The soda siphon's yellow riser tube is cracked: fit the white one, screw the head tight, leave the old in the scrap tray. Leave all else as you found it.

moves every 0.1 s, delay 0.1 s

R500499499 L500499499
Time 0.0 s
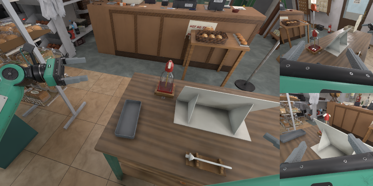C546 R613586302451513586582472550110e598647208 L453570354594509534534506406110e371616264 E493545

E508501
E528504
E558509
E590514
E619519
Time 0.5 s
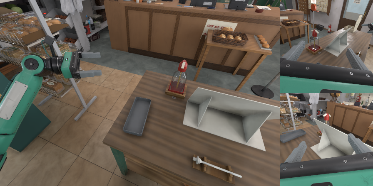C548 R626586279470513595591472532110e592647189 L480569363599509514513506401110e381615291 E505547

E639522
E651524
E652524
E643522
E624519
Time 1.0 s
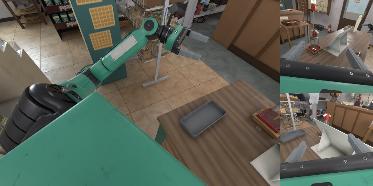C555 R625583179547513587586472458110e538644141 L584566342579509439438506421110e463613363 E551554

R499500499 E598515
E565510
hold
hold
hold
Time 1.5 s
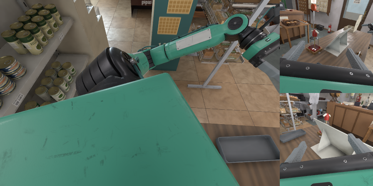C558 R599582141575513565566472430110e504643137 L618565308552509415415506448110e513612370 E571557

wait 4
E494499
E475497
E448492
E417487
E389483
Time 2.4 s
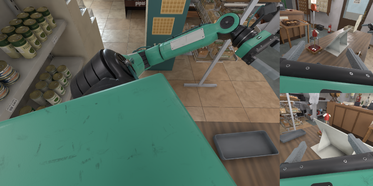C557 R610582154566513574574472439110e516644137 L607566322563509423422506437110e495612370 E564556

E365479
E350477
E343476
E344476
E354477
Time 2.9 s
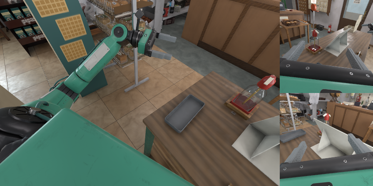C550 R634585247495513599596472508110e579646169 L515568365599509488488506401110e401614321 E520549

E372480
E397484
E428489
E460494
hold
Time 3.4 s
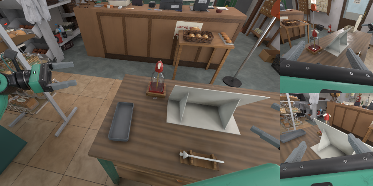C545 R601587316440513579574472561110e600648221 L436570345588509547546506412110e367616244 E485544

hold
hold
hold
hold
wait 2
B500504497
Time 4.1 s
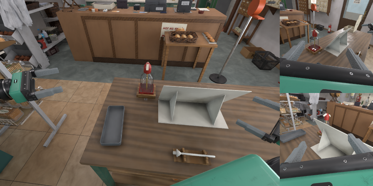C544 R598587320437513576572472564110e600648224 L432570342586509550550506413110e367616239 E483544

B500511491
B501518486
B501524482
B501530477
B501536472
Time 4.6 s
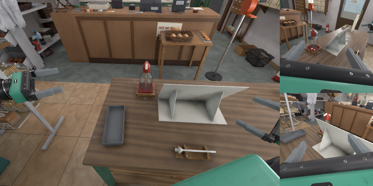C544 R598587320437513576572472564110e600648224 L431570342586509550550506413110e367616239 E483544

B502542467
B502547463
B503552459
B503557456
B503560454
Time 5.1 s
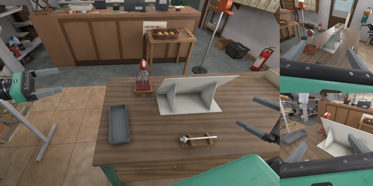C544 R598587320437513576572472564110e600648224 L431570342586509550550506413110e366616239 E483544

B504563451
B504565449
B504568447
B504569446
B505571444
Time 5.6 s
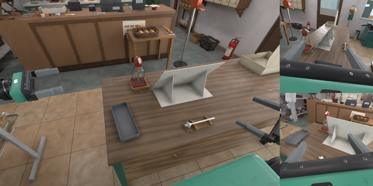C544 R598587320437513576572472564110e600648224 L431570343586509550550506413110e367616239 E483544

B505572444
B505571445
B504570445
B504567447
B504566448
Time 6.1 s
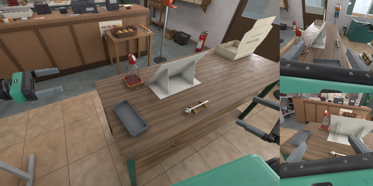C544 R598587320437513576572472564110e600648224 L432570343586509550550506413110e367616240 E483544

B504563451
B503560454
B503555457
B503551460
B502547463
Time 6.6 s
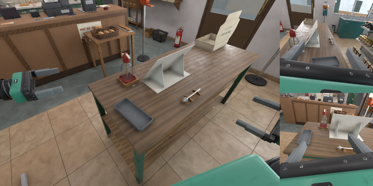C544 R598587320437513576572472564110e600648224 L432570343586509550550506413110e367616239 E483544

B502540468
B502535473
B501529478
B500523482
B500517487
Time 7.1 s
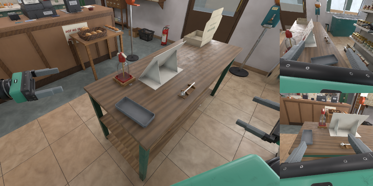C544 R598587320437513576572472564110e601648224 L432570342586509550550506413110e367616239 E483544

B501510492
hold
B504505495
B510512488
B517520479
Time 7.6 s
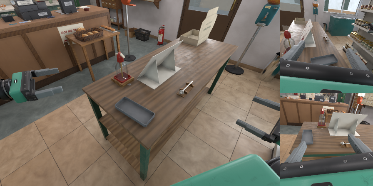C544 R598587320437513576572473564110e599648225 L431570343586509550550507413110e365616240 E483544

B524527472
B530534465
B535540459
B539544454
B542547451
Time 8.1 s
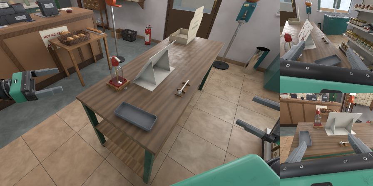C544 R598587320437513576572472564110e600648224 L431570343586509550550506413110e367616240 E483544

B543549449
B544549448
B543547450
B541545453
B537542456
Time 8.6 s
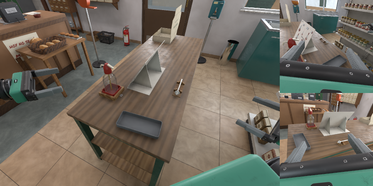C544 R598587320437513576572472564110e601648224 L432570342586509550550506413110e367616239 E483544

B533538460
B528532466
B522525474
B515518482
B508510490
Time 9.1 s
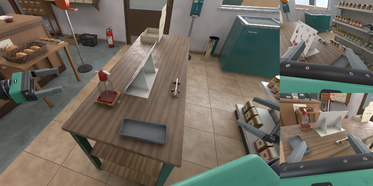C544 R598587319437513576572472564110e601648223 L432570342586509550549506413110e368616238 E483544

hold
hold
hold
hold
hold
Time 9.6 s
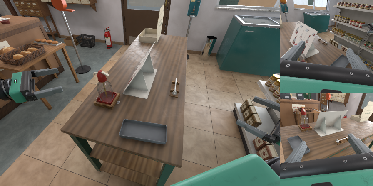C544 R598587320437513576572472564110e600648224 L431570342586509550550506413110e367616239 E483544

hold
hold
hold
hold
hold
R495503510498499499500 L503502504499501504500
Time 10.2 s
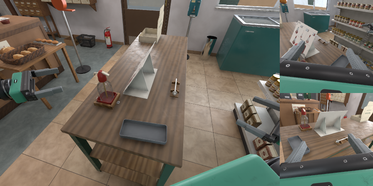C544 R598587320437513576572472564110e600648224 L432570342586509550550506413110e367616239 E483544

R490506522496498498500 L505504509498503508500
R485510535493498497500 L508507515498504511500
R482513542492498495500 L509510519497504514500
R478513543491497495500 L509510521496505516500
R473511541491497495500 L509509520496505516500
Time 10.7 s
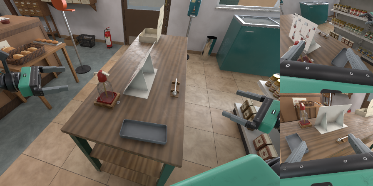C544 R590592336435525572567476570110e613645237 L435574350586528544542511410110e367608253 E483544

R467509537491498495500e524490540 L509509520497505516500
R462507533491498495500e520489543 L509510520497506516500
R457505527492497495500e518487544 L508510520496505516500
R453503522492497495500e515487545 L508509520496505516500
R451502517492498496500e510486548 L508509519497505516500
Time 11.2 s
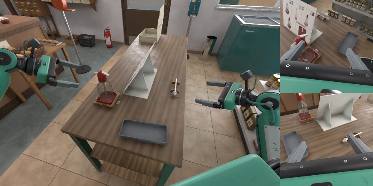C544 R569597355434543562561482577110e624638260 L440580362577556532528515405110e372596271 E483544

R450501515492498496488e505486551 L507509520497505516500
R449501512492497496500e499486554 L507509520497505516500
R448501510492497495477e492486557 L507509520497505517500
R447502507491497495500e483488556 L507509520497505517500
R447502504491497495474e475490554 L506508520497505516493
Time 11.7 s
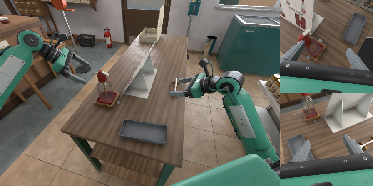C544 R541599363436558550556490582076e621631289 L444586374558579520513515402110e382582287 E483544

R448502500491497495500e468492550 L506508520497505516500
R451502498491497496485e464494544 L506508520496505516494
R462501498492497497500e468496532 L506507520497505516500
R475500498495498498500e476497521 L506507520497505516493
R488499498498499499500 L506506519497505516500
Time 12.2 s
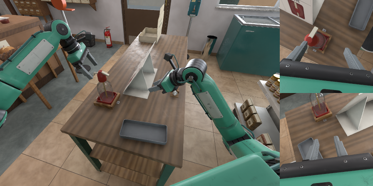C544 R517601363439570537551499586040e606628309 L448591386533594509499510401090e398569301 E483544

R496499498 L507506519497505516493
L506506519497505516500
L505506518498505515497
L503504514499504511500
L502502509499506507500
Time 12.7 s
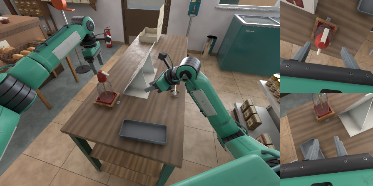C544 R515601363439571536550500586040e604628310 L451595398505600501488501401080e421558310 E483544

L500501503500523504500
L499500499501541501500
L499499498501549499500
L500499498500551499500
L500499498500551500500e505494501
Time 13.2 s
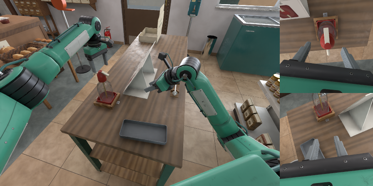C544 R515601363439571536550500586040e605628310 L451596400500600500431500427080e425557311 E483544

L500499498500551500500
L499499497500551499500
L499500497500551499500
L499499498500551500500
L499499498500551500500
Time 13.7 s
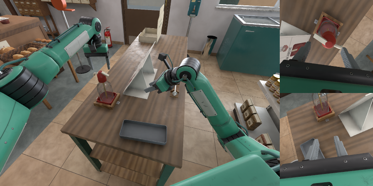C544 R515602363439571536550500586040e605628309 L451596400500600500402500517080e425556311 E483544

L500499498500551499500
L500499498500551499500e505495501
L499499498500551500500
L499498498501551500500
L500499498500550499500
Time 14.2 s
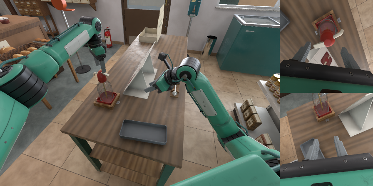C544 R515601363439571536550500586040e605628309 L451596400500600500460500592080e424555311 E483544

L499499498500551499500
L499499498500551500500
L499499497501547500500
L500499497500529500500
L499499498500510500500
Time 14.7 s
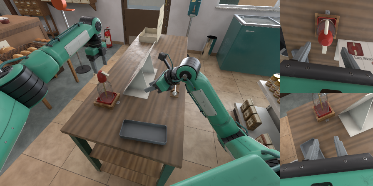C544 R515601363439571536550500586040e605628309 L451596399500600500548500588080e425555311 E483544

hold
hold
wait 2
R499499498 L499498497
R499498498 L498498496e500496500
L498498496
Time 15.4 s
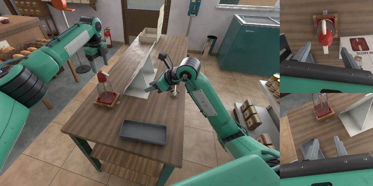C544 R514601363439571536550500586040e605628309 L451596399500600500551500586080e424555311 E483544

hold
R499499498
hold
L500502498500500500497
L498511498500500500497
L497520498500500499495
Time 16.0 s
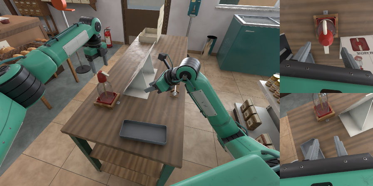C544 R514601363439571536550500586040e604628309 L451597399500600500551500586077e423556311 E483544

L497527498
L497530498500500500492
L497525499
L497518498501500500494
L499510498
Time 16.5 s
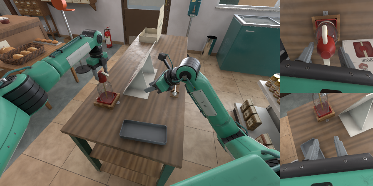C544 R514601363439571536550500586040e605628309 L449612399500600500551500586058e421564310 E483544

L499505498500500500500
hold
hold
hold
L499498498500500500460
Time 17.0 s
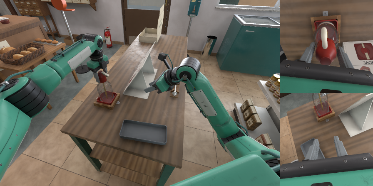C544 R514601363439571536550500586040e604628309 L449614399500600500551500586058e422565310 E483544

L499499498500500500460
L500499498500500500490
L500499498500500500490
L500499498500494500490
L500499498500475500500
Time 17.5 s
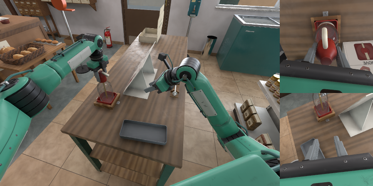C544 R514601363439571536550500586040e605628309 L449614399500600500550500587046e422565310 E483544

L500499498500457500500
L500499498500450500500e503499500
L500499498500450500500
L500499499500450501500
L500499499500450501500
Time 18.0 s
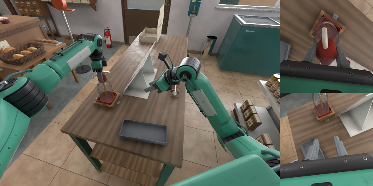C544 R514601363439571536550500586040e605628310 L449613399501600500470500595046e422565310 E483544

L499499498500450501500
L499499498500450501500e505499501
L499499498500450501500
L499499498500450501500
L499499498500450501500
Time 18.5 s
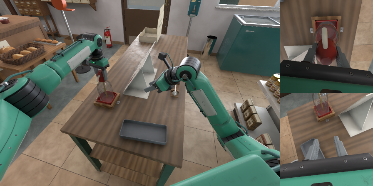C544 R514601363439571536550500586040e604628310 L449613399501600500404500529046e421566310 E483544

L499499498499450501500
L499499498499451501500e507498501
L499499498500450500500
L499499498499450500500
L499499498499450500500
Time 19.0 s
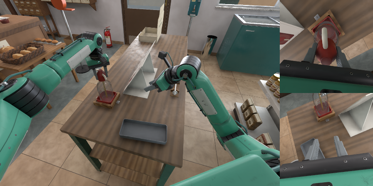C544 R514599363439571536550500586040e604627311 L449612400500600501421501438046e422565310 E483544

L499499497499450500500
L499499497499450500500e506499500
L499499497499450500500
L499499498499450500500
L499499498499451500500
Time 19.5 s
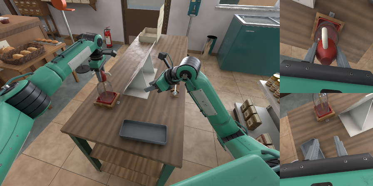C544 R514601363439571536550500586040e604628310 L449613400500600501506501400046e422568310 E483544

L499499498499450500500
L499499497499450500500e506500501
L500499497499456500500
L499499498499476500500
L500499498499493500500
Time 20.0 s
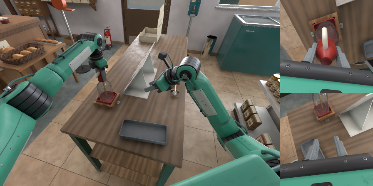C544 R514601363439571536550500586040e604627310 L449612400500600501580501440046e423569310 E483544

hold
hold
L499499497499500499515
hold
hold
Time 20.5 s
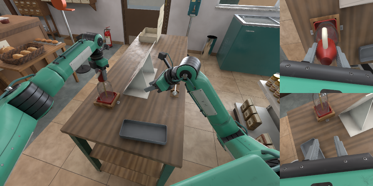C544 R514601363439571536550500586040e604627310 L449613399500600500581500442061e423569310 E483544

hold
L499495498500503500514
L499484498500510500500
L499474498500515500500
L499469498501517500500
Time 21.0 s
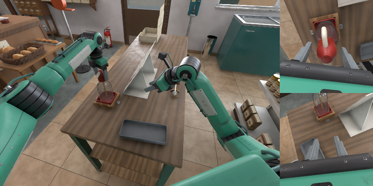C544 R514601363439571536550500586040e604627310 L449608399500600500575500434075e424565310 E483544

L499471498500522500500
L499484498500535499500e505486502
L500495498500547499503e503492501
L499499498500552500500e503495500
L499499498500552500500
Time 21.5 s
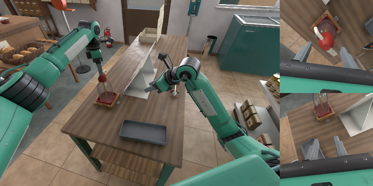C544 R514601363439571536550500586040e604628310 L449599399500600500519500402078e423560311 E483544

L499498498500551499500
L499499498500552499500
L499500498500552499500
L500500498500551499500
L500499498500551500500e503496501
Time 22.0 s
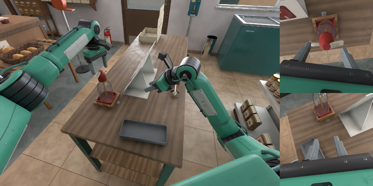C544 R514601363439571536550500586040e604628310 L449599399500600500428500431078e423560311 E483544

L500499498501552500500
L499498498500552499500
L499499498500552499500
L500499498500552500500
Re500500501 L499499497500552500500e503496501
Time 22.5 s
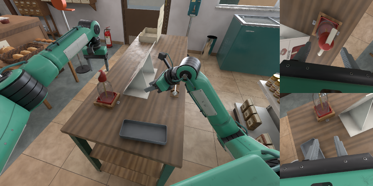C544 R514601363439571536550500586040e604628310 L449599399501600500403501524078e423559311 E483544

L499499497500552500500
L499498498501551499500
L500499498500552499500
L499499498500552500500
Re499499501 L500499498501551500500e504496501
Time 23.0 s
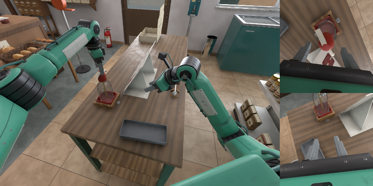C544 R514601363439571536550500586040e605627310 L449599399500600500468500595078e423558311 E483544

L500499498501552500500
L499498498500552499500
L499499498500551499500
L499499498500552500500
L499500498500552500500
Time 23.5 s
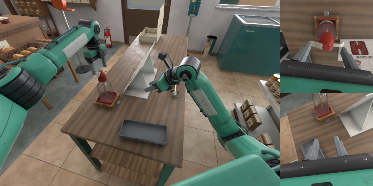C544 R514601363439571536550500586040e605627310 L449599399500600500563500578078e423557310 E483544

Re498500501 L500499498500551499500e504496501
L500503498501547499494
L499515498501535500500
L499527498500523500487
L499530498500518500500
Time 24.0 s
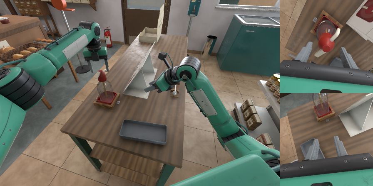C544 R514601363439571536550500586040e605627310 L449604399500600500600500507062e422560310 E483544

L499524498500515500500
L499512498500508499500
hold
hold
hold
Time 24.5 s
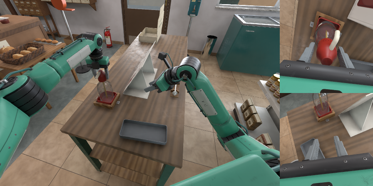C544 R514601363439571536550500586040e605627310 L449613399500600500599499489060e421563310 E483544

L499499498500500500460
L499499498500500500460
L500499498501500500460
L499499498501500500490
L499499498500494500490
L499499498500475500490
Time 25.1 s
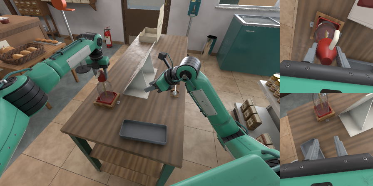C544 R514601363439571536550500586040e605627310 L449613399500600500600500491046e422563310 E483544

L499499498500457500500
L499499498500451501500e505497501
L499499498500450501500
L499499498500450501500
L499499498500450501500
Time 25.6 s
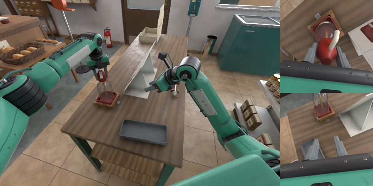C544 R514601363439571536550500586040e605627310 L449612399501600500574499567046e421564310 E483544

L499499498500450501500
L499499498499450501500
L499499498499450501500
L499499498499450501500e507499501
L499499497499450501500
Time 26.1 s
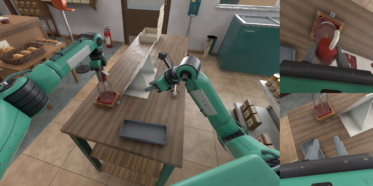C544 R514601363439571536550500586040e604627310 L449612399501600501487499599046e421565310 E483544

L499499497499450501500
L499499498499450501500
L499499498499450501500e508496502
L499499497499450500500
L499499497499450500500
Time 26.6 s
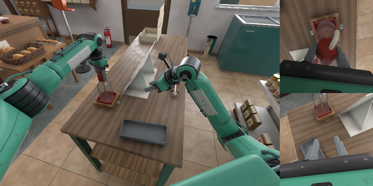C544 R514601363439571536550500586040e604627310 L449612400500600501411500546046e421565310 E483544

L499499498499450500500
L499499498498450500500
L499499498499450500500
L500499497499450500500
L499499497499450500500e506498501
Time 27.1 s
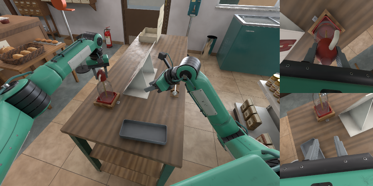C544 R514601363439571536550500586040e604627310 L449612400500600501412500453046e422567310 E483544

L499499498499450499500
L499499498499450499500
L500499498499456500500
L500499498499476500500
L500499497500493499500
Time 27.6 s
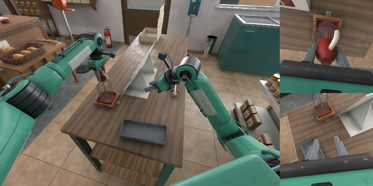C544 R514601363439571536550500586040e604627310 L449612400500600500479500402046e423567310 E483544

L499499497500499499500
L499499498
hold
L500499498499500499515
hold
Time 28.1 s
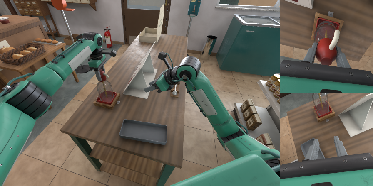C544 R514601363439571536550500586040e604627310 L449612399500600501481500402046e423568310 E483544

hold
L499499498500500500500
L499495498500502500514
L499484498500509500500
L500473498500516500500
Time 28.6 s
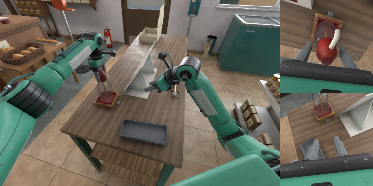C544 R514601363439571536550500586040e605627310 L449611399500600500478500402075e423566310 E483544

L500469498500518500500
L499472497500522499500
L499484498500533499500e503487500
L499495498500543500503
L499499498500546500500
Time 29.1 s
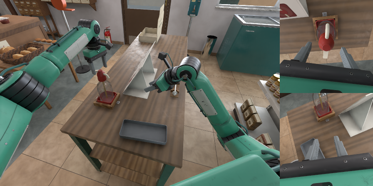C544 R514600363439571536550500586040e604627310 L449598399500600500434500425077e424559311 E483544

L499499498500547499500
L499499498500548499500
L499499498501547499500
Re499500500 L500499498501547500500e502496500
L499499498500547500500
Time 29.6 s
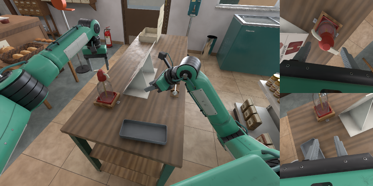C544 R514600363439571536550500586040e604627310 L449598399501600500400501507078e423558311 E483544

L499498498500547500500
L500499497500547499500
L500499497500547500500
L499499498500547500500
L499499498500548499500e505495500
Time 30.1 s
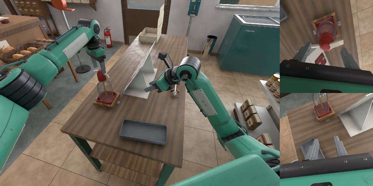C544 R514601363439571536550500586040e605627310 L449598399500600500453500588078e423558311 E483544

L500499498500547499500
L499498498501547500500
L499503498501544500493
L499517498500532500500
L500528498500522500489
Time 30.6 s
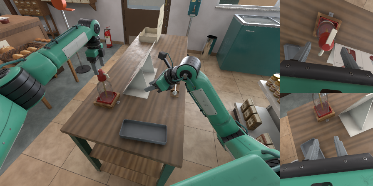C544 R514600363439571536550500586040e604627310 L449600399500600500527500596071e422559311 E483544

L500529498500519499500
L499524498500516499500
L499512498501508500500
hold
hold
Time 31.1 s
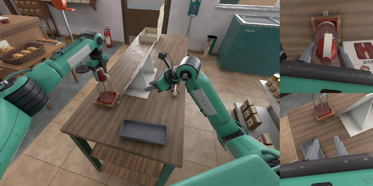C544 R514600363439571536550500586040e604627310 L449612399500600500552500586060e421564310 E483544

hold
hold
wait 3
L499499499500500500460
L499499499500500500460
L500499498500500500460
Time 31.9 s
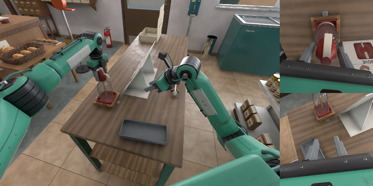C544 R514600363439571536550500586040e604627310 L449612400500600500551500586047e422564310 E483544

L500499498500500500490
L500499498500494500490
L500499498500475500490e505497502
L500498498500457500500
L500498498500451500500
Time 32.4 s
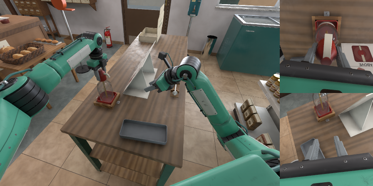C544 R514601363439571536550500586040e605627310 L449612400500600500527500596047e422564310 E483544

L500499498500450500500
L500499498500450500500
L500499499500450500500
L500499499500451500500e506498502
L500499498500451500500
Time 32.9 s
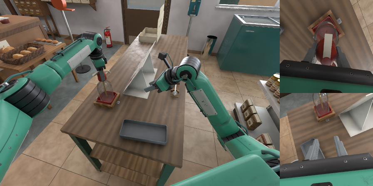C544 R514601363439571536550500586040e605627310 L449612400500600500436500577047e422565310 E483544

L499499498500450500500
L499499499500449500500
L499499498500450500500
L499499498500451500500e504500501
L499499498500450500500
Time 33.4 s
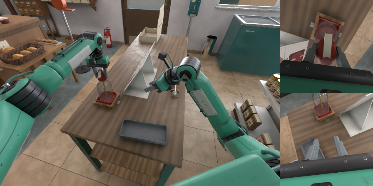C544 R514601363439571536550500586040e604627310 L449612399500600500400500493047e422566310 E483544

L499499499500449500500
L499499499500450500500
L499499498500450500500
L499499498500450500500e504499501
L499499498500450500500
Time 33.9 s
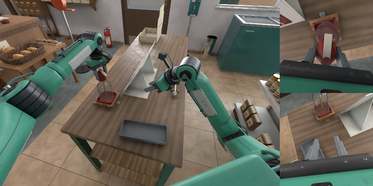C544 R514601363439571536550500586040e604627310 L449612400500600501450501414047e422568310 E483544

L499499498499450500500
L499499498499450500500
L499499498499450500500
L499499498500450500500e505499502
L499499498500450500500
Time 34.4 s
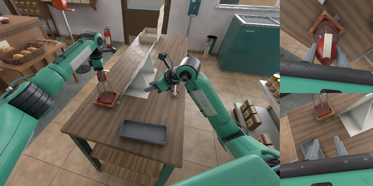C544 R514601363439571536550500586040e604628310 L449612400500600500542500409047e423569310 E483544

L499499498499457500500
L499499498499475500500
hold
hold
L499499498500500500515
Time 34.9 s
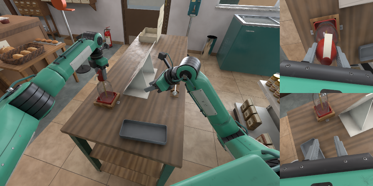C544 R514601363439571536550500586040e604627310 L449611400500600500581500441047e424569310 E483544

hold
hold
hold
L500498497500500499514
L499490497500505499500
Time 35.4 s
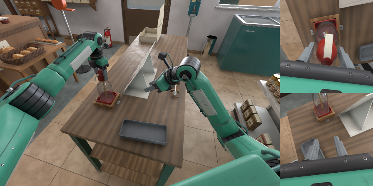C544 R514601363439571536550500586040e604627310 L449611400500600500581500441073e424569310 E483544

L499478498500513500500
L500470498500517500500
L500469498500519500500
L499477498500528500500
L499490498500542500503e505489502
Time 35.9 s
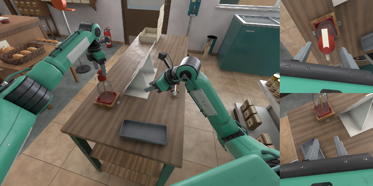C544 R514601363439571536550500586040e604627310 L449599400500600500560500420076e424562311 E483544

L499499498500550500500e503492502
L499499498500552499500
L499498498500552499500
L499499498500551499500
L500500498500552500500
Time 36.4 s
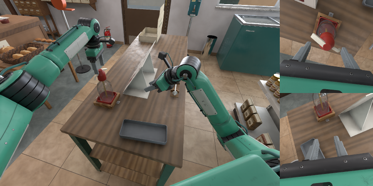C544 R514600363439571536550500586040e604627310 L449597400500600500469500405079e424559311 E483544

L500499498500551500500
L499499497500552499500e502496501
L499499497500552499500
L499499498501552500500
L500499498500551500500
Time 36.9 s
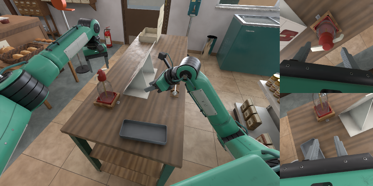C544 R514601363439571536550500586040e605627310 L449598400500600500403500475079e424559311 E483544

L499499498500552500500
Re498500501 L499499498500552499500e503495501
L499499498500552499500
L499498498500551500500
L500499498500551500500
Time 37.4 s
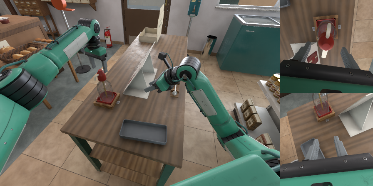C544 R514601363439571536550500586040e604627310 L449598400500600500433500575079e424558311 E483544

L499499498500552499500
L499499498501552499500
L499499497501551500500e501496500
L499499497500551500500
L499498498500552499500
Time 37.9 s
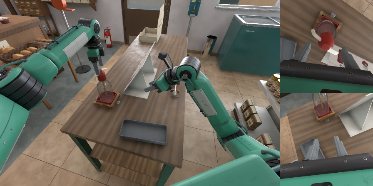C544 R514600363439571536550500586040e604627311 L449597399500600500517500599079e423556311 E483544

L500499498500552499500
L500500498501552500500
L500499498501552500500
L499499498500551499493e505497501
L499509498500541499500
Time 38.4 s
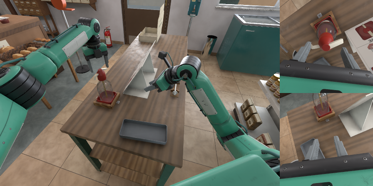C544 R514600363439571536550500586040e604627310 L449597399500600500592500539079e423556311 E483544

L499523498500527500485
L499530498500520500500
L500527498501518500500
L500518497500512500500
L499506498500505500500
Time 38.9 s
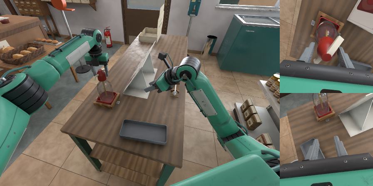C544 R514601363439571536550500586040e604627310 L449611399500600500600500491060e422563310 E483544

hold
hold
L500499498500499499460
L500499498500499499460
L499499498500500500460
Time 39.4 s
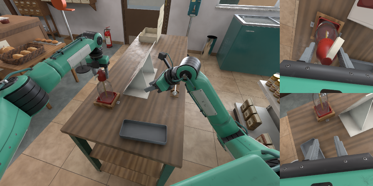C544 R514601363439571536550500586040e604627310 L449611400500600500599500490047e422564310 E483544

L499499498500500500490
L499499498500499500490
L499499498500484500490
L499499498500462500500e503497500
L499499498500449501500
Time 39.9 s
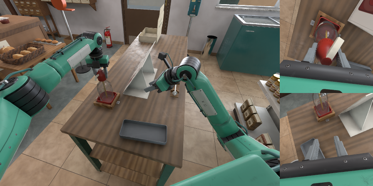C544 R514601363439571536550500586040e604627310 L449612400501600500598499518047e422563310 E483544

L499499498500447501500
L499499498500446501500
L500499498500446501500
L500499498500447501500
L500499498499447501500
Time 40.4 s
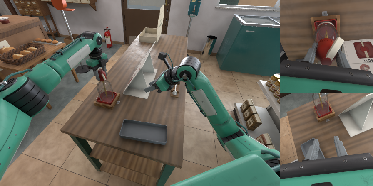C544 R514601363439571536550500586040e605628310 L449611400501600500535499594047e422565310 E483544

L500499498499446501500e507498501
L500499498499446501500
L500499498499446501500
L500499498499447501500
L500499498500446501500
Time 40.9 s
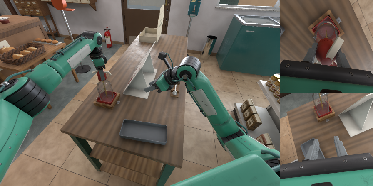C544 R514601363439571536550500586040e604627310 L449611400500600500437500578047e422565310 E483544

L499499497500446500500e504499502
Re499500501 L499500498500447500500
L499499498499446500500
L499499498499446500500e507500502
L499499498499446500500
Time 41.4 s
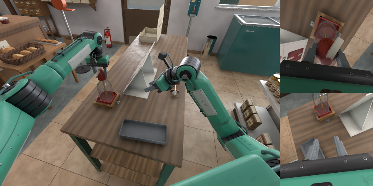C544 R514600363439571536550500586040e604627310 L449611400500600500401500485047e423566310 E483544

L499500498500447500500
L499500498500447500500
L499500498500446500500
L499499498500446499500e504500502
L499499498500446499500
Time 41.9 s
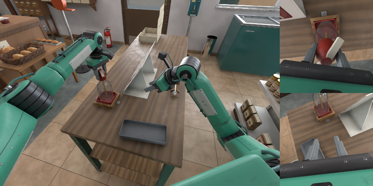C544 R514601363439571536550500586040e604627310 L449611400500600500462500407047e423568310 E483544

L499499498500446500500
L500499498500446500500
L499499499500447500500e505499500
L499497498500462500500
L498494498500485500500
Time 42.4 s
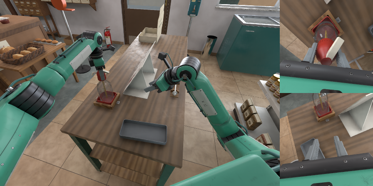C544 R514601363439571536550500586040e604627310 L449610399500600500552500415047e424569310 E483544

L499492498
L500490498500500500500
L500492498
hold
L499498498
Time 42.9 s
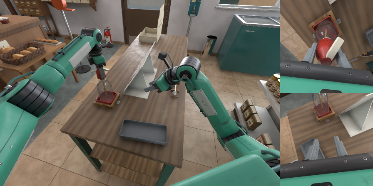C544 R514601363439571536550500586040e604627310 L449607400500600500554500416048e424567311 E483544

hold
R499499499 L499498498500500500490
R493497502500501500500 L500491498500500500490
R483495507500503500500 L500481498501500500490
R473493513500504500500 L495475493503500500500
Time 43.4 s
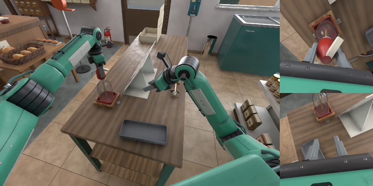C544 R511600365440571537552500585040e601627313 L449603400500600500554500416046e424565311 E483544

R464491517500506500500 L487475485506500501500
R460490519500507500500 L479483478510500501500
R460491519500507500500e457493521 L475492471513500502500e441519476
R460492519501507500500e457493518 L472496467515500502500
R459494520501507500500e459491516 L472497466515500502500
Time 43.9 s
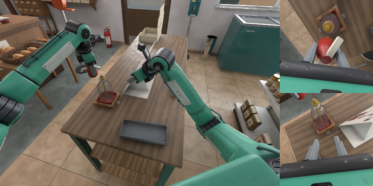C544 R490596376445571544562500578040e580623325 L439596387496598521554520418046e397572299 E483544

R458496521500508500500e458489514 L471497465516500502500
R458499522500508500500e459489511 L471496465516500503500
R458500522501508500500e462488510 L471496466515500503500
R458502521501508500500e472481514 L473496468515500502500
R460504521501507500500e480474517 L478497473513500502500
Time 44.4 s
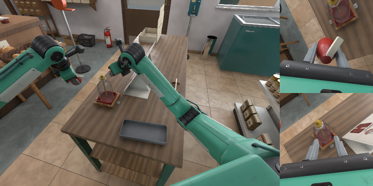C544 R467596388452571551573500568040e560615332 L424594369492586550552546428046e371581277 E483544

R463505521501507501500e481473515 L485497480509500502500
R470504517500506501500e484476512 L492498488505500501500
R480503512500504501500e488482509
R488502507
hold
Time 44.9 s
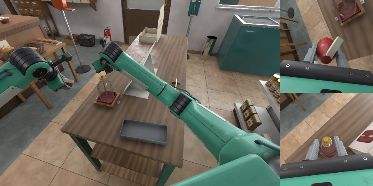C544 R451598396457571555579500562040e552604338 L419594364491581557551553433046e366582269 E483544

hold
R502498499500501500500
hold
hold
hold
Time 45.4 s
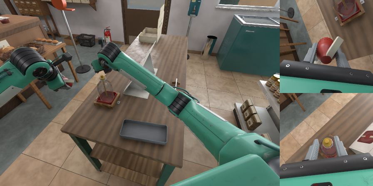C544 R451598397457571556579500561040e551604338 L419593364491581557551553433046e365582269 E483544

hold
R503499500 L503499499
R504499500 L503499500
hold
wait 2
R497509501501500500492
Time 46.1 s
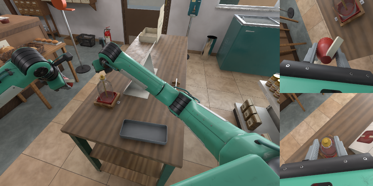C544 R452598397457571556579500561040e552604338 L419594364491581557551553433046e366582269 E483544

R493518503501500500486e500502499
R493521503e500501499
R495518503
R496515502
R498512502
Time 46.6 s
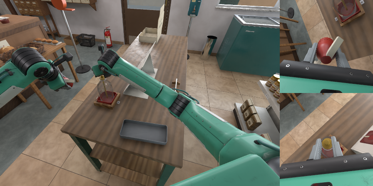C544 R448608399457571556579500561026e552606337 L419594364491581557551553433046e366583269 E483544

R500506501
hold
hold
R501499499500500500474
hold
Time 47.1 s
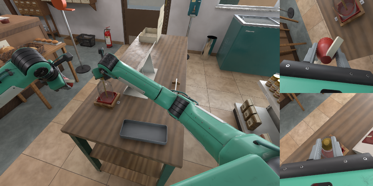C544 R448611399457571556579500561022e552607336 L419594364491581557551553433046e366582269 E483544

hold
hold
R501494500
R501484500
R501473499
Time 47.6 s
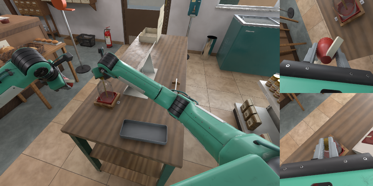C544 R448608400457571556579500561012e551605337 L419594364491581557551553433046e366582269 E483544

R500465498
R500458498
R501453499
R501450499
R501449499500500501500
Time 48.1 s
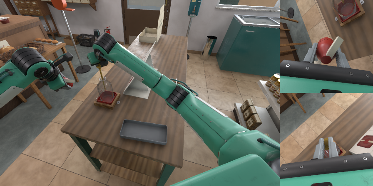C544 R448585399457571556579499561012e547593342 L419594364491581557551553433046e366582269 E483544

R501451499e488474506
R502453499e487474505
R501460498
R501470499
R502483499
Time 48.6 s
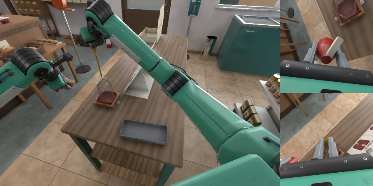C544 R448562399457571556579500561012e542579345 L419594364491581557551553433046e366582269 E483544

R502493499
hold
hold
R506502495498503502500
R511505491495506503500
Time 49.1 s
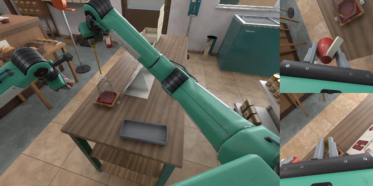C544 R449561399457571556580502560012e543579345 L419594364491581557551553433046e366582269 E483544

R516508487492509505500e509509500
R519510484490511506500e517506502
R521511483489512507500e522501504
R521512483489513507500e522502503
R521512483489513507500e521503502
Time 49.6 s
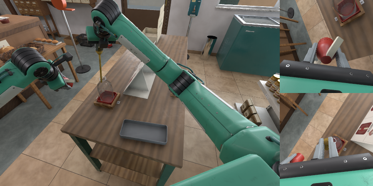C544 R458567391460576552590521539012e552582346 L419594364491581557551553433046e366582269 E483544

R520513482488512506500e518507500
R520512482488512506500e516509499
R520512483489513507500e520507499
R521513483489513507500e523505499
R521514482489512506500e524504499
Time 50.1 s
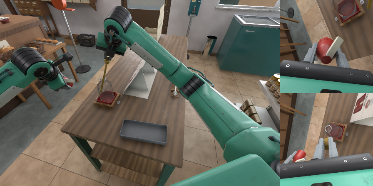C544 R469575381461581544592538510012e564586346 L419594364491581557551553433046e366583269 E483544

R520514482489512506500e521509497
R520515483489513507500e521509496
R520516483489513507500e525507496
R520515483489512506500
R520517482488512507500
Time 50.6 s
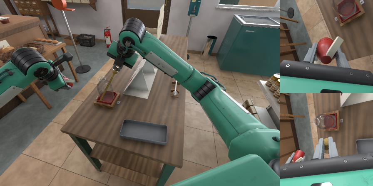C544 R480583372461585536585548479012e577590344 L419594364491581557551553433046e366582269 E483544

R520517482489512507500
R520518483489512506500e514525487
R519518483489513506500e511528485
R519519483489513507500e514527483
R520519483489513507500
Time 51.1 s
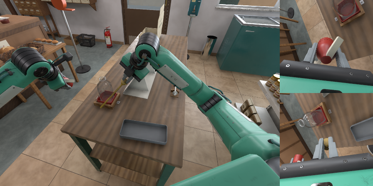C544 R491594363457586527569551449012e586605336 L419594364491581557551553433046e366582269 E483544

R520519484489512506500
R520520484489512506500
R519521483489513507500
R519522483489513507500
R519522483489512506500
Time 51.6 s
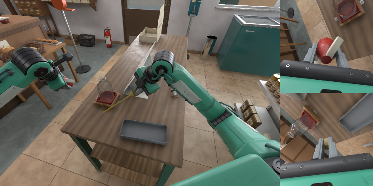C544 R501606354451585520547545424012e598617324 L419594364491581557551553433046e365582269 E483544

R520523483489512506500
R520524483489513506500
R519524483490513507500
R519524484490512507500
R519525484489512506500
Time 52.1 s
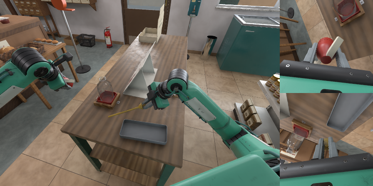C544 R512619345445582515521531407012e612627305 L419594364491581557551553433046e365583269 E483544

R519526483489513506500
R519526483489513507500
R520526484489512507500
R519527484489512506500
R518529484490512506500
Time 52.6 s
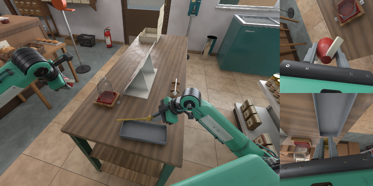C544 R522634337438578512495511401012e624633281 L419594364490581557551553433046e365583269 E483544

R517531485491511506500
R512535490494508504500
R506538495497504501500
R501532498
R500522499
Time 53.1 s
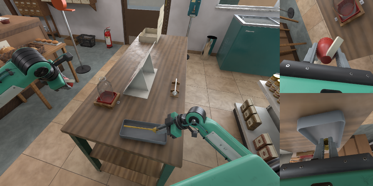C544 R528653333435575512482500402012e627635263 L419594364490581557551553433046e365583270 E483544

R500517499
R500513498
R500506499
hold
L500499499
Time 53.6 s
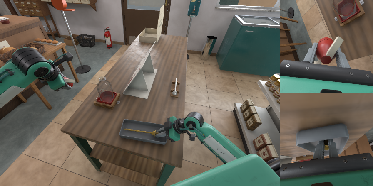C544 R528658333434574512482501402012e626636260 L419594365490581557551553433046e365583270 E483544

hold
R501502499500500499513
hold
hold
R500499499500500500500
R500497499
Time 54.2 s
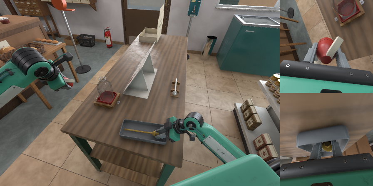C544 R528659333435575512482500402025e626636260 L419594364490581557551553433046e365583269 E483544

R502487498
R504475499500500500503
R508465503502498498500
R510461508504495496507
R512468514506492494500
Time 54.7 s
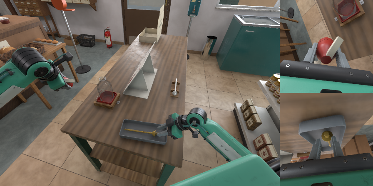C544 R530647334436576512485503401035e630632267 L419594364490581557551553433046e365583270 E483544

R513477520508489491504
R513483523509488490500
R513485524510488490503
R514488524510487490500
R515491525509488491500
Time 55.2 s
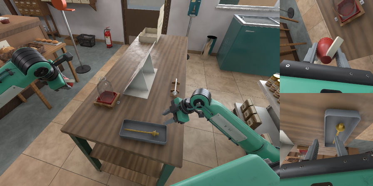C544 R537636346447584513508520402042e633622284 L419594364490581557551553433046e365582269 E483544

R515495527509488491500
R515497528510488490500
R516499528510488490500
R515499528510488490500
R515499528510488490500
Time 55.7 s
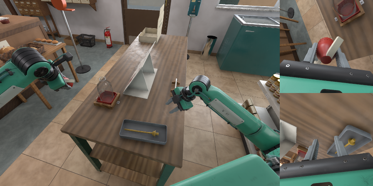C544 R546635362460590518535533412042e634615294 L419594364490581557551553433046e365582269 E483544

R516499528510488490500
R516499528510488490500
R515498528510489490500
R515498529510489490500
R515499529510488491500
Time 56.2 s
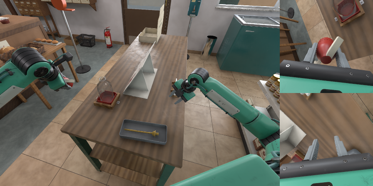C544 R554635378472592527561539431042e634609301 L419594364490581557551553433046e365582269 E483544

R515500528510488491500
R515501527510488490500
R513504526510488490500
R512509525510488490500
R511514522510489490500
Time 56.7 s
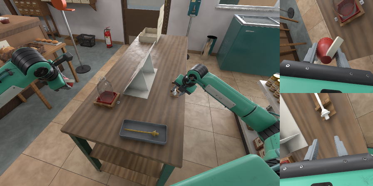C544 R562637394481590539582536455042e633607305 L419594364490581557551553433046e365582269 E483544

R510516519509489491500
R507513514507491493500
R504509509505495496500
R502504504503498498500
hold
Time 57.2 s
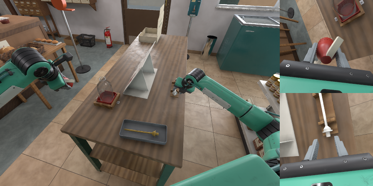C544 R567644403486587548592530473042e632607304 L419594364490581557551553433046e365582269 E483544

hold
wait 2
R499498498
R498498498
hold
hold
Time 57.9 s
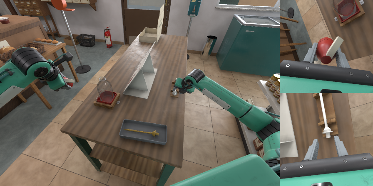C544 R566644403486586548592530473042e632607304 L419594364490581557551553433046e365582269 E483544

R499499499
hold
R499503500500499500491
R498512502
R497519504500499500495
R498520506500499500500
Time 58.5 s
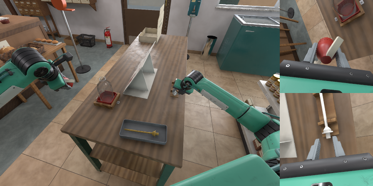C544 R565650404485587548592530475028e631609305 L419594364490581557551553433046e365582269 E483544

R498517505
R498515504
R499510502
R499504500
hold
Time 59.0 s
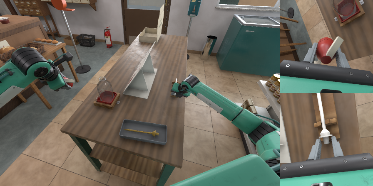C544 R564657407485587548592530475028e628612305 L419594364490581557551553433046e365582269 E483544

hold
R500498499500499500473
hold
hold
hold
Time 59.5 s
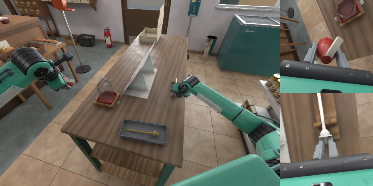C544 R565657407484587547592530476012e628612305 L419594364490581557551553433046e365582269 E483544

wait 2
R499489499
R498478497500501500500
R492471490498503503500
R486468482495506507500
R481463476492508510500
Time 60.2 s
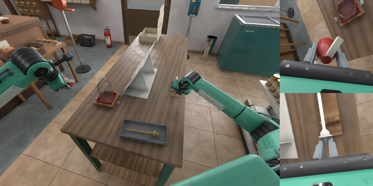C544 R561646403482587545589533470012e629610306 L419594364490581557551553433046e365582269 E483544

R477461472491509512500
R476460470491509513500
R476459470490509513500
R475459471490509513500
R474460471490510513500
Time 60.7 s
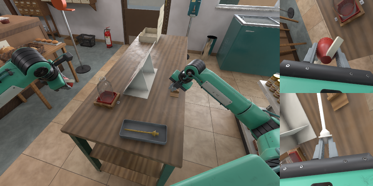C544 R549624387468589534573545449012e628608308 L419594364490581557551553433046e365582269 E483544

R474460473490510513500
R473461476491509513500
R471461479491509513500
R469462482490509513500
R468463484490509513500
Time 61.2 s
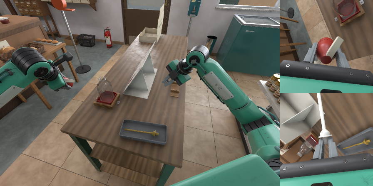C544 R534603375453585525550549428012e620610315 L419594364490581557551553433046e365582269 E483544

R467463486491509513500
R466464489491509512500e465503522
R465465492491509512500e464502522
R464465494491510513500e465499520
R463466496491510513500
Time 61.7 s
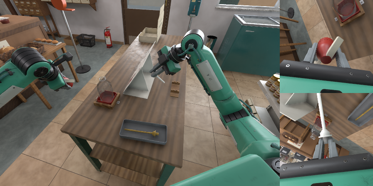C544 R513581370436574521521542412012e603610327 L419594364490581557551553433046e365582269 E483544

R462467499491509513500
R460469501491509513500
R457471506491510513500
R455475510492509512500
R454479514492509512500
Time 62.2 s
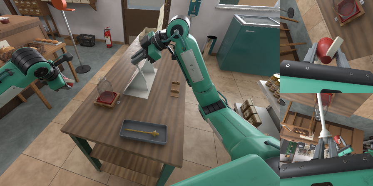C544 R492567373425563520499529404012e581607336 L419594364490581557551553433046e365582269 E483544

R453483518492509512500
R454488522493508511500
R455492525494508510500e459497503
R456495527494507509500e460497501
R457497528494507508500
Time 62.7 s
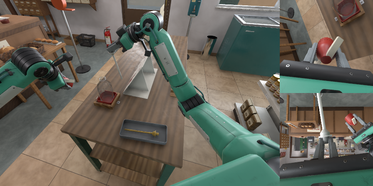C544 R466561386417551523480512403012e559605338 L419594364490581557551553433046e366582269 E483544

R459497527495507508500
R462498525496506508500
R471498520497505506500
R481499514498504504500
R492499507
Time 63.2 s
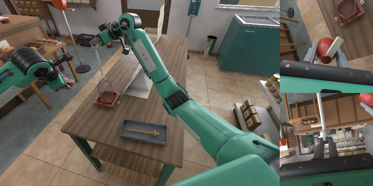C544 R447560398414543527470501405012e544601338 L419594364491581557551553433046e366582269 E483544

R500499501500501501500
hold
hold
hold
hold
R502499500
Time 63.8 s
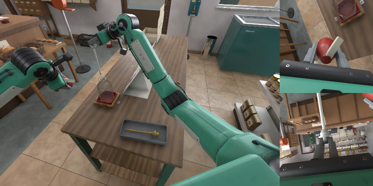C544 R446560398414542528469500405012e544601338 L419594364491581557551553433046e366582269 E483544

R503499500
hold
hold
hold
R502507500
R503515501
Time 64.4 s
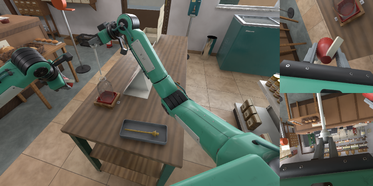C544 R447560399414542528469500405012e544602338 L419594364491581557551553433046e366582269 E483544

R503521501
R502525499
R501531498
R501537498
R501543499
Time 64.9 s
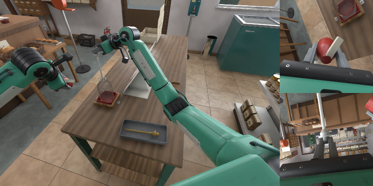C544 R447575399414542528469500405012e548612333 L419594364491581557551553433046e366582269 E483544

R501545499
R501545499
R501542499
R501534499
R501526499
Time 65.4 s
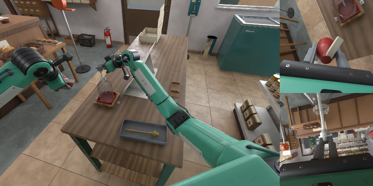C544 R447600399414542528469500405012e551623325 L419594364491581557551553433046e366582269 E483544

R501518499
R501514499
R501513499
R502512499
R501507499
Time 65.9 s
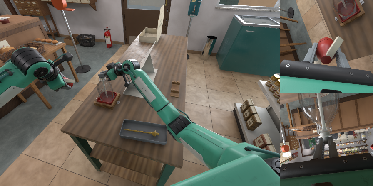C544 R447609399414542528469500405012e552627322 L419594364490581557551553433046e366582269 E483544

hold
hold
R501505499499500499522 L506500506496500500500
R502504499499500499530 L512501512493501499500
R510495497 L518501519489501499500
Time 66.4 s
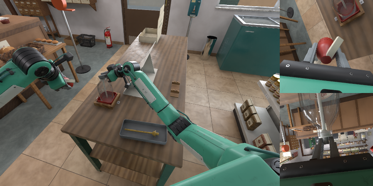C544 R447610399414542528469501405038e552627322 L421594366491584554551550430046e369582274 E483544

R519484493499500499510 L522501523486501498500
R529480484499500497500 L525500525485502498500
R535481476498500494504 L525500525485502498500
R537488468496499490500 L524500525485502498500
R537495463495499486503 L524501525485502498500
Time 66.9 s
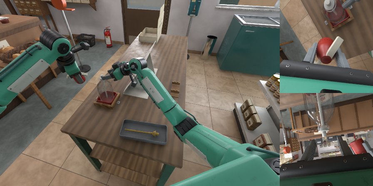C544 R460603391417549527469500405056e564628322 L432595379496596529551527418046e388575294 E483544

R536498462495500485500 L523501525485502498500
R533498464496500486500 L523501525486502499500
R525498472496499489500 L522501523489501499500
R517499480497499493500 L519501521492501499500
R508499489498500496500 L514502517
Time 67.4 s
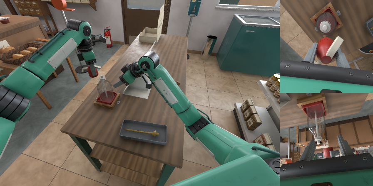C544 R477602373431569523469500405059e574626323 L445597394500600502548502412046e416564309 E483544

R502499496 L510502512500500500500
L504501505
L500500500
hold
hold
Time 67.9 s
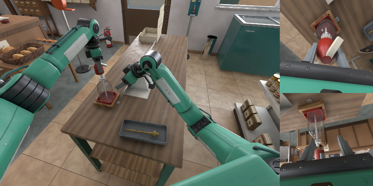C544 R479603372433571522469500405059e575625323 L449598399500600500548500412046e423562310 E483544

hold
hold
R499499498
R498499498 L498499497
R498499498
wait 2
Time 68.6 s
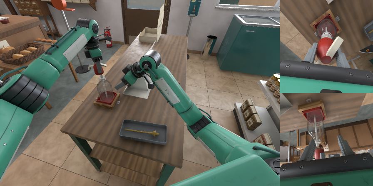C544 R478603372433571522469500405059e574625323 L448598399500600500548500412046e423562310 E483544

hold
L503506499
L505513500
L503517500
L500517499
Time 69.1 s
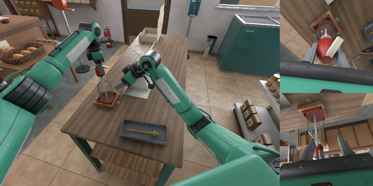C544 R478603372433571522469500405059e574625323 L450603399500600500548500412046e424565310 E483544

L499514498
L499509498e503500502
L500505498
L499503498
L500502498500500500500
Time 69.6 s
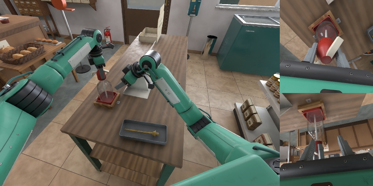C544 R478602372433571522469500405059e574625323 L450609399500600500548500412046e423567310 E483544

L499501497
L500501497
L499502497
L499504498
L498506498
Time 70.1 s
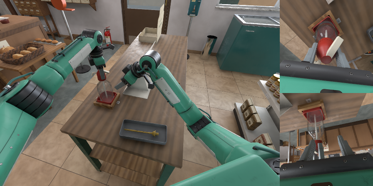C544 R478602372433571522469500405059e574625324 L450609399499600500548500412046e424567310 E483544

R499499499
hold
hold
L498498498
L498490497
L497478497
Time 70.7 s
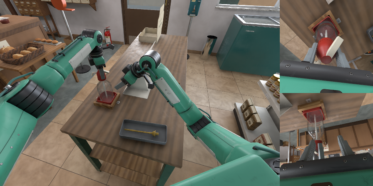C545 R478603372433571522469500405059e574625323 L449608399500600500548500412046e423567310 E483544

L498468496
L498470495
L498479495
L498493498
L499500499
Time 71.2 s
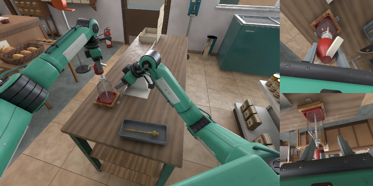C544 R478602372433571522469500405059e574625324 L448597399500600500548500412046e423562311 E483544

hold
hold
hold
hold
hold
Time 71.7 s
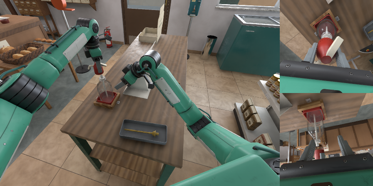C544 R478602372433571522469500405059e574625323 L448597399500600500548500412046e423562310 E483544

hold
L503507499
L505514500
L504517500
L501517499
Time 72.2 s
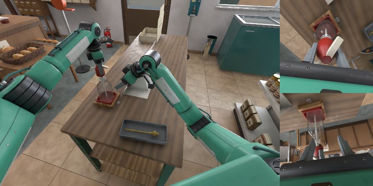C544 R478602372433571522469500405059e574625323 L450603399500600500548500412046e424564310 E483544

L499514497
L498509497
L499505498
L500503498
L500502498
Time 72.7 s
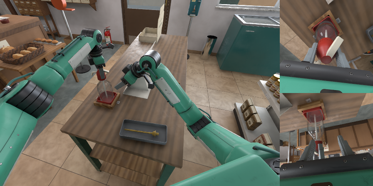C544 R478602372433571522469500405059e574625323 L450609399500600500548500412046e424568310 E483544

L499501498
L499501498
L499502498
L499504498
L499506498
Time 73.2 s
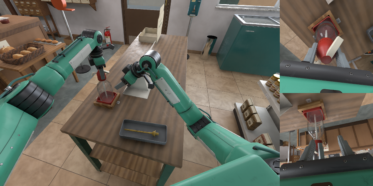C544 R478602372433571522469500405059e574625324 L450609399500600500548500412046e424568310 E483544

hold
hold
L498498498
L498490498
L497478497
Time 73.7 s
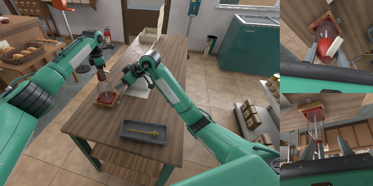C545 R478603372433571522469500405059e574625323 L449608399500600500548500412046e424568310 E483544

L498468496e502479502
L498470495
L497478495
L498493498
hold
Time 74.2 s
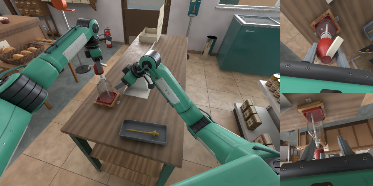C544 R478602372433571522469500405059e574625324 L448597399500600500548500412046e422561311 E483544

hold
hold
hold
hold
L499499498
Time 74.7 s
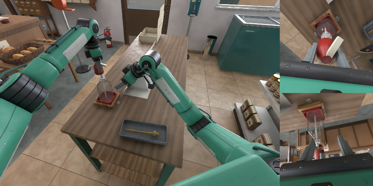C544 R478602372433571522469500405059e574625323 L448598399500600500548500412046e423561310 E483544

hold
L500500498
L502506499
L504513500
L504517500
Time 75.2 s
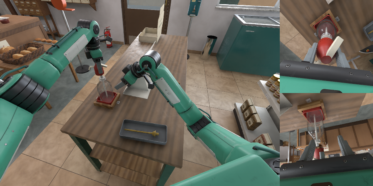C544 R478602372433571522469500405059e574625323 L449601399500600500548500412046e424563311 E483544

L501517499
L499513498
L499510498
L499506498
L500503498
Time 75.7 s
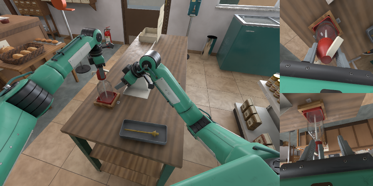C544 R478602372433571522469500405059e574625323 L450608399500600500548500412046e424567310 E483544

L500502498
L499501497
L498500497
L497500497
L497501498
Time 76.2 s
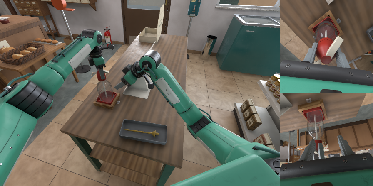C544 R478602372433571522469500405059e574625323 L449609399500600500548500412046e423568310 E483544

L498501500
L500501499
L501502499
L501502498
L500502496
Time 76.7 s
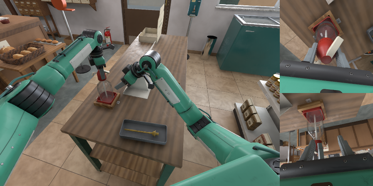C544 R478602372433571522469500405059e574625324 L450609400500600500548500412046e424568311 E483544

L499502495
L498502495
L498504497
L499506498
L499507499
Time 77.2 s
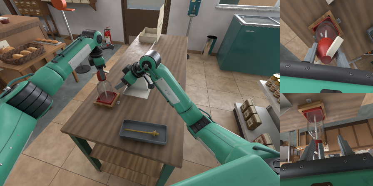C544 R478602372433571522469500405059e574625324 L450609400500600501548501412046e423568310 E483544

hold
hold
L498503498499506500500
L499501498499514500500
L499500498500525500500
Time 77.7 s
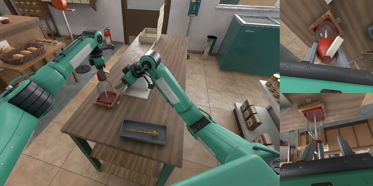C544 R478602372433571522469500405059e574625324 L450609400500600500539500408046e424568311 E483544

L499500497500535499500
L499500498499543499500e503495500
L499500498499549500500
L499500498499553499500
L499500498499554499500
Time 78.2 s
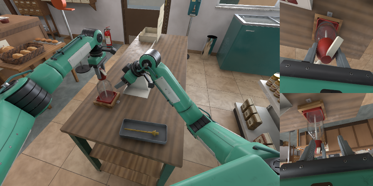C544 R478601372433571522469500405059e574625324 L450608399500600500457500410046e423565310 E483544

L499500498500553499500e503496501
L499500498500553499500
L500500499500553499500
L500500499500552500500
L500500499500552499500e504495502
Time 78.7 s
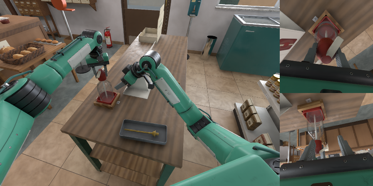C544 R478603372433571522469500405059e574625324 L450609399500600500401500489046e423566310 E483544

L500500499500553499500
L500500498500554499500
L501500498500553499500
L501500499500553499500
L501500499499553500500
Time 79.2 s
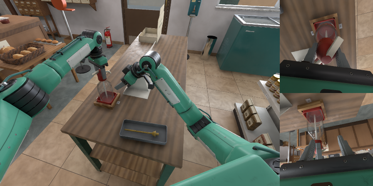C544 R478603372433571522469500405059e575626323 L449610399500600500439500579046e422565310 E483544

L502500498500553500500e505495503
L501500498500553499500
L501500498499552499500
L502500498499552500500
L502500497500553500500
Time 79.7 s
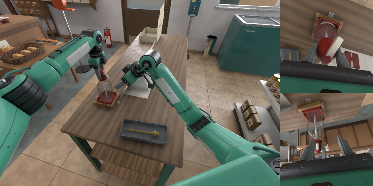C544 R478602372433571522469500405059e574625324 L450609399500600500534500594046e422563310 E483544

L501500497500553500500
L501500498499553500500e508496502
L501500498499553500500
L501500498499553500500
L500500498499549500500
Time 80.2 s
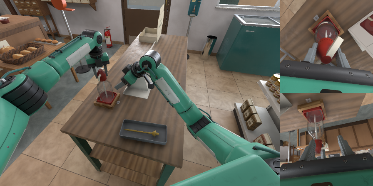C544 R478602372433571522469500405059e574625323 L450610400500600500598500520046e422562310 E483544

L500500497499530500500
L500500497500511500500
hold
hold
L500500497499499500516
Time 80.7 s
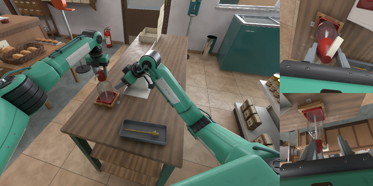C544 R478602372433571522469500405059e574625323 L450610399500600501600500492046e422563310 E483544

hold
L500499498
hold
L499497498501499500514
L499489498501492500500
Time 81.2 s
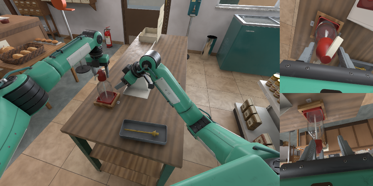C544 R478602372433571522469500405059e574625323 L450610399500600500600500493076e422563310 E483544

L499480498500485500500
Re500500500 L500473498500482500500e509482502
L501471498500480500500
L500480498500468501500
L499494498500455501503
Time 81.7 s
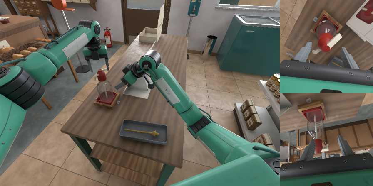C544 R478602372433571522469500405059e574625324 L450598399500600500594500534076e423556311 E483544

L499500498500449500500
L500500498500448500500
Re498500500 L500499498500448501500e506499501
L500499497500449500500
L499498498500448500500
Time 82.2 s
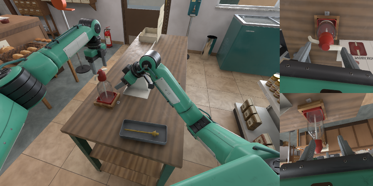C544 R478602372433571522469500405059e574626323 L450598399500600500523500597079e423557310 E483544

L499499498500448501500
L500499498500449501500
L500500498500448500500e505499500
L500499497500448500500
L499498497500449501500
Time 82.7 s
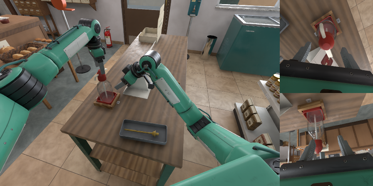C544 R478602372433571522469500405059e574626323 L450598399500600500431500572079e423557311 E483544

L499499498500448500500
L500499498500448500500
L499500498500448501500
L500499498500448501500e505500501
L500499498500448500500
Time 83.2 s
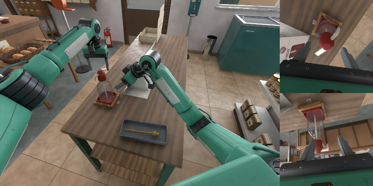C545 R478603372433571522469500405059e574626323 L450598399500600500402500480079e424559311 E483544

L499499498501448500500
L499500497500449501500e503500501
L499499498500448500500
L500498498501449500500
L500499497500448500500
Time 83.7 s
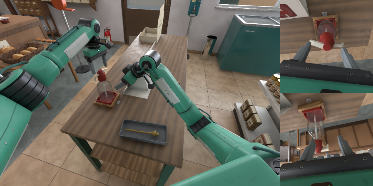C544 R478602372433571522469500405059e574626323 L450598399500600500473500404079e424559311 E483544

L500499498500448500500
L500499498500449501500
L500499498500449501500e506499501
L500502498500450500493
L499513498500462500500
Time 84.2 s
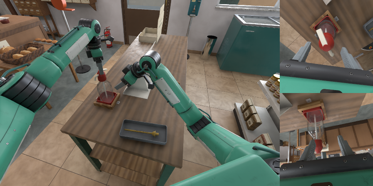C544 R478603372433571522469500405059e574626323 L450599399500600500558500418072e425561311 E483544

L500526497500476500488
L500530498500482501500
L499526498501484501500
L500514498501490500500
hold
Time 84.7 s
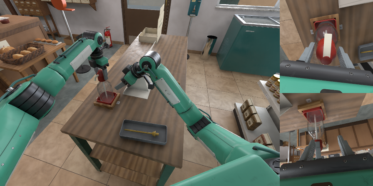C545 R478603372433571522469500405059e574626323 L450612399500600500582500443060e424570310 E483544

hold
L500499498500500500500
L499499498
hold
hold
hold
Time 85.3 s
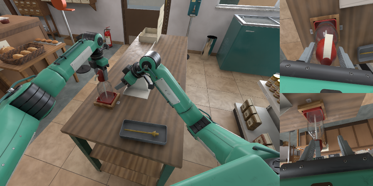C544 R478603372433571522469500405059e574626323 L450612399500600500583500444060e424570310 E483544

L499498497
hold
hold
hold
L500499498500500500460
L500499498500500500460
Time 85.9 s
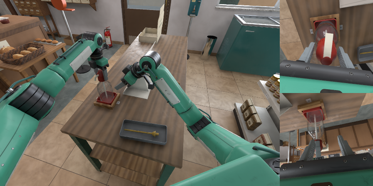C544 R478603372433571522469500405059e574626323 L450612399500600500583500444052e424570310 E483544

L500499498500500500460
L500499498500500500490
L500499498500511500490e503495501
L500499498500532500490
L500499498500546499500
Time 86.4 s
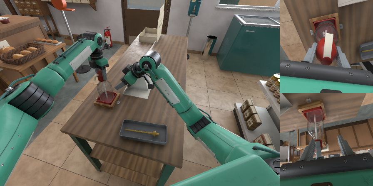C544 R478603372433571522469500405059e574626323 L450611399500600500568500426047e423568310 E483544

L500499498500549499500
L500499498500549499500
L500499498500549499500e502495501
L500499498500549499500
L500499498499550499500
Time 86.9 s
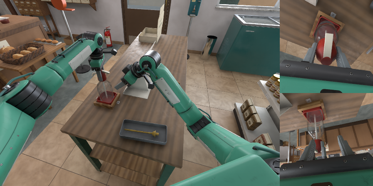C544 R478602372433571522469500405059e574626323 L450612399499600500479500402047e422567310 E483544

L500499498499549499500
L500499498499549498500
L500499498499549498500e505494502
L500499498499550499500
L500499498499550499500
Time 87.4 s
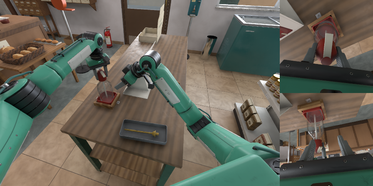C544 R478602372433571522469500405059e574626323 L450612399499600501408500460047e422566310 E483544

L499499498499550499500
L499499497499549499500
L499499497499549499500
L500499498498549499500e509495501
L500499498498549500500
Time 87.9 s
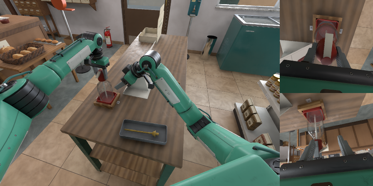C544 R478602372433571522469500405059e574625323 L450612399500600501414499552047e421565310 E483544

L500499497499549500500
L500499497499550500500
L500499497499550500500
L500499497499550500500e507495502
L500499497499550501500
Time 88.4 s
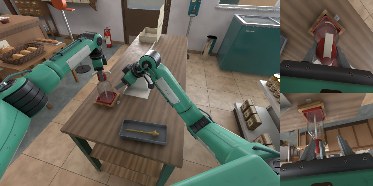C544 R478602372433571522469500405059e574625323 L450612399501600501493499600047e421564310 E483544

L500499498499550501500
L499499498499538501500
L499499498499518501500
hold
hold
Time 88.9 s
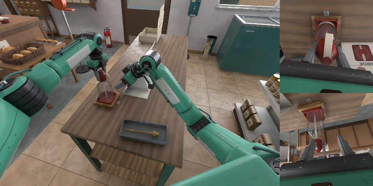C544 R478603372433571522469500405059e574626323 L450612399501600500545499589047e421564310 E483544

L500499497500500501515
hold
hold
hold
L501498499499499500514
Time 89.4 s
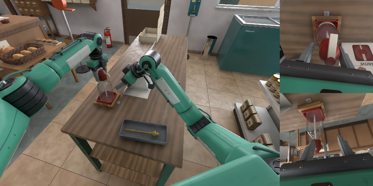C544 R478603372433571522469500405059e574626323 L450612399500600500545500589062e421564310 E483544

L500487499500492500500
L499474498500485501500
L499468497500482501500
L500470497500480500500
L500482498500467500500e507488501
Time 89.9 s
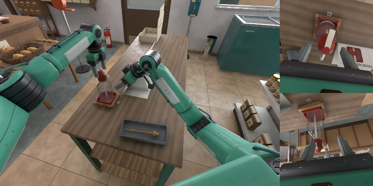C544 R478602372433571522469500405059e574626323 L450600399500600500519500598076e423558310 E483544

L500494499500454500503e506494500
L500499498500449500500
L499500498500448501500
L499499498500447501500
L500499497500448500500
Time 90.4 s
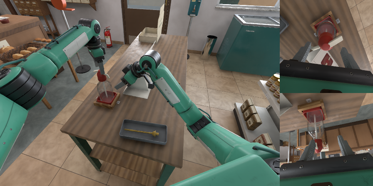C544 R478602372433571522469500405059e574625323 L450598399500600500431500572079e423557310 E483544

L500499497500448500500e504501500
L499499498500448500500
L499498498500447501500
L500499498500448501500
L500499498500447500500e504500501
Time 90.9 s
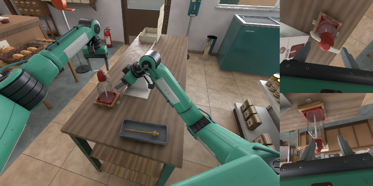C544 R478602372433571522469500405059e574626323 L450598399500600500402500479079e424559311 E483544

L500499498500448500500
L499499498500447501500
L500502498501450501493
L499514498501462500500
L499526497500475500488e500514499
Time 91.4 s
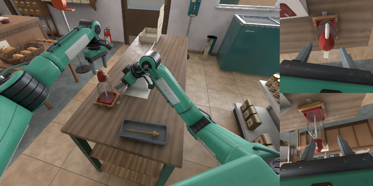C544 R478603372433571522469500405059e574626323 L450601399500600500457500410072e423562311 E483544

L499529498500481500500e501513499
L500525498500484500500
L500514498500490500500
hold
L500499498
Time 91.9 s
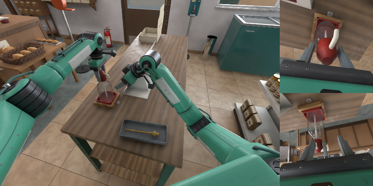C544 R478602372433571522469500405059e574625323 L449612399500600499480499402060e423566310 E483544

hold
L500499498501500500460
L500499498500500500460
L499499498500500500460
L499499498500500500490
L499499498500504500490
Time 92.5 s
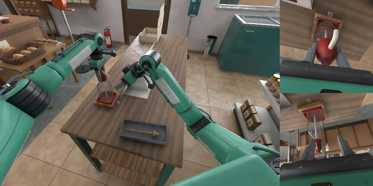C544 R478602372433571522469500405059e574625323 L450612399500600500480500402046e422567310 E483544

L500499498500522500490
L500499498500540499500
L500499498500547499500
L500499498500549499500
L500499499499550499500e507494501
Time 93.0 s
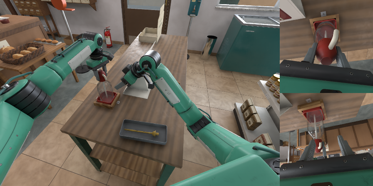C544 R478602372433571522469500405059e574625323 L450612399500600500428500431046e422567310 E483544

L500499499499550499500
L500499498499549499500
L500499498500549499500
L500499497500549499500
L500499497499549499500e505496501
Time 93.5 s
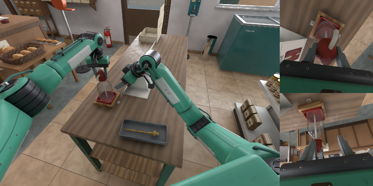C544 R478602372433571522469500405059e574625323 L450612399499600501402499519046e422565310 E483544

L500499498499550499500
L500499498499549499500
L500499498499549499500
L500499498499550499500
L500499497499549499500e505496501
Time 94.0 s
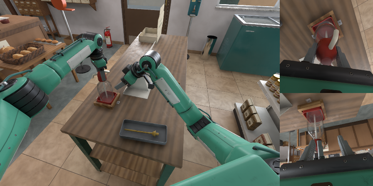C544 R478603372433571522469500405059e574626323 L450612399500600501459499591046e422565310 E483544

L500499497499549500500
L500499497499550500500
L500499498499550500500
L500499498499549500500
L500499497499549500500e507495502
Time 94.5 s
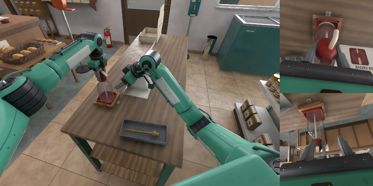C544 R478602372433571522469500405059e574625323 L450612399500600501551499586046e421564310 E483544

L500499497499550500500
L499499498499549500500
L499499498499549500500
L499499497500546500500
L499499497500528500500
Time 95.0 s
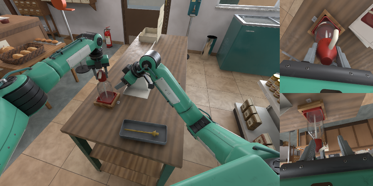C544 R478602372433571522469500405059e574625323 L450612399501600500600499510046e421563310 E483544

L499499498500510501500
hold
hold
L500499498499500501515
hold
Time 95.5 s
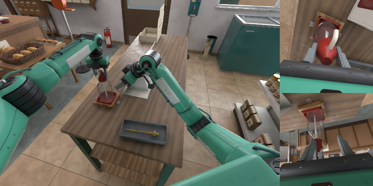C544 R478602372433571522469500405059e574625323 L450612399501600500600499492046e421563310 E483544

hold
hold
hold
hold
hold
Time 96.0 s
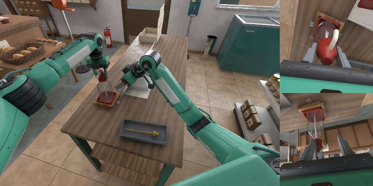C544 R478602372433571522469500405059e574625323 L450612399501600500600499492061e421563310 E483544

hold
L499496498500498500514
L499486498500492500500
L499475498500485500500
L500469498501482500500
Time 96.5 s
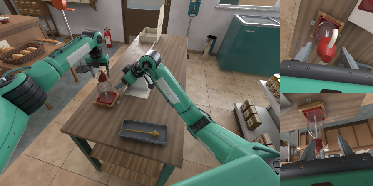C544 R478602372433571522469500405059e574625323 L449607399500600500600500504075e422560310 E483544

Re500500500 L500469498501480500500e507482501
L500481498500468501500e508486501
L500493498500455501503
L500499498500449500500
L499500498500448500500
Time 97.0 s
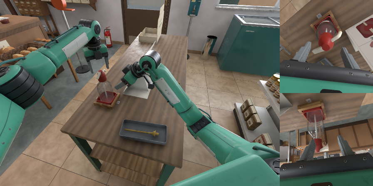C544 R478603372433571522469500405059e574625323 L450599399500600500573500568078e422556310 E483544

L499500497500449500500
L500499497500448500500
Re498500500 L500499498500449500500e507498501
L500499498500449501500
L500499498500448501500
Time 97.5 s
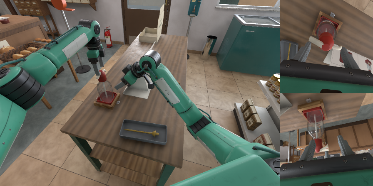C544 R478603372433571522469500405059e574626323 L450599399500600500484500599078e422556310 E483544

L500500498500448500500
L499499498500448500500
L499499498500448500500
Re499501500 L500499498500448500500e505498501
L500499497500449501500
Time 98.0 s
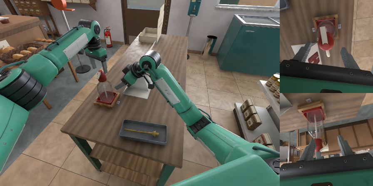C544 R478602372433571522469500405059e574626323 L450599399500600500408500539078e423557310 E483544

L499498498500448501500
L500499498500448500500
L500499498500448500500
L500499498500449500500
L499499497500448501500e503500501
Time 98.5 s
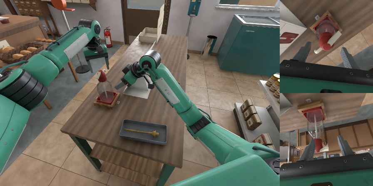C544 R478602372433571522469500405059e574626323 L450599399500600500418500443078e424559311 E483544

L499499497500449501500
L499499498501449500500
L500500498501448500500
L500499498500448500500e505498502
L500499498500449500500
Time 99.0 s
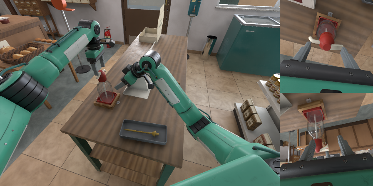C544 R478603372433571522469500405059e574626323 L450599399500600500502500400078e423559310 E483544

L499498498500448501500
L500502498500451501494
L500514498500463500500
L499526498500476500488
L499529498500481500500
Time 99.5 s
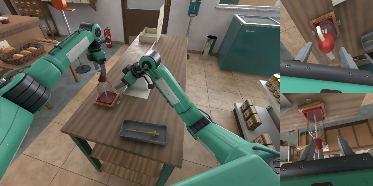C544 R478603372433571522469500405059e574626323 L449607399500600499575499434060e424564310 E483544

L500525497501483500500
L500514497501490500500
L500503498
L500499498500500500500
hold
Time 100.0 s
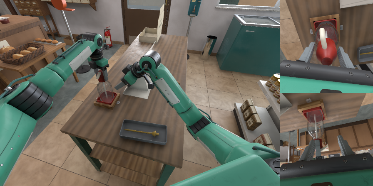C544 R478603372433571522469500405059e574626323 L450613399500600500583500444060e423569310 E483544

L500499498500500500460
L500499498500500500460
L500499498500500500460
L499499498500500500490
L499499498500504500490e503495501
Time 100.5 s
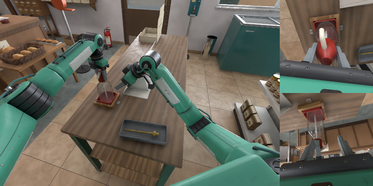C544 R478603372433571522469500405059e574626323 L450613399500600500583500444047e423569310 E483544

L499499498500523500490
L499499498500542500500
L499499498500550500500
L499499499500551499500
L499499499500552499500e504495501
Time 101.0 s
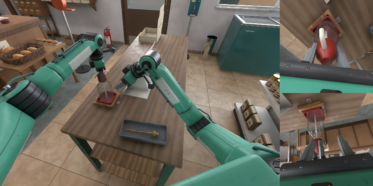C544 R478603372433571522469500405059e574626323 L449613399500600500524500403047e423567310 E483544

L500499498500553499500
L500499499500552499500
L500499499500552499500
L500499498500552499500
L500499498500552499500e503496501
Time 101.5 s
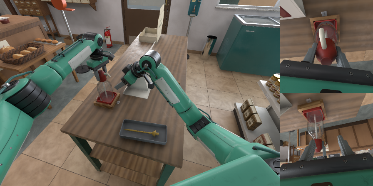C544 R478602372433571522469500405059e574626323 L450613399499600500423500436047e422566310 E483544

L499499498500553499500
L499499498499552499500
L500499498499552499500
L500499498499552499500
L500499498499552499500e507497502
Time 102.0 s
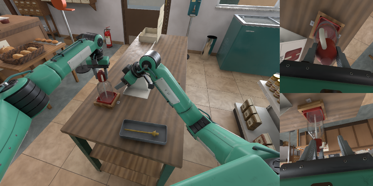C544 R478602372433571522469500405059e574626323 L450613399499600501402499521047e421565310 E483544

L500499498499552499500
L500499498499552499500
L500499498499552499500e506495501
L500499497499553499500
L500499497499553500500
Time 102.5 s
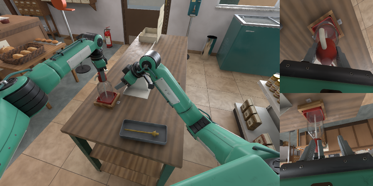C544 R478603372433571522469500405059e574626323 L450613399500600501465499594047e421564310 E483544

L500499497499553500500
L500499498499550500500
L500499498499541500500
L500499497500531501500
L500499497500523501500
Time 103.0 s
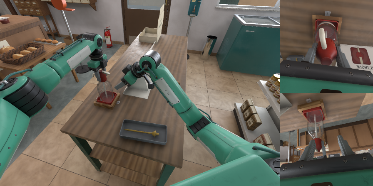C544 R478603372433571522469500405059e574626323 L450613399501600501546499589047e421564310 E483544

L500499497499517500500e507495502
L500499498499514501500
L500499497499513501500
L500499497499511501500
hold
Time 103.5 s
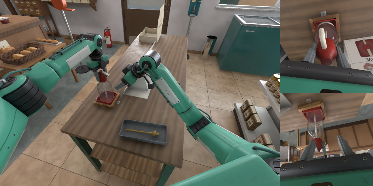C544 R478603372433571522469500405059e574626323 L450613399501600501560499580047e421563310 E483544

hold
L500499497499504501519
L500497497499502501527
L499486498
L499473498500501500514
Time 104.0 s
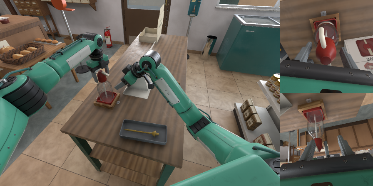C545 R478603372433571522469500405059e574626323 L450611399500600500560500580074e422562310 E483544

L497460495501501500500
L494455492503501500500
L488465485507500500500
L481480477511500500500e445498481
L476486472513500499500
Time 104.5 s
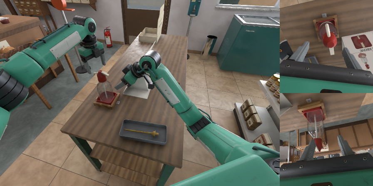C545 R478603372433571522469500405059e574626323 L445593393500599511561492579088e405555304 E483544

L474487468515500499503
L475489468515500499500
L481492475511500499500
L488495484507499499500
L496498493
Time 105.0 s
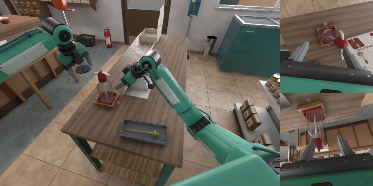C544 R478603372433571522469500405059e574626323 L434588380501594534560472575091e380559289 E483544

L500500498500500500500
hold
hold
hold
hold
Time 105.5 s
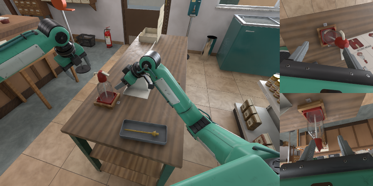C544 R478603372433571522469500405059e574626323 L434588379501594534560472575091e379559288 E483544

hold
L501499500
hold
hold
hold
hold
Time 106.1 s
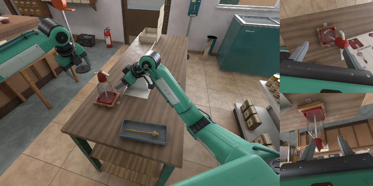C544 R478603372433571522469500405059e574626323 L434588380501594534561473575091e379559289 E483544

hold
hold
hold
hold
hold
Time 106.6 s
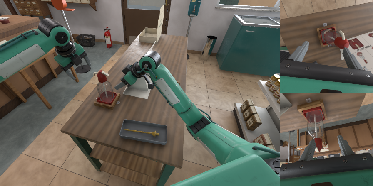C544 R478603372433571522469500405059e574626323 L434588380501594534560473575091e379559289 E483544

done
